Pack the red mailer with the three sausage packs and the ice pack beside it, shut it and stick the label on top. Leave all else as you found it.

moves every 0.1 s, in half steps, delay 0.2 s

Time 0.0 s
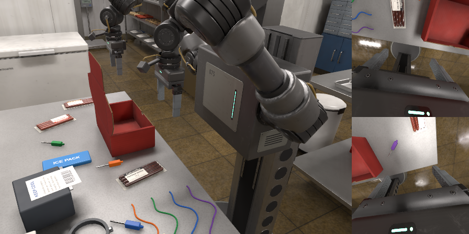C529 R436594530500600500460500592110e481512574 L493591438500600500460500592110e513512378

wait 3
Re496496502 Le496498500
hold
Re492492503 L500502500e490494499
R500502500e491492505 Le490492499
Re489488505 Le488490499
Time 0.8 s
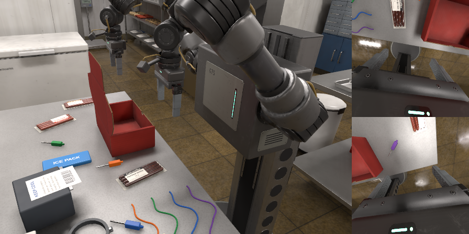C529 R436594530500600500460500592110e481511574 L493591438500600500460500592110e512511378

Re489488505 Le486490501
Re487486505 Le484488500
Re485484505 Le484486500
Re485484505 Le482486500
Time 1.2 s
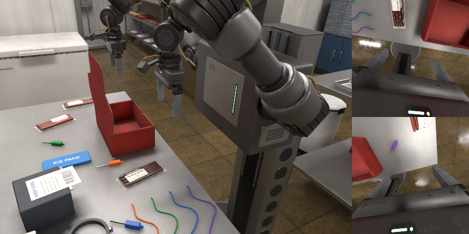C529 R436594530500600500460500592110e479509574 L493591438500600500460500592110e510510378

Re483482504 Le482486500
Re482480504 Le480486502
Re482478504 Le480484502
Re480478504 Le478482504
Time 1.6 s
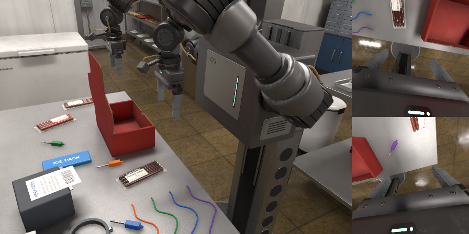C529 R436594530500600500460500592110e476506575 L493591438500600500460500592110e507507378

Re478478504 Le478484504
Re478478504 Le478484504
Re478476502 Le478484504
Re478476500 Le477484506
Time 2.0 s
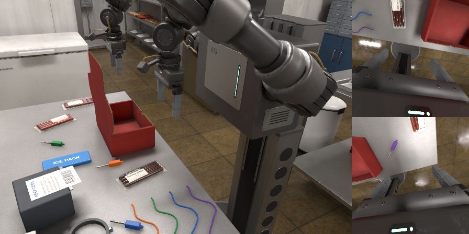C529 R436594530500600500460500592110e472502576 L493591438500600500460500592110e503504379

Re478476500 Le477484506
Re478478500 Le477486506
Re478478500 Le479486506
Re478478498 Le479486506
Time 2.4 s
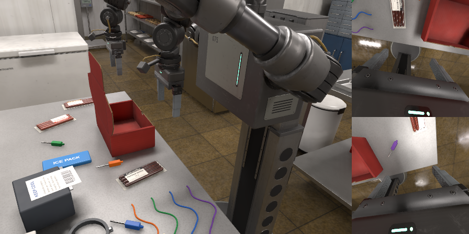C529 R436594530500600500460500592110e468497576 L493591438500600500460500592110e498501380

R500500500e476478496 Le479486508
Re476478496 Le479488508
Re476478496 Le481488508
Re478480496 Le481490506
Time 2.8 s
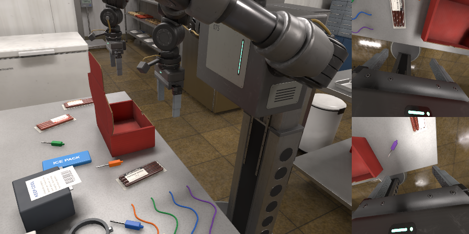C529 R436594530500600500460500592110e464493576 L493591438500600500460500592110e494498381

Re478480496 Le483490506
Re478480494 Le483490506
Re478480494 Le483490508
Re478480494 Le485490507
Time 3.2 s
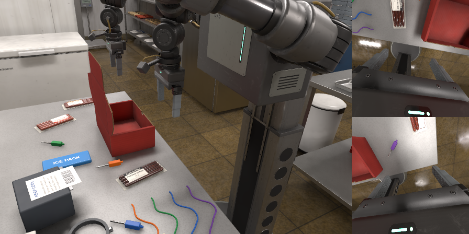C529 R436594530500600500460500592110e459489575 L493591438500600500460500592110e491496382

Re479480492 Le485492507
Re479480492 Le487492507
Re479482492 Le487492507
Re479482492 Le487492507
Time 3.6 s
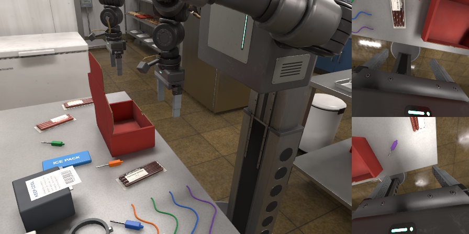C529 R436594530500600500460500592110e455485573 L493591438500600500460500592110e488494384

Re479482490 Le489492507
Re483484490 Le491492505
Re485486492 Le493494505
Re488488495 Le494494503
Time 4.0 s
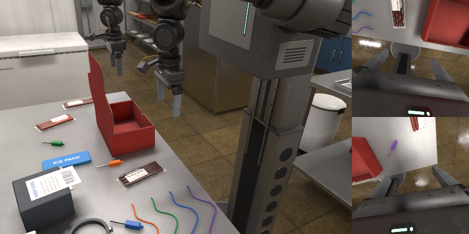C529 R436594530500600500460500592110e451481572 L493591438500600500460500592110e485493385

R500496498e488490495 Le496494504
Re490492495 Le496496502
Re492492495 Le498496502
Re494492495 L500498500e498496500
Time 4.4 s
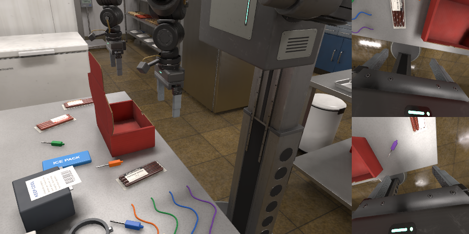C529 R436594530500600500460500592110e448479570 L493591438500600500460500592110e484492386

Re496494498 Le498496500
hold
Re498496500 Le498498500
hold
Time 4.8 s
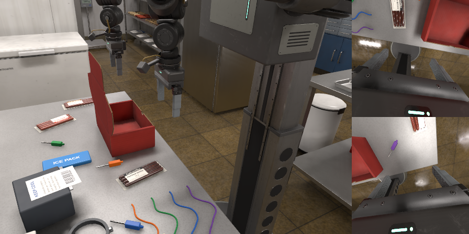C529 R436594530500600500460500592110e447478569 L493591438500600500460500592110e484491386

hold
hold
hold
L500498498500462500497
L500498498500422500494
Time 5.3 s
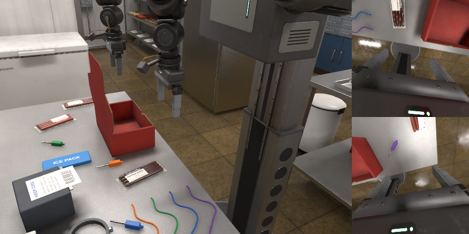C529 R436594530500600500460500592110e446477569 L493591438500600500460500592110e483491387

L502498500500398500500
L500498500500396500500
L500500500500394500500
L500500500500394500495
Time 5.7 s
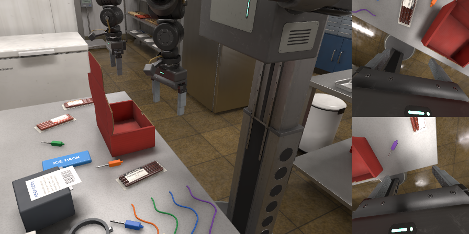C529 R436594530500600500460500592110e446477569 L493591438500600500427500569104e483492386

L502500500500394500500
L502498500500396500497e500504500
L502500498500396500500
L500500498500394500497
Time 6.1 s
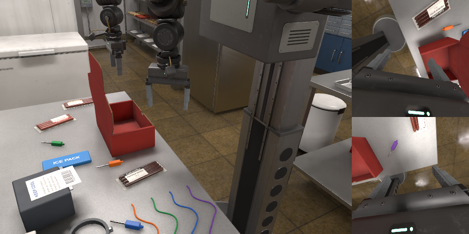C529 R436594530500600500460500592110e446477569 L493591438500600500400500506099e483495385

L500500500500394500500
L500500500500396500497
L500500500500396500500e499484506
L500500500500394500497
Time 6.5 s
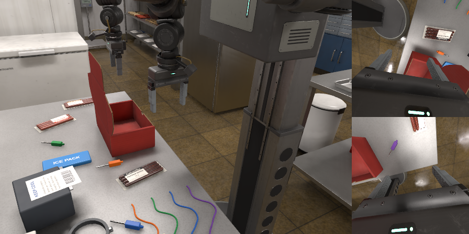C529 R436594530500600500460500592110e446477569 L493591438500600500420500440093e483497384

L500498500498394500500e499484508
L498502496500400500500
L483514470500418500500
L467528445500438500494
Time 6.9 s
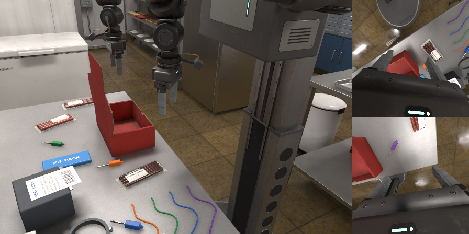C529 R436594530500600500460500592110e446477569 L493591438500600500476500403087e483495384

L455538423500452500500
L451538421500456500500
L451540421500456500500
L453538425500456500495
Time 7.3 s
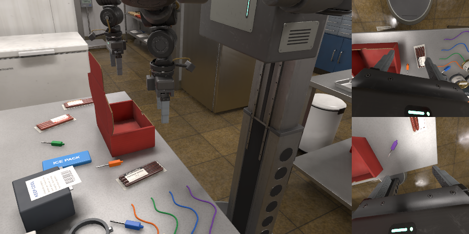C529 R436594530500600500460500592110e447477569 L488595430500600500522500402081e485499376

L453538425500456502500e524520444
L457534429500460502500
L471524451500474502500
L488512477500488500500
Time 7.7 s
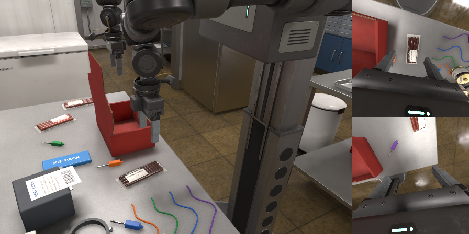C529 R436594530500600500460500592110e446477569 L479603415500600500550500413076e490504363

hold
hold
hold
hold
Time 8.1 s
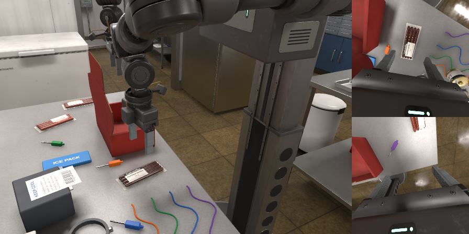C529 R436594530500600500460500592110e446477569 L475606408500600500560500420076e492506359

R500498500
R498498502
R497496510502502502500
R492492519
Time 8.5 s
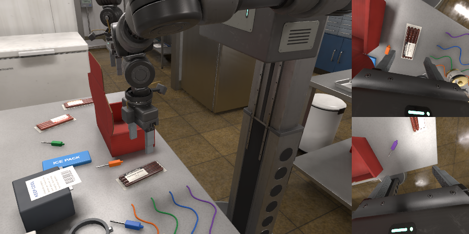C529 R436594530500600500460500592110e446477569 L475606409500600500560500420076e492506359

R489490527502504504500
R487486533504506504500e516486518
R486484541503508506500e519484516
R483480547505508507500
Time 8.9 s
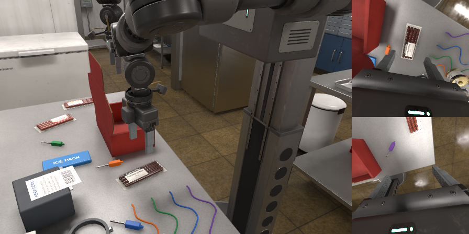C529 R435593533499600501461499592110e448477571 L475606409500600500560500420076e492506359

R483480555505510507500
R484480559505512507500e533486535
R486480565503512506500e537484536
R489480567503512506500
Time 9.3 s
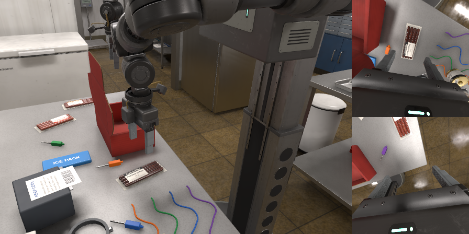C529 R432590542495600504466495594110e453474576 L475606409500600500560500420076e492506359

R493480570503514506500
R499484570503516506500e546498545
R503488569504516504500e546500543
R507494567502514504500e548504543
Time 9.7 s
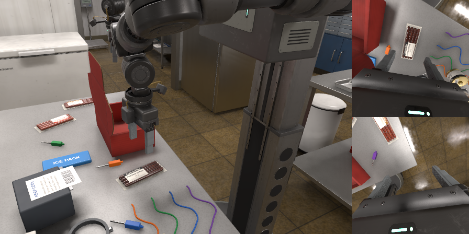C529 R430586554491599506475492596110e461472584 L475606409500600500560500420076e492506359

R512500561500514502500e550516547
R517506556498514502500e548524545
R521514548496512500500e546532543
R524522539494510497500e544538541
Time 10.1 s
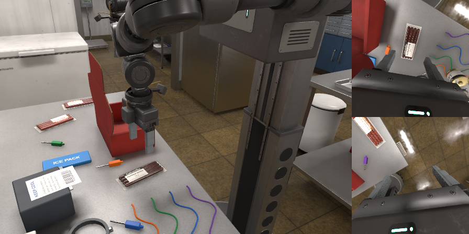C529 R431584567489599508485491598110e470473593 L475606409500600500560500420076e492506359

R526528527492510497500e539546536
R525534516492508497500e533550531
R524538504492504495500e526558527
R521542494490502495500e518562520 L500500500
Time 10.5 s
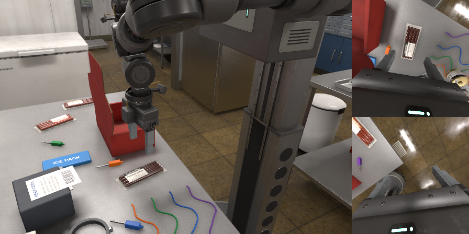C529 R435588575491599505492495600110e479480601 L475606409500600500560500420076e492506359

R518544482489500493500e514566517
R515546471489496493500e505564511
R510544463489492493500e497564506
R504542456490490495500e488560497
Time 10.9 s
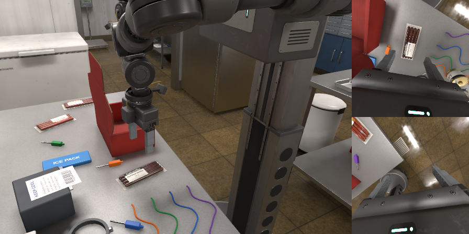C529 R439596574494600498494501600110e483491605 L475606409500600500560500420076e492506359

R501538448490488495500
R498534443490486495500
R492528441492482495500e470552483
R486522442494480495500e460542476
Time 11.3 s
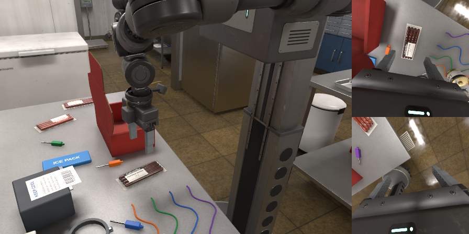C529 R440604566498600491488509599110e482503605 L475606409500600500560500420076e492506359

R482516442496478498500e457530472
R477510446498478498500e455524469
R477506448498478500500e457516470
R472500453500480500500e455508467
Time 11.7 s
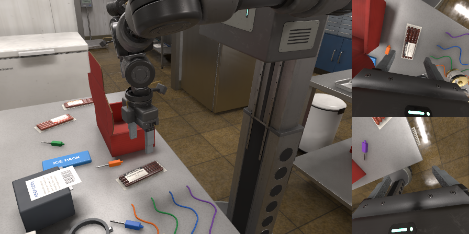C529 R438609556503599487476514596110e475511601 L475606409500600500560500420076e492506359

R472494459502480502500e457502468
R471490463504478502500e459498468
R471488469506480503500e461494468
R470486475506482503500e459488466
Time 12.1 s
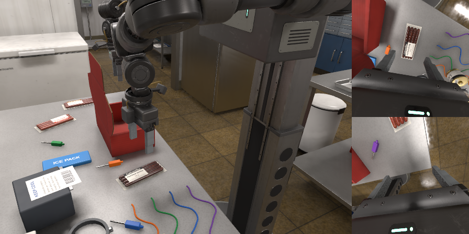C529 R433609546505599487463514592110e467513595 L475606409500600500560500420076e492506359

R470482479508482503500e463484468
R472480483508484505500e469480473
R471480487508486505500e476482478
R475480491506488505500e478480480
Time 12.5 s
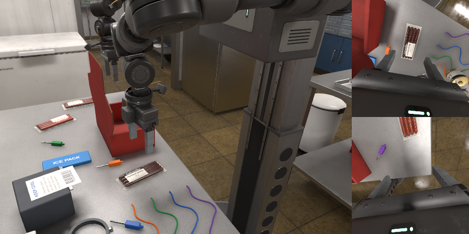C529 R427607541504600492451510587110e459511589 L475606409500600500560500420076e492506359

R477480494506488503500e480484480
R478482496506490503500e482482482
R482484498506492503500e487484487
R486488499506494503500e487486487
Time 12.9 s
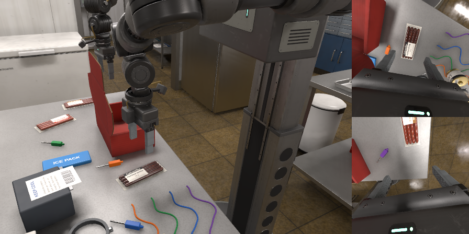C529 R422603539502600496443505582110e455508585 L475606409500600500560500420076e492506359

R490488499504496502500e495490493
R494492499e493492493
R496496500
hold
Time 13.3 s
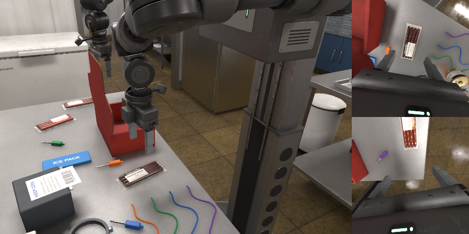C529 R419600539501600499439501580110e452505582 L475606409500600500560500420076e492506359

R500500500
hold
hold
R468510483502506500488 L500520500
R433520467502512500477 L500542500
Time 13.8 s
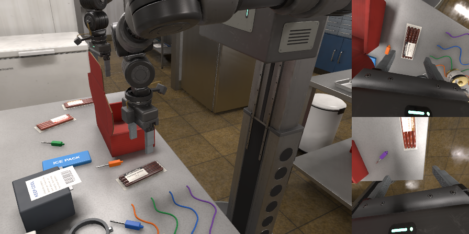C529 R418600539500600500439501579110e452504582 L475606409500600500560500420076e492506359

R408528453500516500500 L498558500
R406530453500516500468 L496558498500498500500
R412538455500516502500 L496556498
R423548462500514502495 L500556500
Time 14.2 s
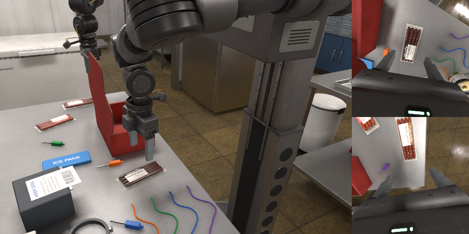C529 R406604533501600500446500584088e445506573 L475613409500600500560500420076e492511360

R448568475500510502500 L500556500
R473582487 L500556502
R490564497e493534469 L498554500500498500500
R498530502 L500552500500498500468
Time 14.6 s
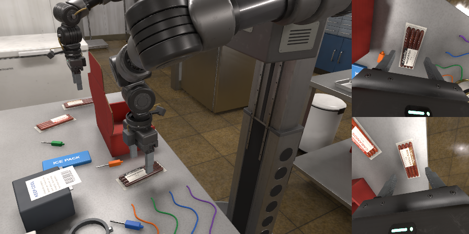C529 R393614526501600500453500588076e437513557 L475624409500600500560500420076e492519361

L500536502
R504498500 L502518500
L500504500
hold
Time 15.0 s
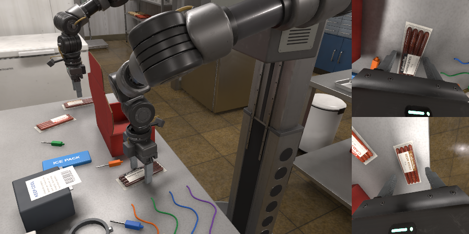C529 R392620526500600500453500588076e437517553 L474633409500600500561500421064e493527364

hold
hold
hold
hold
hold
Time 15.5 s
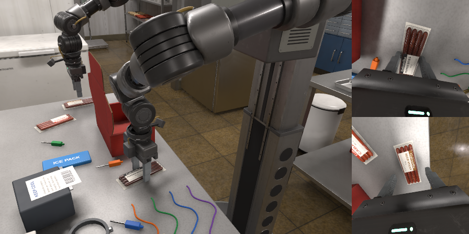C529 R393620526500600500453500588076e437517553 L474633409500600500561500421050e493527364

R500524500500502500500 L502458498500498500500
R500550500 L506420497500492500500e494438479
R500568500500504500500 L515408491500480500500
R500562500500502500469 L527432487500468500500
R500542502 L534456483500462500500
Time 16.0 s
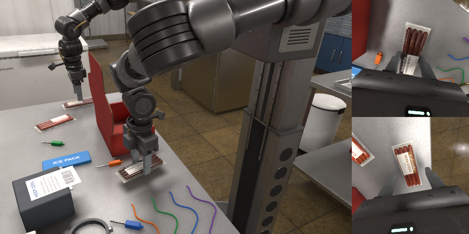C529 R393626526500600500454500589076e437520552 L475624409499600500564500423050e493522362

R500520500 L534468481500460500500
L536476483500460498500
L536480481500460498500
L534482483500460500500
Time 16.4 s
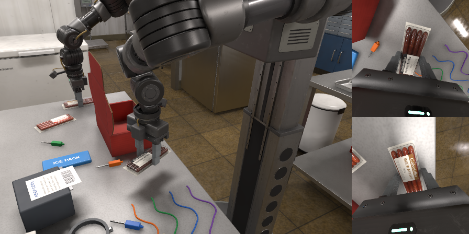C529 R392633526500600500454500589054e437526547 L481616405499600500581501441050e495516355

L534484483500460500500
L534486485500460500500
R500500500500502500494 L534486483500460498500
L534484483500460500500
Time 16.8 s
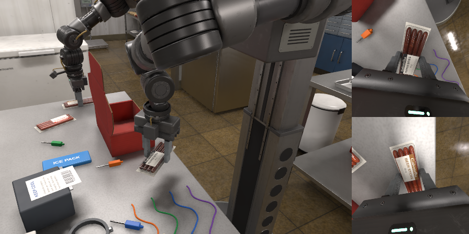C529 R392633526500600500454500589050e437526547 L488612402499600500593501464050e498515350

L534484481500460500500e514488479
L534484483500460500500
L534484483500460498500
L534484483500460498500
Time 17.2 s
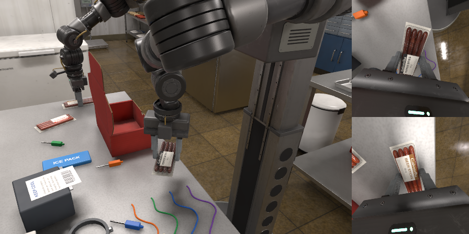C529 R392633526500600500455500589050e437526547 L494609399499600500600501491050e501514345

L534484483500460500500
L534484483500460500500
L534484483500460500500
L534486481500460498500
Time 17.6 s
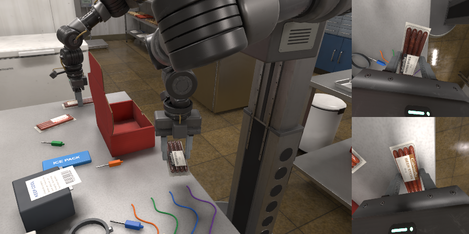C529 R392633526500600500455500589050e437527547 L500606396499600500598501518050e504512341

L532486483500462500500
L521490490500474500500
hold
hold
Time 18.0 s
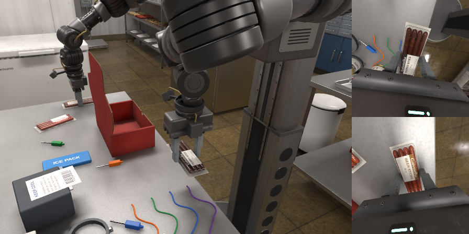C529 R392633526500600500455500589050e437527547 L507603392500600500591500542050e507511337

L500500500
hold
R502478500500496500500
R506436499500488500500
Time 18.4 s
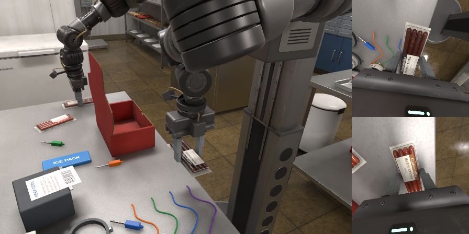C529 R392633526500600500455500589050e437526547 L507603392500600500590500544050e508511337

R522406496500478500500
R553408491500468500500e513428568
R580430488500462500500e518444566
R594450485500460500500e520458558
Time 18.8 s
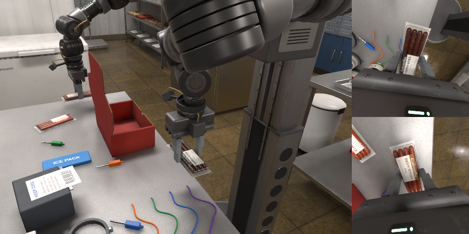C529 R395622526500600500447500585050e437520553 L507603392500600500590500544050e508511337

R596464483500460498500
R597470477500458498500
R595474471500458498500
R592476465500458498500
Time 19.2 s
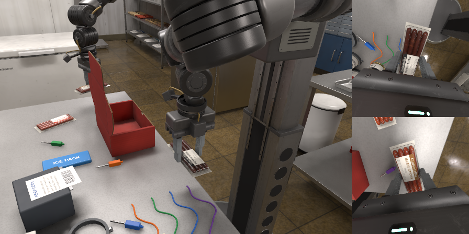C529 R412612523500600500426500568050e441511565 L507603392500600500590500544050e508511337

R589478454500458498500
R586482446500458500500
R580486438500460500500e478498458
R577490431500460500500e471498445
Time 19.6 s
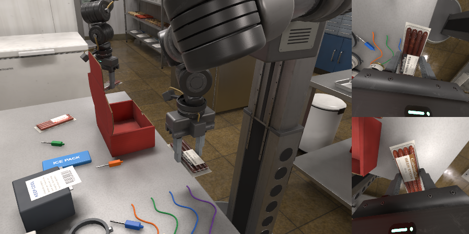C529 R429608516500600500410500544050e442509568 L507603392500600500590500544050e508511337

R574492425500458498500
R574494425500458498500
R574494425500458498500
R574494425500460500500
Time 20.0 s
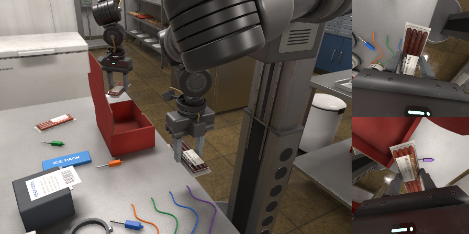C529 R444606503500600500402500518050e437509558 L507603392500600500590500544050e508511337

R574494423500460500500
R574494423500458500500e478502377
R574492423500458498500e485486364
R574492423500458498500e494480357
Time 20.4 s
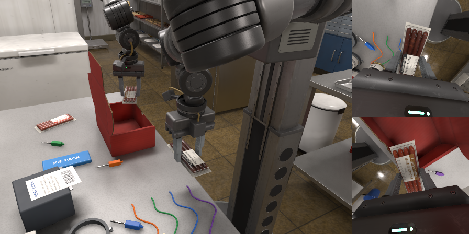C529 R458605488500600500400500492050e432511539 L507603392500600500590500544050e508511337

R558494439500468500500e501490388
R535496467498482500500e504496440
R511498491e504502484
hold
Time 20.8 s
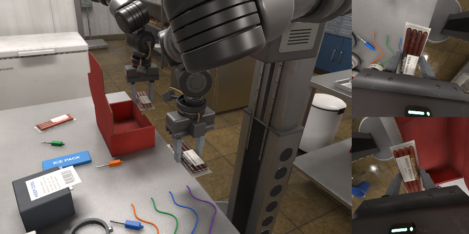C529 R471604475500600501405500467050e430509514 L507603392500600500590500544050e508511337

hold
hold
hold
hold
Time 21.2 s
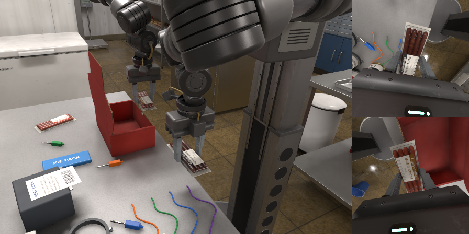C529 R471604475500600500406500467050e430509512 L507603393500600500590500544050e508511337

R500500498
R500500500
hold
hold
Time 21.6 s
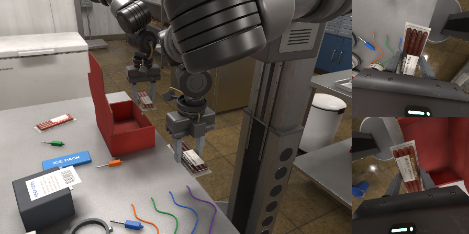C529 R471604474500600500406500467050e430509512 L507603392500600500590500544050e508511337

hold
B499500501
B495500507
B486500519
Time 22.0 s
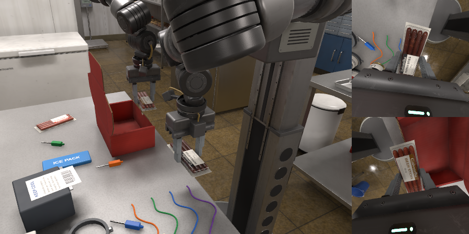C529 R471604474500600500406500467050e430509512 L507603392500600500590500544050e508511337

B475499534
R508496499 B464498548
R510494497 L512496500 B455498559
B449497567
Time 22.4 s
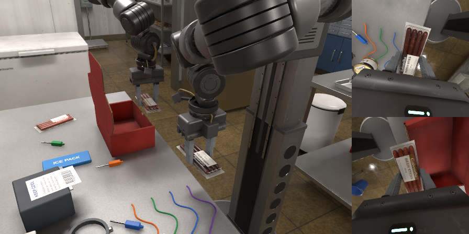C529 R476604471501600500408501461050e433509508 L518604391500600500587500550050e519511336

L504498501 B444496575
R499500502500498500500 B441496579
B440496577
L501498503 B442496577
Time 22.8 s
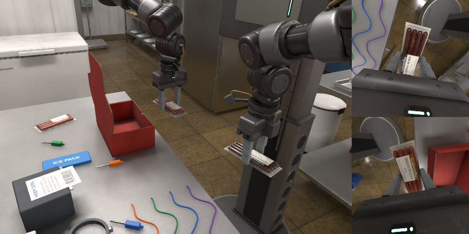C529 R497604463500600500418500443050e446509491 L554603393500600500575500566050e563511339

B446496572
B451497564
B458497554
R496500502 B468498542
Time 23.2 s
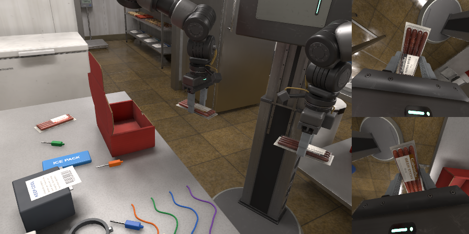C529 R520603460500600500432500426050e464509476 L591603404499600500559500581050e611511353

L494500498 B478499528
R494502498 L492502497 B488499513
R493502499500502500500 B497499501
B500499492
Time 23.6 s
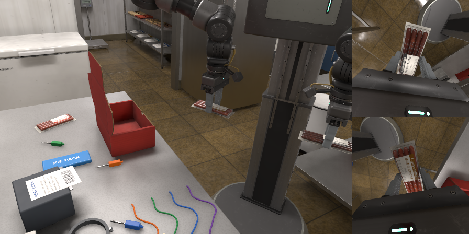C529 R532603461500600500441500419050e477509469 L608603413499600500550501587050e638511366

B501499482
L499498502 B500499473
B500499464
B500499456
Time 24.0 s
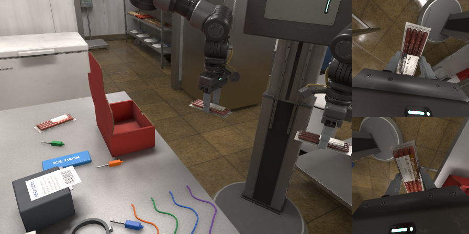C529 R530604464500600500438500422050e476509473 L604604413500600500553500585050e636511367

B500499447
R497500501 L496500499 B500499441
R499500502 B500499434
B500499428
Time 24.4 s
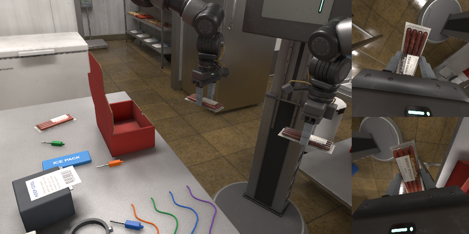C529 R525604475500600500428500431050e473509489 L592603415500600500564500577050e619511365

B500499424
L501498503500502500500 B499499419
B499499416
B499499413
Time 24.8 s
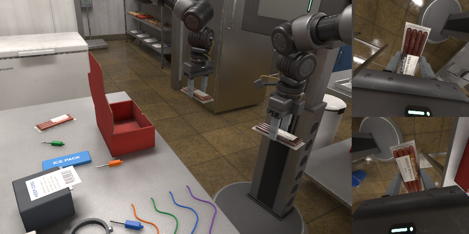C529 R520604495500600500415500447050e472509518 L573603422500600500578500562050e590511367

B500499411
B500499411
B499499413
B499499416
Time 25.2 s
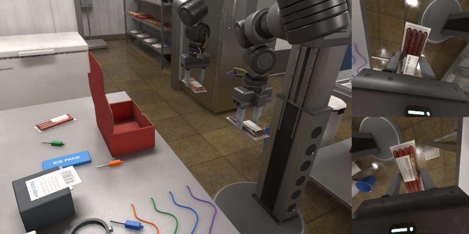C529 R519604519500600500405500470050e478509552 L552603435500600500591500540050e556511377

R502498500 B499499417
B499499420
B499499425
B499499431
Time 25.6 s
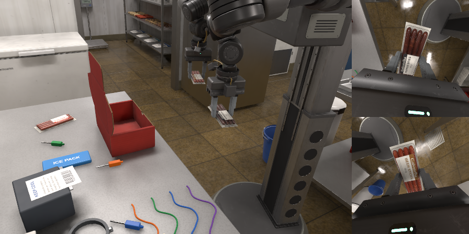C529 R524604541500600500400500493050e493509584 L537603452500600500598500518050e526511395

B499499435
B499499444
B499499450
B499499460
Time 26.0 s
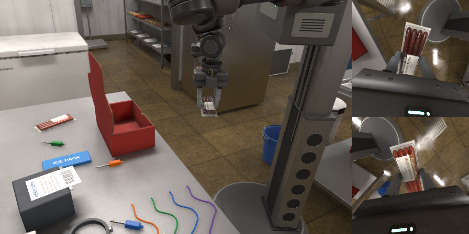C529 R532604558500600500401500513050e510509607 L527603468500600500600500498050e505511415

B499499467
L501500497 B500499476
R499500498 L501500497500498500500 B500499485
R498500496 B500499496
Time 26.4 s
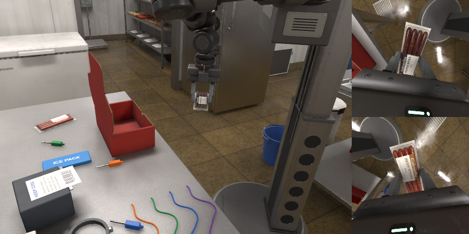C529 R538604567500600500403500524050e523509619 L523603478500600500599500487050e494511430

B505499507
B515499521
L499500498 B527500538
L493502499 B538501559
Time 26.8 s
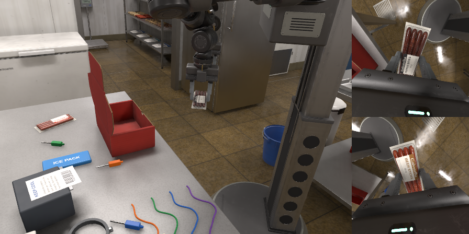C529 R538603568499600500403499525050e525510621 L522603479500600500599500486050e491511433

R489502497 B547503573
R492500493501498497500 B554504582
R497498493 L500500494 B559505588
L502500495 B562506589
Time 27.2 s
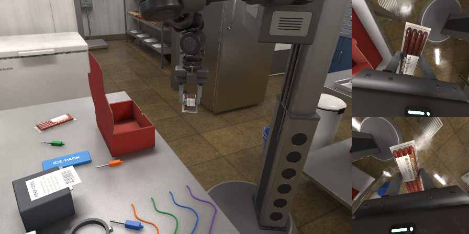C529 R515604560500600500401500512050e500510613 L510603470500600500600500500050e487511422

B564507591
B564507587
B561507581
B555506572
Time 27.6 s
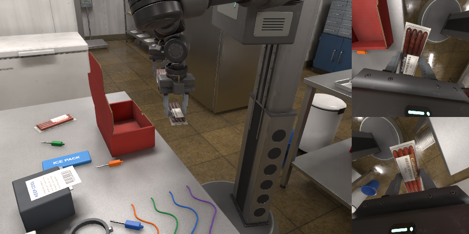C529 R481604537500600500401500488050e455509586 L498603449500600500597500523050e486511397

B548505561
B539504547
L504496504 B528503534
R505498506498502502500 B517503520
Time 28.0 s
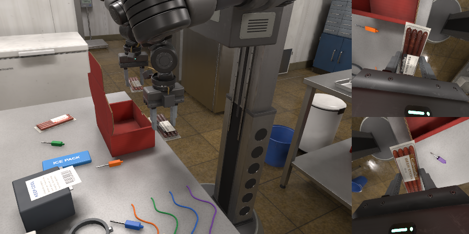C529 R456604512501600501405501468050e419509553 L490604428500600500591500542050e489511375

R503498506
hold
R503498506
L502498502
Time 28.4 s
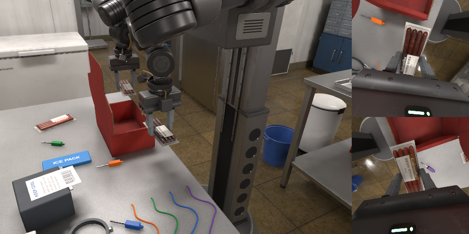C529 R450604505500600500406500465050e409509541 L488604423500600500589500546050e491511368

hold
hold
hold
hold
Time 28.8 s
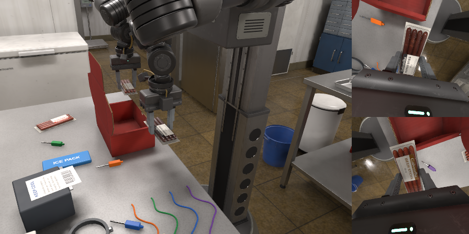C529 R450604506500600500406500465050e409510542 L488603424500600500589500546050e490511368

hold
B500500500 E504500
E522498
E548496
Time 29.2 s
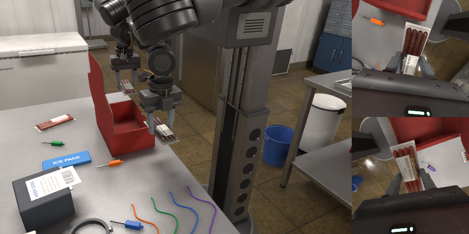C529 R450604506500600500406500465050e409510542 L488603424500600500589500546050e490511368

E569494
E569495
E549496
hold
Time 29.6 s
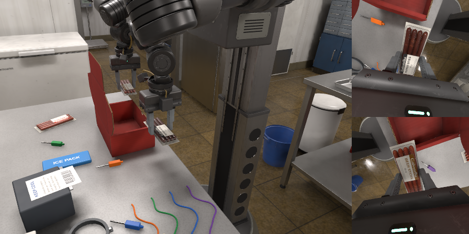C529 R450604505500600500406500465050e409510542 L488603424500600500589500546050e490511368

hold
hold
hold
hold
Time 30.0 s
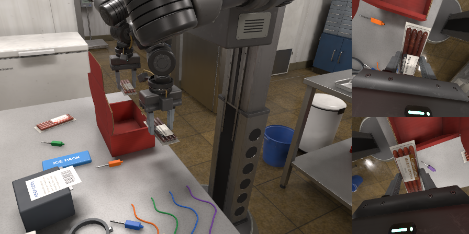C529 R450604505500600500406500465050e409510542 L488603424500600500589500546050e490511368

hold
R508504455500496500500 L492506474500502500500e517488482
R514508412500494500500 L484514449
R520512377500490500500 L476520427500504500500
R520512372500490500500 L480522429
R520512375500490500500 L487514452
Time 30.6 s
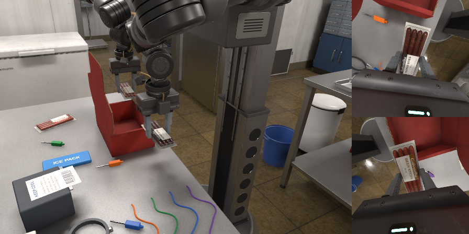C529 R452605496500600500407500462050e410510534 L486605419500600500589500545050e493510365

R518510389500492500500
R512506431
R505502471497498501500
hold
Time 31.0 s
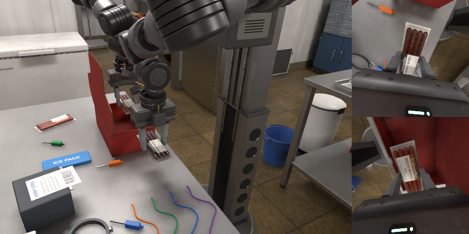C529 R455607473500600501410500457050e417513514 L484607410500600500590500544050e501511359

R499500502 L500500500
hold
hold
hold
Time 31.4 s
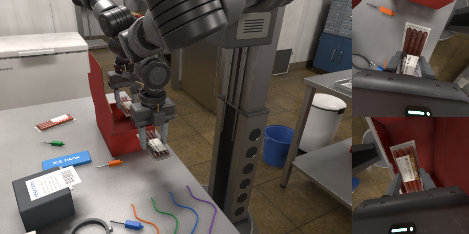C529 R456607471500600500410500456050e418513511 L484607411500600500590500544050e500510359

R498500504
hold
hold
hold
R498532477e514520480
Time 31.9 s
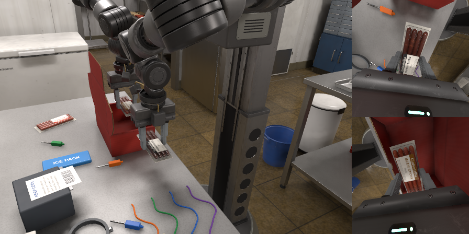C529 R455607471500600500410500456050e418513512 L484607411500600500590500544050e501511359

R496568456e523542469
R497596459
R499600479
R500590496
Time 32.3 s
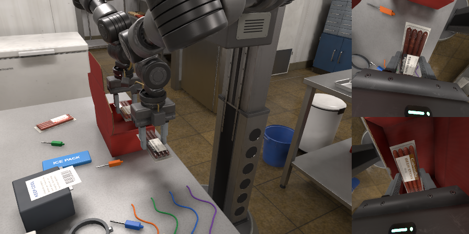C529 R455613468500600500410500456050e420517509 L484607411500600500590500544050e500511359

R499570502500500500518
R499540502
hold
R501504498
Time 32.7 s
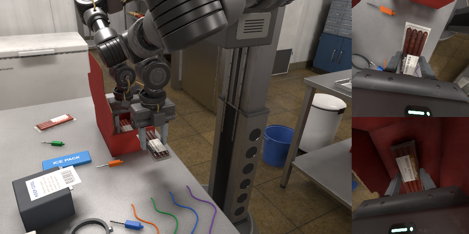C529 R455630465500600500410500456050e424529507 L484607411500600500590500544050e501511359

R501494498
R500454500
R499410502e478432501
R495382511499502502500e469410510
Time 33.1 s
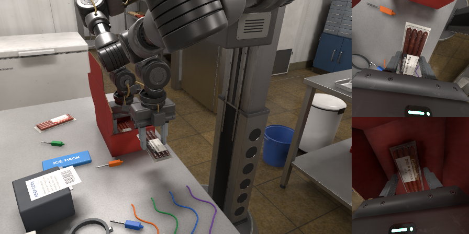C529 R455632465500600500410500456068e425531507 L484607410500600500590500544050e500511359

R493386525500506500500e468412522 L498498508
R482414558500514500500 L481498537
R470446589500522500504 L461500575
R461470612501528498500 L445500600
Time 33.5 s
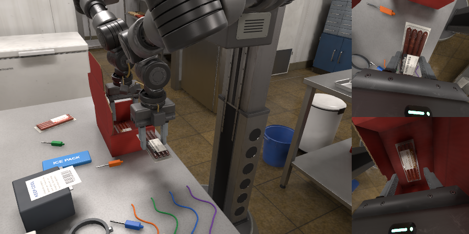C529 R454614467500600500410499457068e420517509 L484607411500600500590500544050e500511359

R456476618501530498506 L443498608e411504596
R457478617501530498500 L445498604e421498594
R459478613500530500500 L447498599
R449480604502532501500 L448498597
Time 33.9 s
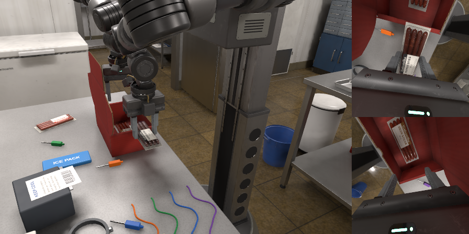C529 R447605485500600499404500473074e412511527 L475608427500600500590500544050e486512373

R432482594502534501500e490474630 L447500599
R408486570500536500500e499468612 L446500603
R390490542500536500503e502474585 L447504601e470504561
R380494511500534500500 L453524586e470520588
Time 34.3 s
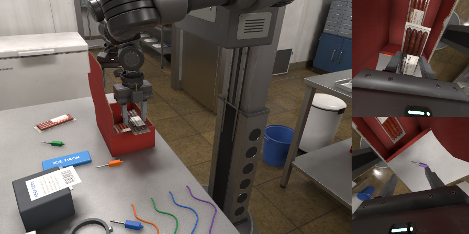C529 R438601505500600500400500494074e408507552 L465607446500600500590500544050e473513392

R380496488501532498500 L465548565
R380498473500532500500 L481576537
R384498466502530501500 L492588512
R389498450501530503500 L500584500
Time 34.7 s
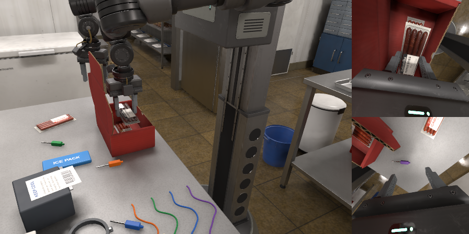C529 R416600510500600500401500517077e408503564 L456612463501600500590500544050e467517410

R398500435499532502500e495500421 L501566498499500502518
R413502416499534502500 L501538498
R432508404499532502500 L501516498
R451534407502534501500 L501504498502500501500
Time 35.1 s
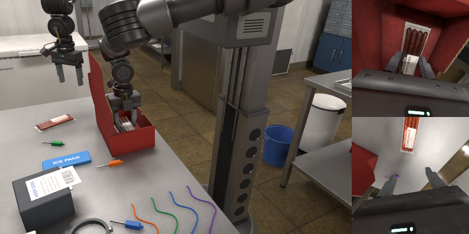C529 R394600502501600500407501537077e408504555 L455627465500600500590500544053e469528414

R465564420502536501500
R482596450502536501500
R493606477499530502500
R499578497499520502500
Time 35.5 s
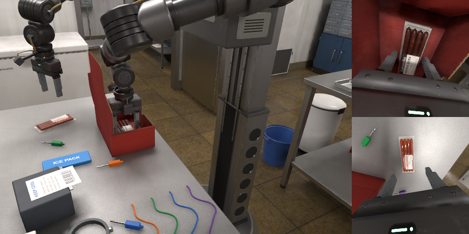C529 R383605485501600500418501557077e410510532 L455629465500600500590500544068e469530414

R501536503
hold
hold
hold
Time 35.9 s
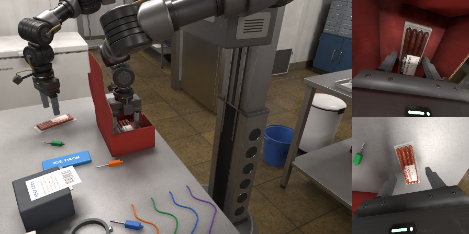C529 R381620482500600500427500569077e414521525 L455629465500600500590500544068e469530414

hold
R503528503500498500500 L500454500
R506554505500496500500 L501412498e486438487
R508570506 L509386485e487416470
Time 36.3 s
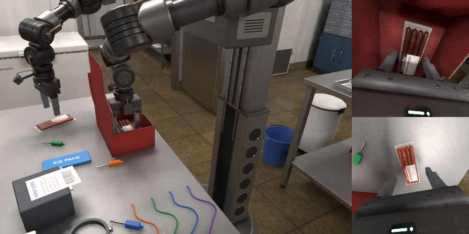C529 R382620482500600500427500569077e414521525 L455629465500600500590500544068e469530414

R502560501499498502468 L522398466498500499504
R501540498 L540426437e510430432
R501520498 L555456415500500500507e521438417
R501506498500500500500 L564474400e534454403
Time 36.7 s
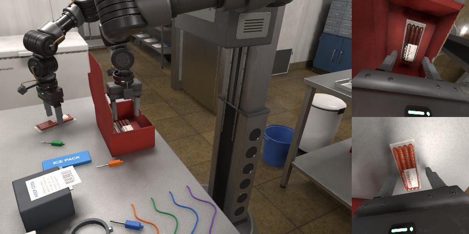C529 R382631483500600500426500567076e417529522 L457612462500600500590501544068e467517409

R500502500 L566480401501500498503e543470403
L562480401
L560480400499502497503
R500502500500500500493 L545480393498508499500
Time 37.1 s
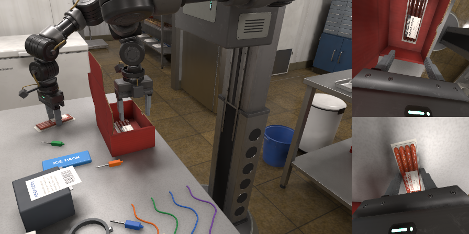C529 R382633483500600500426500567051e418531521 L468605445499600500590501544078e473507392

R500502500500500500504 L527482389500514500500
L497488388500522500500
L469490391500530500500e570474429
L443494401498538499500e547474456
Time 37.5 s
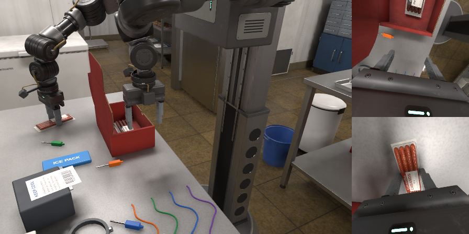C529 R382633483500600500426500567050e418531521 L477601425499600500592501540081e486504372

L428498409498540499500e530480474
L420498416500542500500e513486491
L419500418500542500500
L418498425500542500500
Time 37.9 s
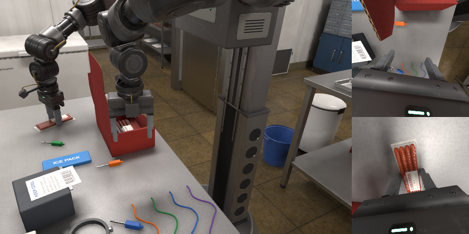C529 R382633483500600500426500567050e418531521 L468600406500600500598500519081e497499362

L420502439499542502500
L422500464499542502500
L423498486499542502500
L424498517498542499500
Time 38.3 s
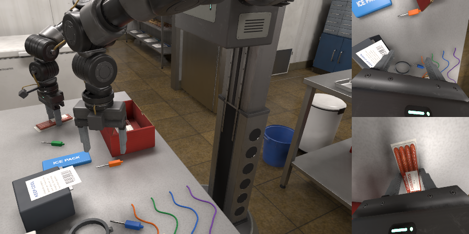C529 R382633483500600500426500567050e418531521 L453600391500600501600500492081e496498363

L424500540497542501500
L425500567499542502500e435500578
L428500579499540502500e436498585
L430500589500540500500e437502594
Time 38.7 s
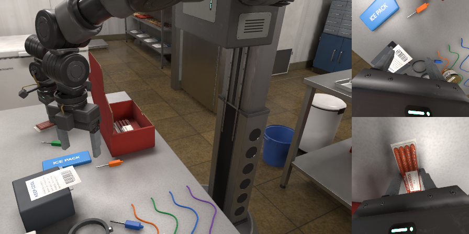C529 R382633483500600500426500567050e418531521 L438600392500600500593500464081e486498372

L430502589500540500500e441506598
L436512585500542500500
L440520576499542502500
L453540560500542500500e468546582
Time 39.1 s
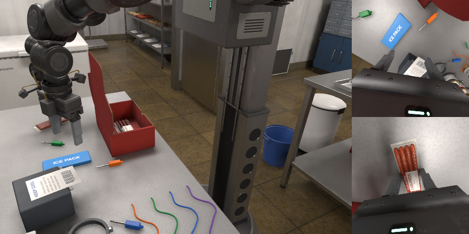C529 R382633483500600500426500567050e418531521 L425600408500600500581500441081e474498389

L465560543500540500500e480570568
L481586522500540500500e489588552
L491596509499538502500e499590541
L500574500499526502500e502566523
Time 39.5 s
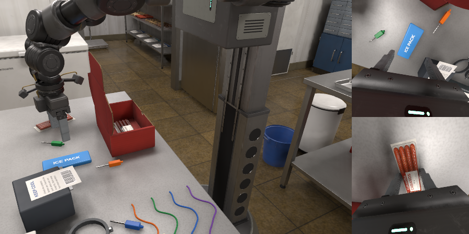C529 R382633483500600500426500567050e418531521 L415606420501600500561499421081e467506406

L500534500
hold
hold
R503458503 L503526495500504500500
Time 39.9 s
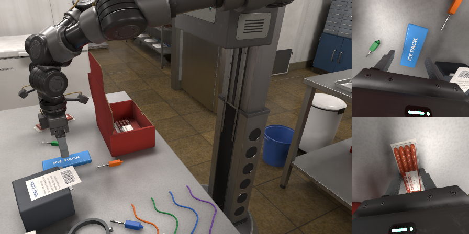C529 R382633483500600500426500567050e418531521 L414620422500600500546500411081e467519412

R505416509e464430549 L504552491500508500500e510548516
R509388528 L508570493
R524396553 L505560498500502500471
R536408574 L503540499
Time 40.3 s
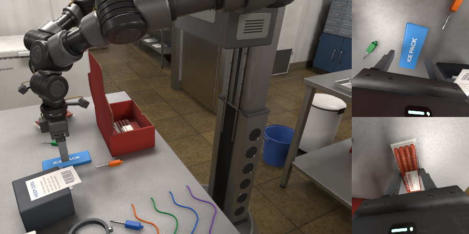C529 R383626483499600500426500567050e415526526 L414625421500600500544500410081e467523413

R543418584501498498500 L500520500
R555434590501492498500
R566444586501486498500e496458608
R580460579500480500500e502466596
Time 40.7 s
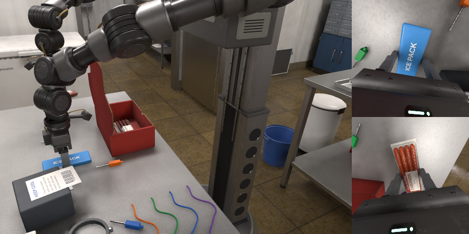C529 R388609495499600500426500567050e409513546 L415633420500600500543500410060e469531419

R590472573501474498500
R599486566501468498500
R604494561501464498500
R608498557500462500500
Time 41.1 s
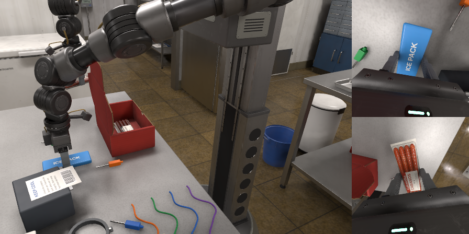C529 R403600511499600500418500557050e409506565 L415633420500600500543500410057e469531419

R605500549500462500500e508504535
R601502529500460500500e501498503
R593504504501458498500e490488464
R580506466501458498500e485498423
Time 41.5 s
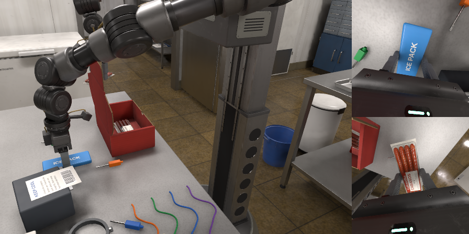C529 R423600522499600500407499536050e411507576 L415633420500600500543500410057e469531419

R569510437501458498500e483506393
R555512411500460500500
R546514396500462500500
R539514388500462500500
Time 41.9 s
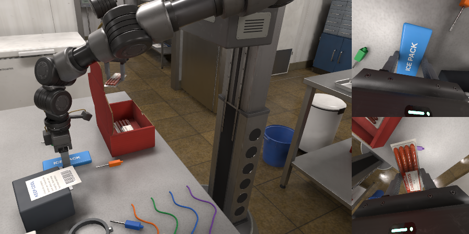C529 R438601518500600500400500509050e409507564 L415633420500600500543500410057e469531418

R538516385500462500500
R537514387500464500500
R540514386500464500500e532514378
R540514386500462500500e539510383
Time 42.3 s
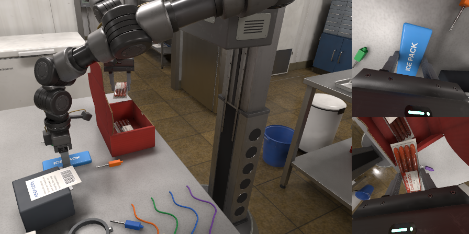C529 R447604497500600500401500483050e409510538 L415633420500600500543500410057e469531418

R536512393498464499500e541508398
R524508430498478499500e527504437
R510502469
hold
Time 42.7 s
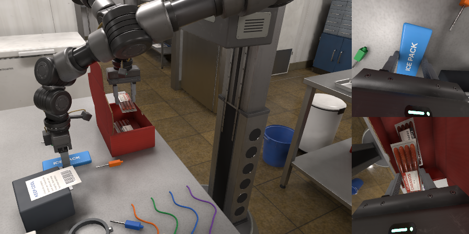C529 R454607476500600501408500460050e416513515 L415633420500600500543500410057e469531419

hold
R499500502500500500500
hold
hold
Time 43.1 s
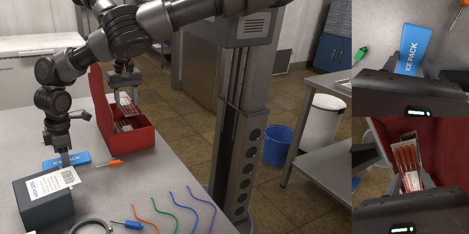C529 R455607472500600500410500456050e418513512 L415633420500600500543500410058e469531419

R501500498
hold
hold
hold
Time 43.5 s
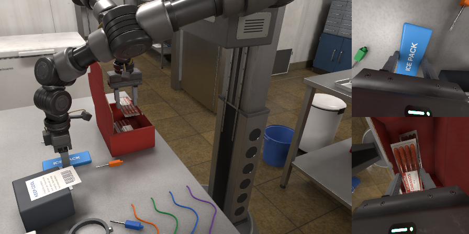C529 R455607472500600500410500456050e418513512 L415633420500600500543500410057e469531419

R498524477 L501456498500494500500
R498550457 L506414492500486500500
R498572457 L513386471500474500500
R501572474 L530396450502466501500
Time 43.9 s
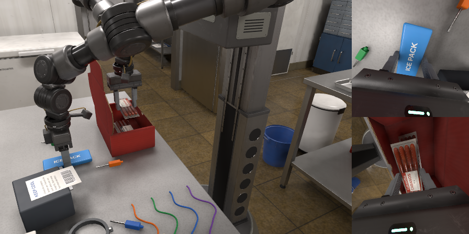C529 R455610469500600500410500456050e418514511 L415629420500600499545500411057e469530417

R500564491 L541406431502460501500
R500548500499500502517 L545418426500460500500
R499528502 L547426423501458498500
R501512503 L548430425501458498500
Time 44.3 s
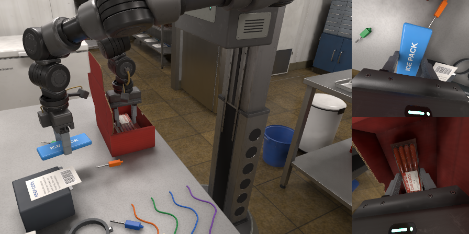C529 R455623465500600500410500456050e422524507 L421610410499600500564500423057e472514396

R500502500 L553436428501458498500
L561444436500458500500e556452422
Re500498500 L572454450500458500500e559452430
Re500500500 L579462464500458500500e562458434
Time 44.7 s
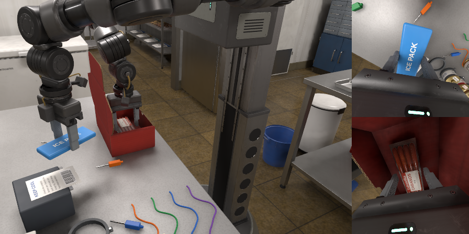C529 R455626465500600500410500456067e423527507 L430598396500600500582500443057e481506378

L591476480501458498500e564468437
L598486493501458498500e563478445
L607494503501460498500e567488445
Re499492497 L611496507500460500500e566500449
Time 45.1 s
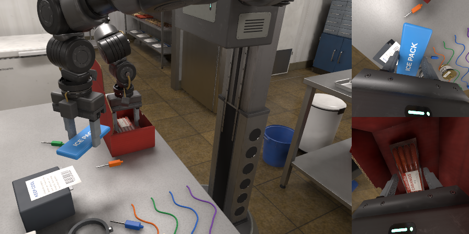C529 R455626465500600500410500456067e423527507 L446591390499600500595501468057e493498365

L613502513500458500500e566504453
L607504517501458498500
L596516525501458498500
L579524534501458498500
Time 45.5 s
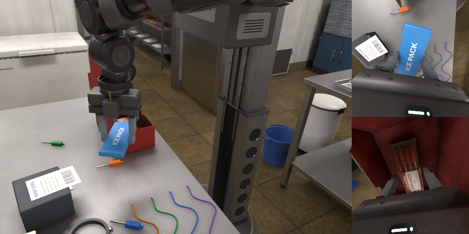C529 R455626465500600500410500456067e423526507 L467591391499600499600501495057e506497355

L561540550501458498500
L542552561501458498500
L525564574500458500500
L516566576500460500500
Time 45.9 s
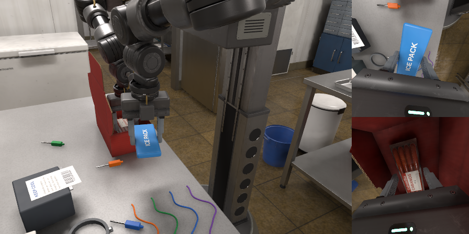C529 R455626465500600500410500456067e423526507 L481597398500600500597500523057e511502352

L508548554500474500500
L502520525
hold
hold
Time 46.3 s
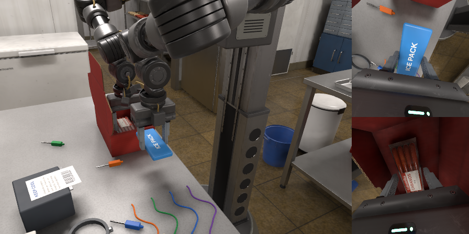C529 R455626465500600500410500456067e423526507 L484607410500600500590500543057e502513358

hold
hold
hold
R498500504
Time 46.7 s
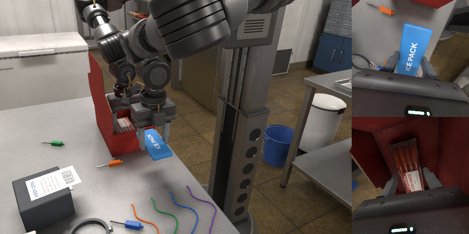C529 R455626465500600500410500456067e423526507 L484607410500600500590500544057e502513359

hold
hold
hold
R500456500495500497500 L480500539e459498532
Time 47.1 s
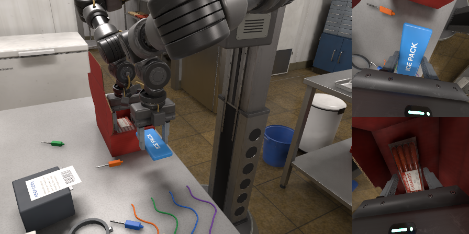C529 R455626465500600500410500456067e423526507 L484607411500600500590500544057e502513359

R500414504489500495496 L459500578e424504564
R493398525482498492500 L442498610500500500500e395494599
R484420559477498487489 L441498614e400486606
R476448586472500485500 L441496612e411484606
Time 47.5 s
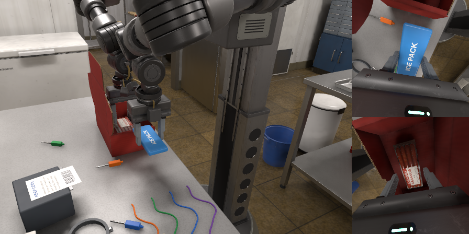C529 R455616465502600496410500456063e420521510 L479608419500600500590500544057e495513364

R472468597468500483493 L443498608e427498605
R472480604467500485500 L444498606e438502599
R472482604467500485493 L445498605e446502603
R471480606467500485500 L444500606
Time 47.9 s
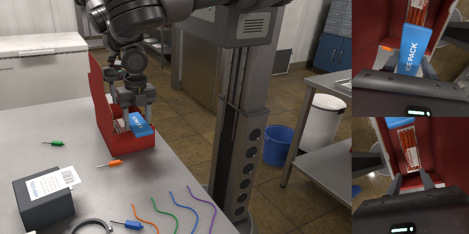C529 R450606481511597477410500456049e410516537 L468608440500600500590500544057e478512384

R471480606466500482494 L448506604
R470480607466500482500 L458534582
R468480602466500482494 L473562554
R463478589466500482500 L487574523
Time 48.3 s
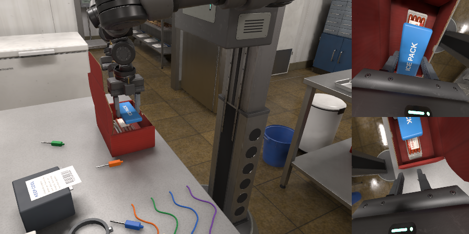C529 R445602501521588457410500456036e414518581 L457608460501600500590500544057e468513404

R454474565464500483497 L496564505501498503517
R444472531464500483500 L500542496
R434470500464500483500 L501520498
R424470465464500483500e482510476
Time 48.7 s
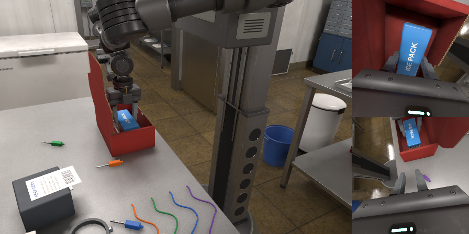C529 R437598517530573438410500456027e429516611 L455621465500600500590500544057e467522413

R418472440465500481500
R415470421466500482500
R423472423470500484500
R447480447480500491500
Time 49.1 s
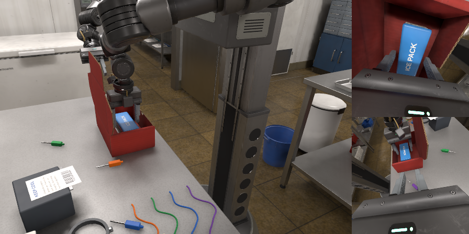C529 R422592510538552423410500456027e428518609 L455622465500600500590500545074e468524413

R478492476
R499498497
hold
hold
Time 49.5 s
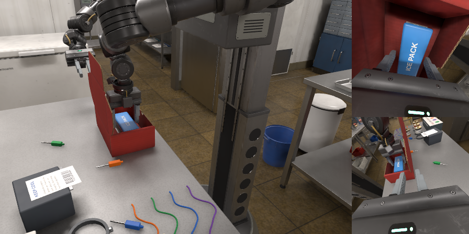C529 R413589501541541418410500456027e423523600 L455622465500600500590500545074e468524413

hold
hold
R499500497 L499500497
R501500498
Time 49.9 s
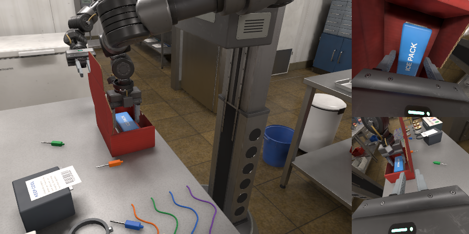C529 R414589501540541418410500456027e423523601 L455622465500600500590500544074e468524413

hold
hold
L501458498505500503500e499468479
L506420492511500505492e502446453
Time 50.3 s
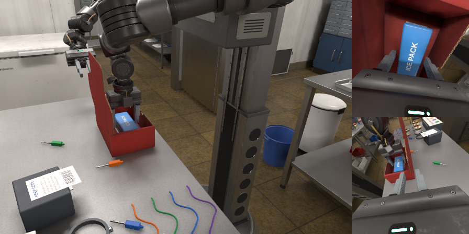C529 R414589501540541418410500456027e423523600 L455622465500600500590500544074e468524413

L521412468520500509500e520444404
L544438443525502512484
L558462423531500514500
L564474415533500515493
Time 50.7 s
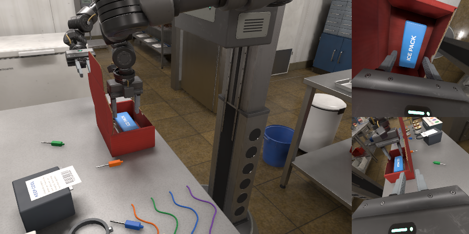C529 R414590501540541418410500456027e423523600 L457610462495600508590500544061e469517404

L565482413534500516500
L564482415533500515492
L564482415533500515500e681522357
L564480415533500515492e696512377
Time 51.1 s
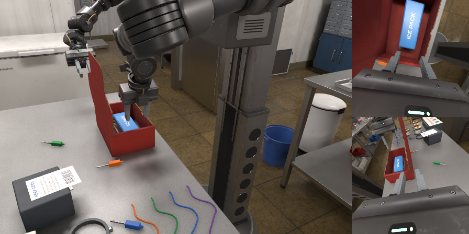C529 R414589500540541418410500456027e423523600 L469605446485595529590501544045e487518373

L563480412533500515500e708504398
L558478412534500516494e705494425
L542478418534500516500e678490453
L519476425535500519497
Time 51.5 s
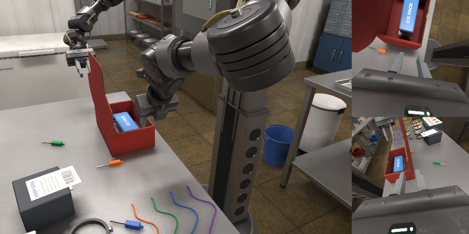C529 R414589501540541418410500456027e423523600 L481601429476584548590500544030e523521348

L487474439535500519500
L455472450535500519500
L422472464534500516500
L402472474534500516500
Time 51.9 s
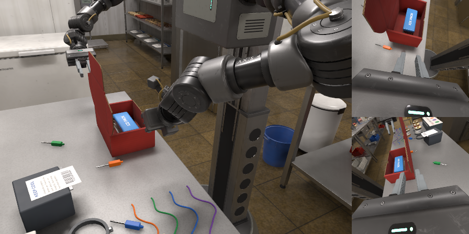C529 R414589501540541418410500456027e423523600 L483596416467567566590500544026e552519342

L389472482534500516500
L394472486530500516500
L429482491519500511500
Le480504504
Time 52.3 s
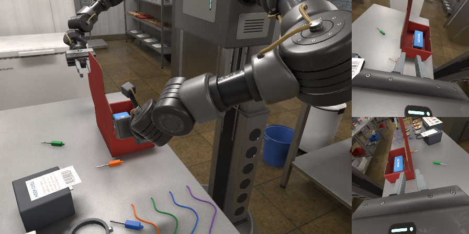C529 R414589501540541418410500456027e423523600 L464591411461547579590500544026e548523343

L497498501
hold
hold
R512510475 L487512523
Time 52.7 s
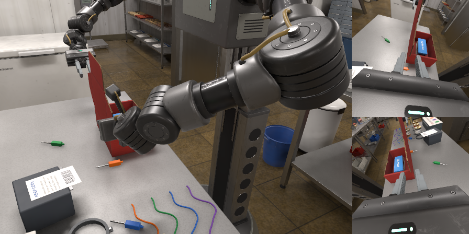C529 R414589501540541418410500456027e423523600 L458589410460541582590500544026e542525344

R523522451498500499494 L474524545500500500494
R531528437498500499500 L470530559
R524526447 L475526550
R518516466 L485516533500500500494
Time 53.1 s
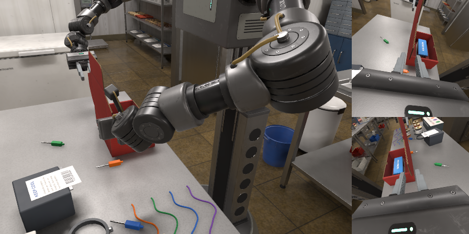C529 R417592495540540418410500456027e423525598 L455592415460541582590500544024e539527345

R509506486500502500494 L495508515
L498500504500500500495
R500500500500500500495
L500498500500500500497
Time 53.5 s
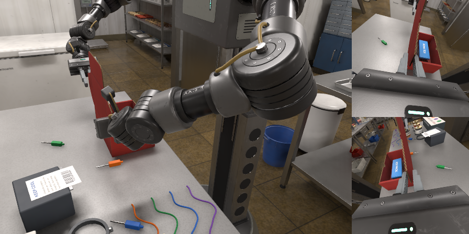C529 R419595489540540418410500456015e422529594 L452595421460541582590500544009e534531348

R498500499500500500497
R500500500 L501500498500500500497
R500500500499500502497
hold
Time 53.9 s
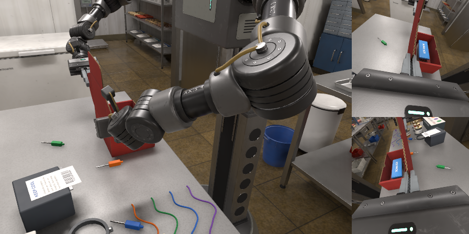C529 R419595489540540418410500456003e421529593 L452594421460541582590500544003e534531348

R504500502500506500500 L502500501500492500504
R509500504500522500504 L507500503500478500500
R515500505500536500500e533508553 L512500508500464500500
R519500507500542500500 L516500512500458500500
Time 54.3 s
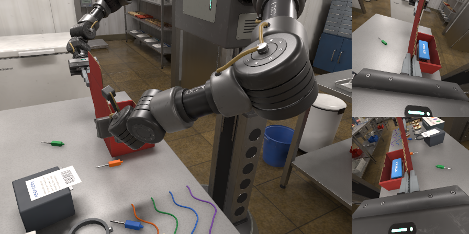C529 R419595489538540417409500458003e422529594 L452594421458541581589500546002e534531348

R520500505500544500500 L516500512500456500500
R519500502500544500500 L514500513502456501500e543524502
R517500501500544500500 L511500514502456501500
R518500499499542497500 L510500516502458501500
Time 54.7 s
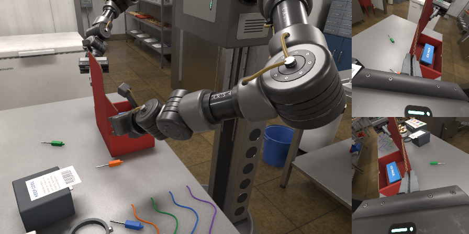C529 R423595490514541410401499485003e428531604 L455594423438541566573500568002e545535347

R519500498498542499500 L509500518502458501500
R520500496498542499500 L509500518502458501500
R520500496500542500500 L507500519502458501500
R519498493498542499500 L504500520502458501500
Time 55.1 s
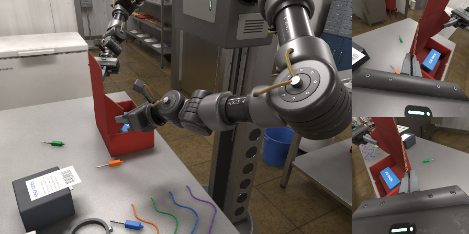C529 R426595490488541410401499513003e434536609 L457594426421541546551501586002e551541348

R517498492498542499500e526566477 L504498520501458503500
R518498491497542501500e533582467 L503498521501458503500
R517498488497542501500 L503498521501458503500
R517500488497542501500 L501500522502458501500
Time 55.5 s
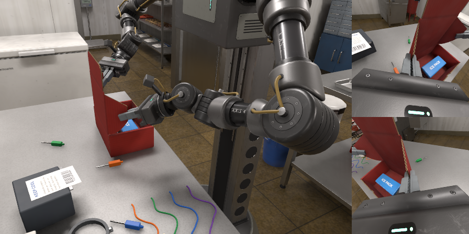C529 R429594489463541417409500541003e439546608 L459594429411541522524500597003e553555356

R515500487498542499500 L499500522502458501500
R515500487497542501500 L498500523501458503500
R517498483497542501500e648640399 L497500521501456503500e529606712
R515498483499544502500e681630386 L497498521499456502500e535584728
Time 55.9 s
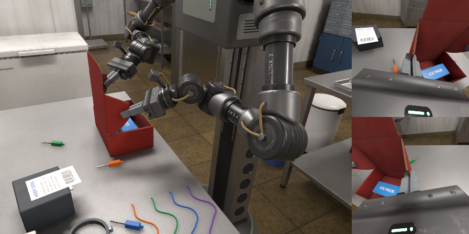C529 R432594488442541430423500564003e450567598 L459594432409541497497500600002e555579379

R517500483497544501500e694604381 L500500520499458502500e536552722
R517502486497544503500e689572383 L501502521498458504500e530524706
R521514492494538508500e664538417 L508514521498462510500e540506662
R528528502491528515500e631512475 L517530521494472517500e558494602
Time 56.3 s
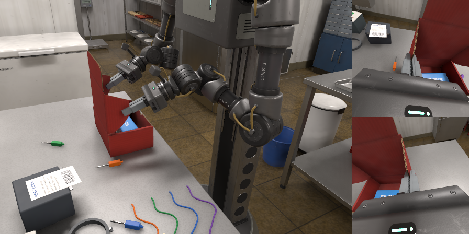C529 R435595485424541449444500583003e481591578 L459595436413541471469500595002e561595420

R533546509487516523500e590496524 L527546522491484524500
R532558513486508526500e548490544 L529558518489494528500
R524552509487502523512e520490538 L521554512491498524500
R511534505493500515500e506494520 L511534505
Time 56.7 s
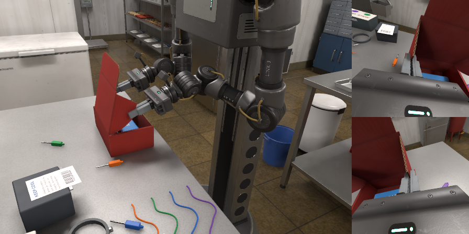C529 R441600486413528460459501591003e507595570 L463600440415528456454499589003e571595442

R502512501497500505500 L502514501498500504500
hold
R512496503502500496500
R535490514505500489500
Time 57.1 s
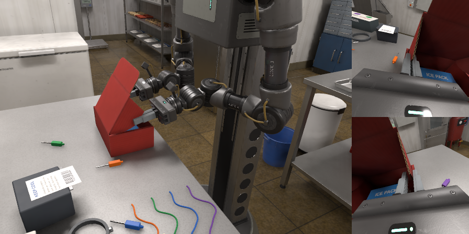C529 R443606487411519459459502591015e510593576 L465606441413519455454498589003e576595438

R555486528508500482500
R565484537509496480500
R545488545508488488500e537476563
R506496558502476501500e476462614
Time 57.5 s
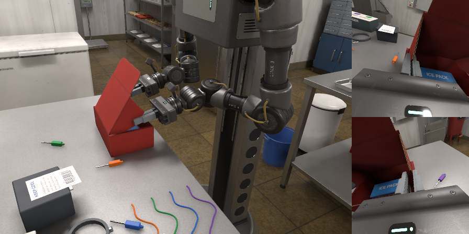C529 R450604490413527460459502591015e515592577 L465606441413519455454498589002e576595438

R472502566498466508500e408444647
R452504566498460508500
R444502554503458503506
R442498535510458498500
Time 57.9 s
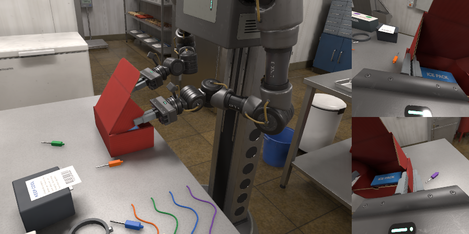C529 R451603501421528446444501583015e513586596 L465606441413519455454498589002e576595438

R439494518517460492510
R438492511521464488500
R436492510522464486515
R437494508522466486500
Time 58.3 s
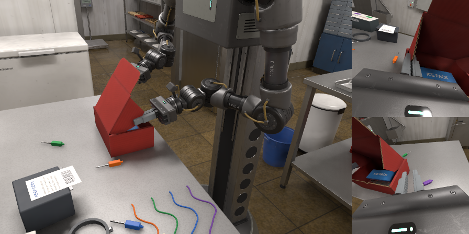C529 R440603508438534429424497565016e484569616 L465606441413519455454498589002e576595438

R437494508522466486504
R438492506524464487500
R441488503523464489505
R447486495523464489500
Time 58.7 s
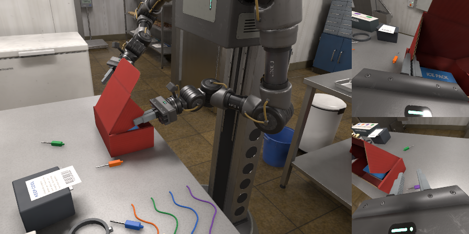C529 R428602509458550424411496546034e461550623 L465606441413519455454498589002e576595438

R457480482523464489505
R468474470525464489500
R479466451526462492507
R494458431524462496500
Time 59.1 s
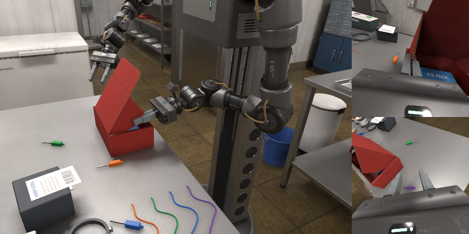C529 R419599508480563425403497524044e447537621 L465606441413519455454498589002e576595438

R505450414525462498506
R514446403524462500500
R517442398526462501506e404470352
R519444398526464501500e413456345
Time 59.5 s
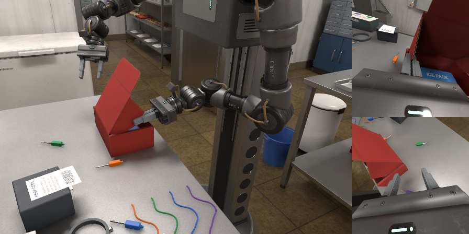C529 R417590495499574433400498500057e432536605 L465606441413519455454498589002e576595438

R522442405527466504504e425442338
R533446414530468503500e438418339
R546450429533472504500e452390347
R558456447537478506500e468374355
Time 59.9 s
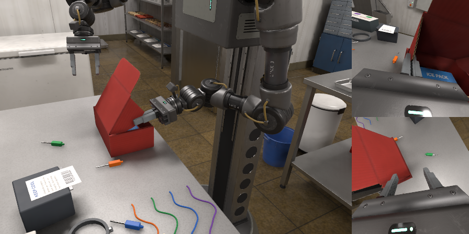C529 R421579476512585448403498476067e415529576 L465606441413519455454498589002e576595438

R567458460538484509500e485372356
R573462470540486510500e505376357
R575464475541488510500e523376356
R576464478541488510500e545376351
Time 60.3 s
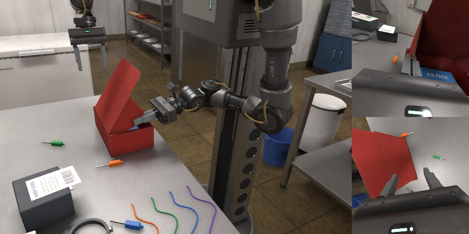C529 R432571466513595471407502463067e408507548 L465606441413519455454498589002e576595438

R568478481537490511500e555398367
R553508485527492508500e550438397
R533526491518496504500e534476432
R512522497e518492466
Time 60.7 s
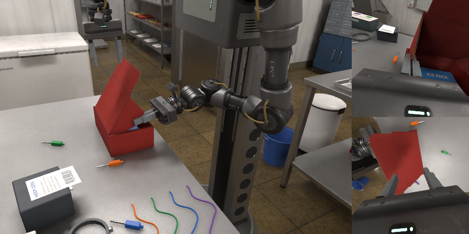C529 R446566462507600497410505457067e415485521 L465606441413519455454498589002e576595438

R502508501503500499500e504498491
hold
hold
R513510506500496500500e503494497
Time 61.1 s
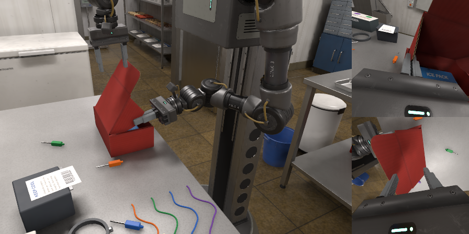C529 R449569462506600503410507457067e420481512 L465606441413519455454498589002e576595438

R525522514e504492495
R533534520500496500500e503502493
R531538519
R526544516 L496498500
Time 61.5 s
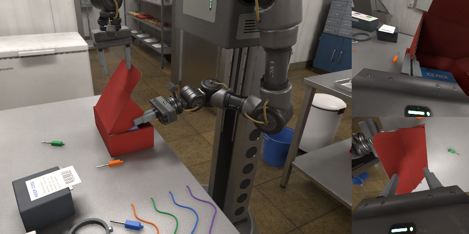C529 R452572463506600503411507455067e420481511 L465606441413519455454498589002e576595438

R518548513
R515552511499500502500
R510554507497500505500
R499552502495498511500
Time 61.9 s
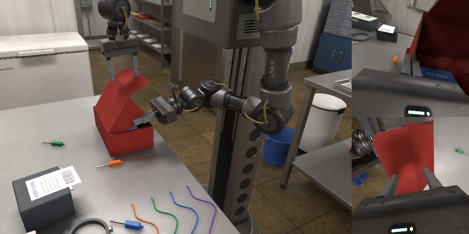C529 R457579466507600503411507455067e420485510 L465606441413519455454499589002e575595438

R491552496493498515500
R482548492498500504500
R476544489507500490500 L500498500502498501516
R473538487513500477500
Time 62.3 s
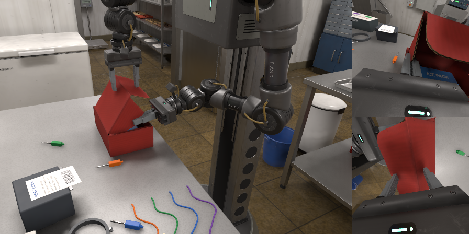C529 R456588466500600500411500454067e420492507 L465606441413519455454499589002e575595438

R476530491514500474500 L505496503
R481518493509500480500 L541492517498500499500
L577486529495502497500
L599484519483508494500
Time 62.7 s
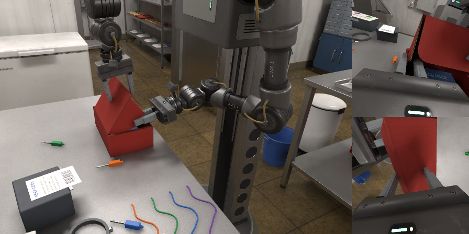C529 R452595464515599508412517455068e419498508 L466605442413519455454498589018e575595439

R502502501498500504500 L596486494470512493500
R507512503493500515500 L576492469463514489500
R513526506488500525500e505504489 L552496458463516489503
R517536510482500534500 L526500453463516489500
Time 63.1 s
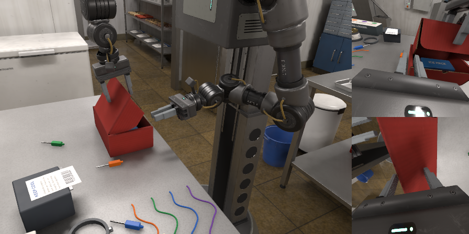C529 R452595464516598508412518455068e419500508 L483603444411517457459511590018e590591436

R519540511481500535500 L508502451463516489500
R517542510482500534500 L487506448461516489500e491486421
R515542509485498533503 L474508446462516487500e478488419
R515542507487498527500 L460512444462516487500
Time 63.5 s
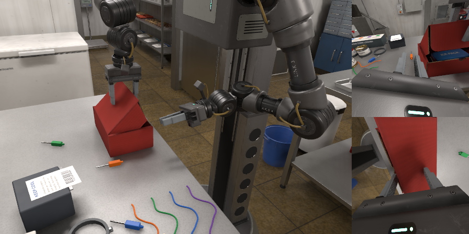C529 R455601465494600497411493455069e421501505 L488603435408514463470536588021e597588422

R515542507492498518509 L454512443464516488500
R516532508501500498500 L449514443463516489500
R517520510510500478507 L447514442463516489500
R517516510518500466500 L446514442462516487500
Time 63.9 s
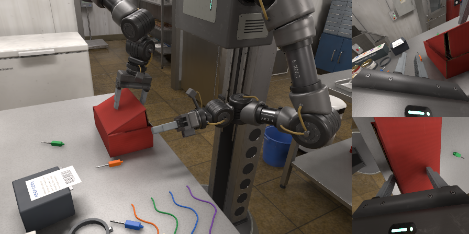C529 R458608467478597488414475456082e426507496 L481605424406513470483559579021e592586407

R514516509519500465500 L445514443462516487500
R510520507514500475500 L446512442462516487500
R506520505507500485500 L447514442464516488500
R505516503 L450514442464516488500e456470433
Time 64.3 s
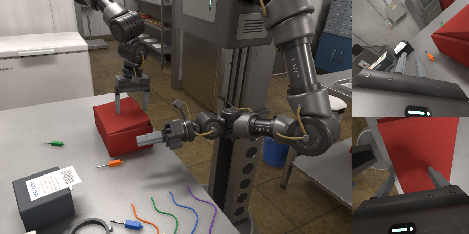C529 R460611468496600498411495454089e423511502 L470608413404514477496578562021e584583393

L449514443464516488500
L447514442464516488500
L446514444464516488500
L447514442461518489500
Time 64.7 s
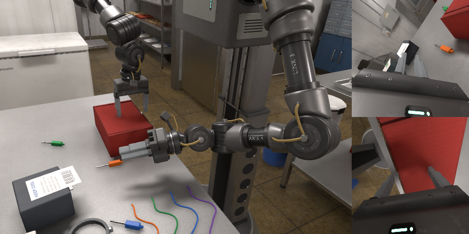C529 R461613468499600499411499454089e422513504 L460610402403517483508591541021e576578381

L449514443464516488500
L449514443464516488500
L453514445466516488500
L469510463476512491500
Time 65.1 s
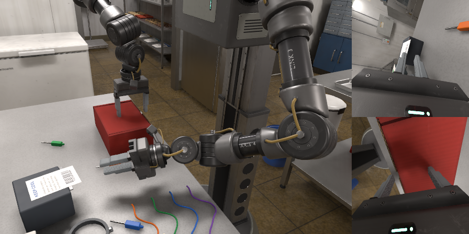C529 R461613468499600499411499454089e422513504 L450613391403521489519597517021e568573373

L485504484
L498500499498500499500
R504502502
hold
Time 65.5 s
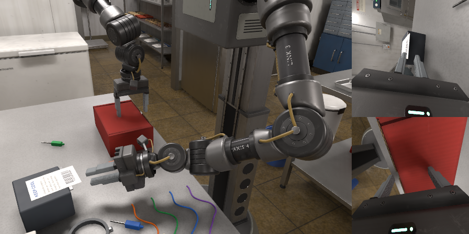C529 R461613468499600499411499454089e422513504 L444615385403524492524597502021e563569368

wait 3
L500498504
hold
L501500503
L502500501
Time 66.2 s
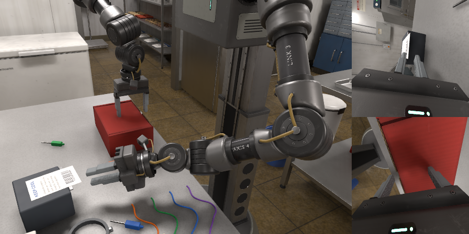C529 R461613468499600499411499454089e422513504 L445615385403524492523597502021e563569368

hold
hold
R487472494501500498494 L478500499
R470444484e490446508 L458500496500502500500
R443432471501502498500e487432514 L444498496
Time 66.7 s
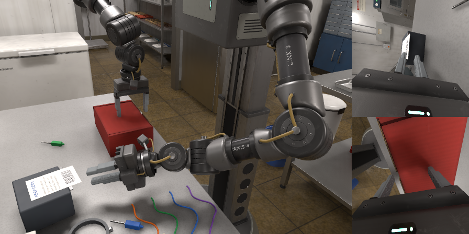C529 R461613468499600499411499454089e422513504 L445615385403524492524597502021e563569368

R428444465501502498494 L452498495500500500494
R417452459 L468500498
R421456461500502500494 L485500500
R448470474 L496500500
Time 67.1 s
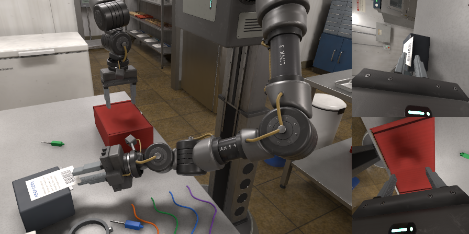C529 R450602463500600500411500455077e420503506 L435614384403523492523597502021e556570370

R481486489500502500494 L500500500500500500494
hold
R500500500499500502494 L502500501500500500497
hold
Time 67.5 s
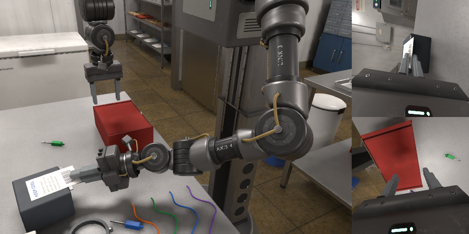C529 R442597458500600500410500456065e419498507 L434615384403523492523597502009e554571370

R500500500500500500494 L500500500500500500497
hold
R500500500500500500494
R499502502500500500500
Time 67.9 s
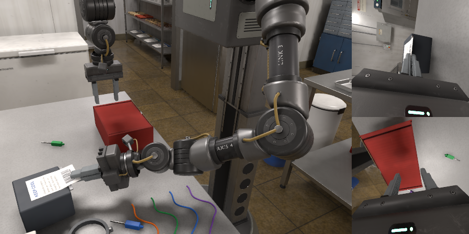C529 R442597459500600500410500456053e420498507 L434614384403522492522597502002e555571370

R500502500500500500494
R500500500 L500506500500500496504
R498500499500500500494
R498500499
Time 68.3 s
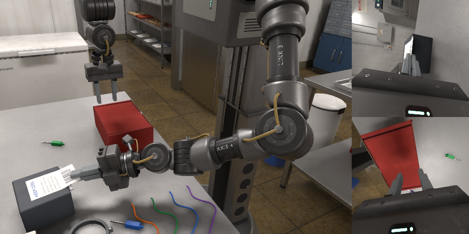C529 R442597459500600500410500456041e419498507 L434614384403522492522598502001e555571370

R500500500500500500494
R500500500
R500500500500500500494
hold
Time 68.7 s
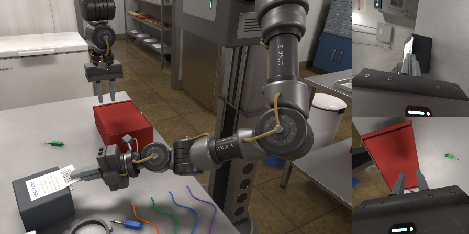C529 R442597459500600500410500456029e419498507 L434614384403523492523597502002e555571370

R500500500500500500494
hold
R500500500500500500494 L501504503
L503492503
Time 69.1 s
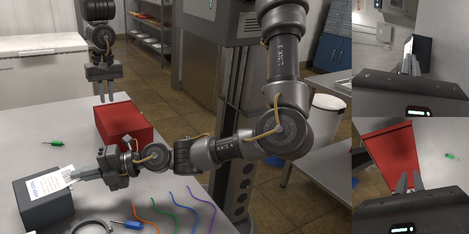C529 R442597459500600500410500456017e419498507 L434614384403523492523597502002e555571370

R498500499500500500496 L505478504
L506468505
R501498503500500500497 L510458507498502499490e509480476
L512442508e512476470
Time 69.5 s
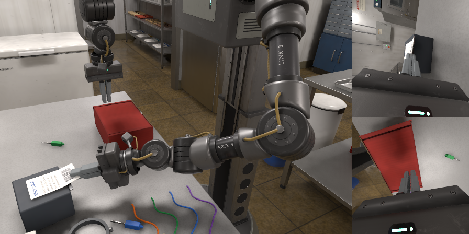C529 R441597458500600500410500456005e419498507 L434612384403524492523597502000e555570369

L517428517e516472470
L524434538
L533452566
L544472591
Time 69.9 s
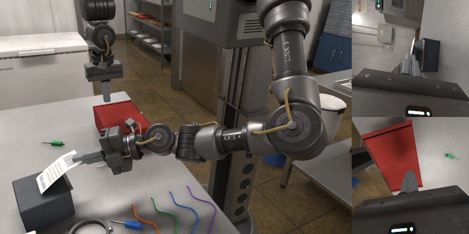C529 R442596459500600500410500456000e419498507 L437600386403524492524597501000e558566365

R502500501 L548482602
L549490604
L546492601
L546492601
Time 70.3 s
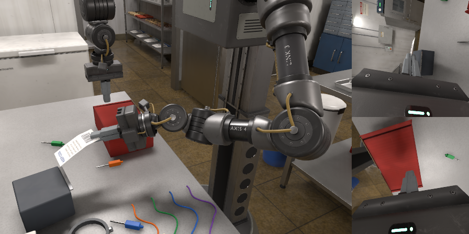C529 R442597459500600500410500456000e419498507 L445595403403524492524597501000e562569368

L547494603
L546496605501500503500e521556592
L543498608500502504500
L535504609499506506500
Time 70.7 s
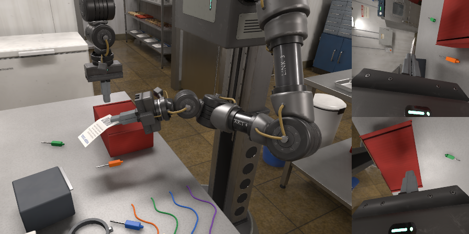C529 R442597458500600500410500456000e419498507 L454594423403524492524597502000e566580382

L528510610500508509500
L519518610499510511500
L512524611500512513500
L505528613500516515500
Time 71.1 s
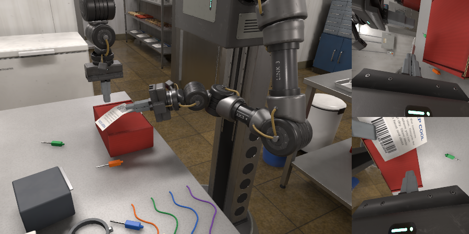C529 R442597459500600500410500456000e419498507 L461595444402520496520598501000e570589400

L503528607501516516500e487516547
L502520572499512511500
hold
hold
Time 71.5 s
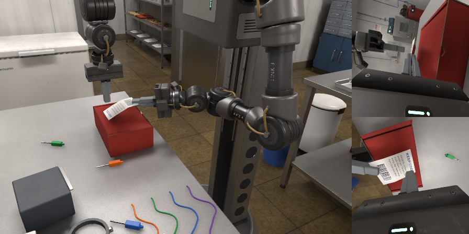C529 R442597459500600500410500456000e419498507 L462600465401510505510600500000e571593412

hold
hold
hold
R499528502 L500518500500500496500
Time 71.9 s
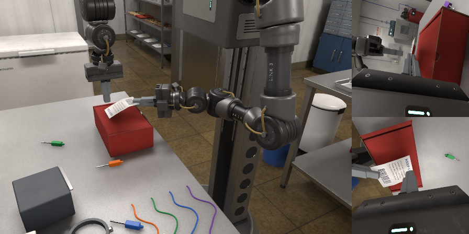C529 R442597458500600500410500456000e419498507 L462600466401509507509600499000e570593413

R497556501e505538494 L500534500499502493500
R499576502e506552487 L501546498501504489500
R498570499 L500544496500504491500
R501554498 L499530497501502494500
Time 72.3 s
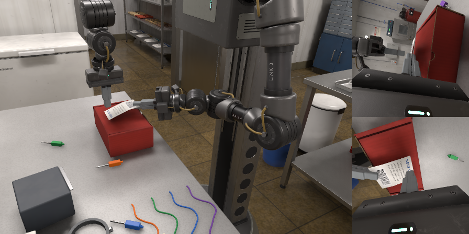C529 R441603459500600500410500456000e420502507 L462604466401512507512599499000e570593413

R500534500 L500512500
R500516500
R501508503 L502500501498500499512
L502494501
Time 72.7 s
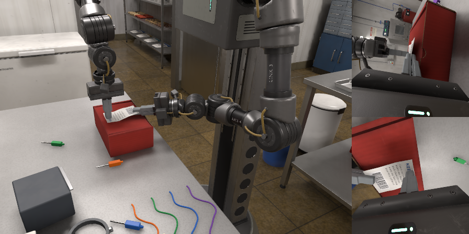C529 R441612458500600500410500456000e421509505 L462609465402515508515599499000e569594412

L502490501
L502490501
L504496502
L521498512
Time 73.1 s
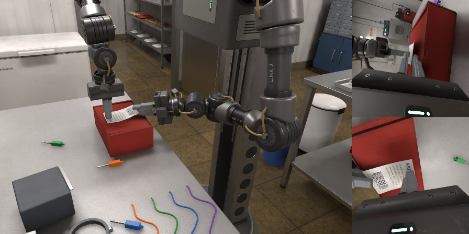C529 R441613459500600500410499456000e421510505 L462608466402516508516599498012e569594412

L543500522e531492514
L559500530e542490519
L557504529
L531524523501498498500
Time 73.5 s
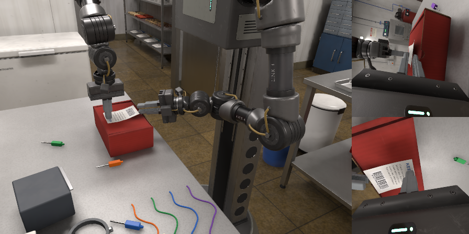C529 R441613459500600500410500456000e421510505 L468608468402516508516599498012e572593413

L501544516501496494496
L481550509
L476542504500498496500
L482524501
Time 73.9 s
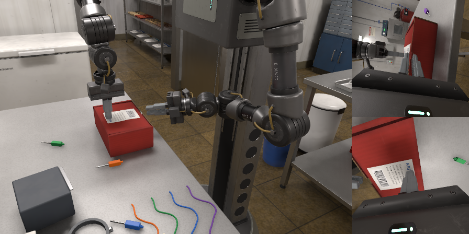C529 R441613459499600500410499456000e421510505 L473613472402518507518598499006e577593418

hold
L498500499499500497500
hold
hold
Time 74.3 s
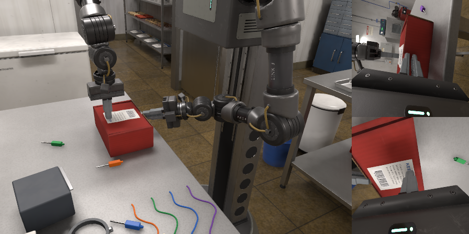C529 R441613459499600500410499456000e421510505 L470617473402519506519598499007e574594420

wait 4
L499502497
hold
hold
hold
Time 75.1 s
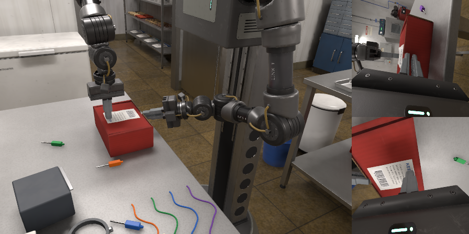C529 R441613459499600500410499456000e421510505 L470617473402520506520598498007e574594420

hold
R510506507
R523506513
R534508518
R539508520
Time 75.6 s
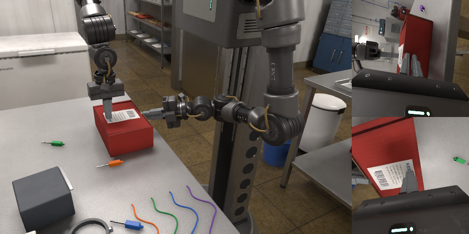C529 R442613459499600499410499456000e421510505 L470617472402520507520598498007e574594420

R539506520
R539506520
R535506519
R535506519
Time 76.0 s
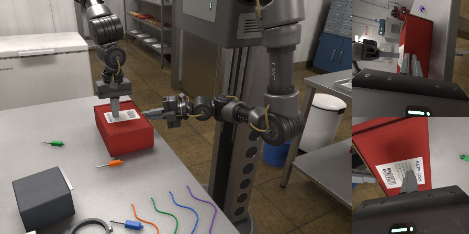C529 R448613462498600499410498456000e421510505 L470617473402520507520598498006e575594419

R538508518
R538506518
R540506519
R540506519
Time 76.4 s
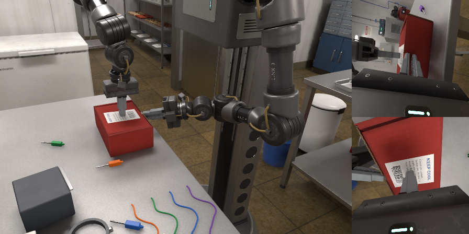C529 R453613465498600499410498456000e421512505 L470617473402520507520598498006e575594420

R536506517
R534506516
R525506512
hold
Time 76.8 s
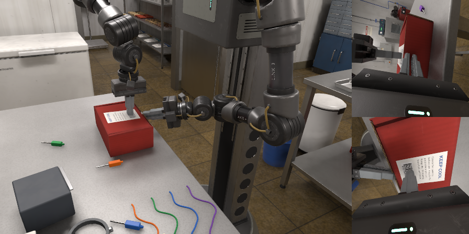C529 R459613467498600499410498456000e422513504 L470617472402520507520598498006e575594419

hold
hold
R502472505
R496442514502500496514 L503498499
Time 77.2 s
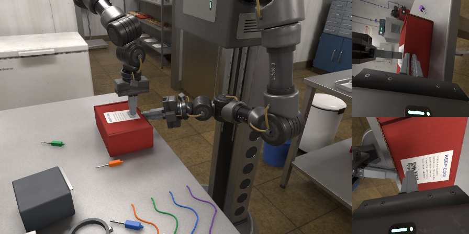C529 R461613468498600499410498456000e423514503 L470617472402520507520598498006e575594420

R475428535 L529494505
R458440562500500500528 L560488504500500500512
R443454584500500500500e453452591 L574474479
R440462591500500500515e456454603 L567458445500500500522e538482471
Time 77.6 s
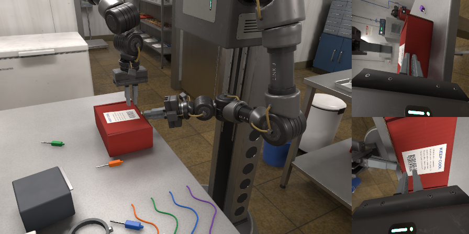C529 R459604472500600500410500456020e420507507 L473617472402520506520598499007e576593419

R437466592 L562450419e552462412
R437468592501500498514 L562448410502500501517e554452404
R438466590 L560446409
R439468593500500500515 L560448413499500502510
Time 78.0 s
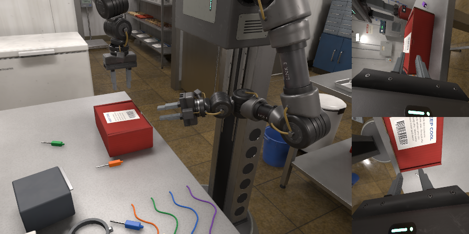C529 R447596490500600500410500456049e412499526 L486609462402521506521598498035e587589410

R438466595 L559448415
R441468589 L557450421
R462478557 L536468446
R485492524 L515486476
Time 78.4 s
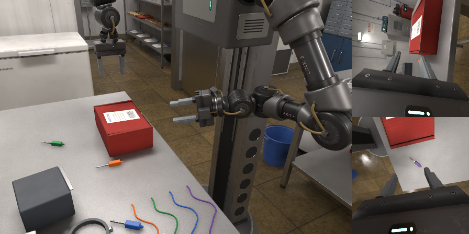C529 R436590508500600499410500456070e408493551 L498599445402520506520598498050e597577392

hold
hold
hold
R500500500
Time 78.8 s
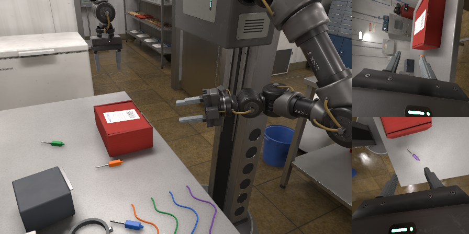C529 R432588513500600499410500456070e409491562 L501596440402520506520598498050e601570385

hold
R499500502 L501500503
hold
hold
hold
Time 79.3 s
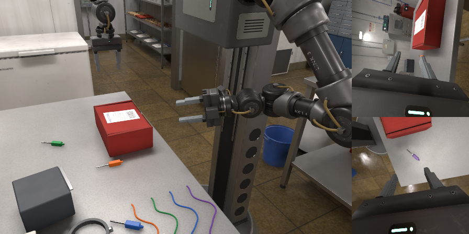C529 R432588513500600499410500456070e409491561 L501596441402520506520598498050e601570385

hold
hold
hold
hold
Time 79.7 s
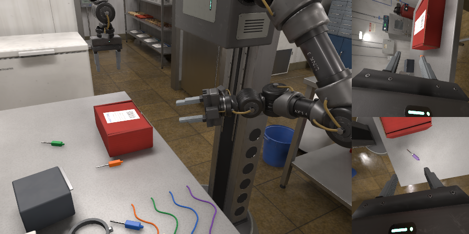C529 R432588513500600499410500456070e409491562 L501596441402520506520598498050e601570385

hold
hold
hold
hold
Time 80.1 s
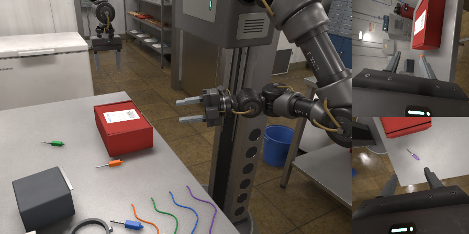C529 R432588513500600500410500456070e409491562 L501596441402520506520598498050e601570385

done
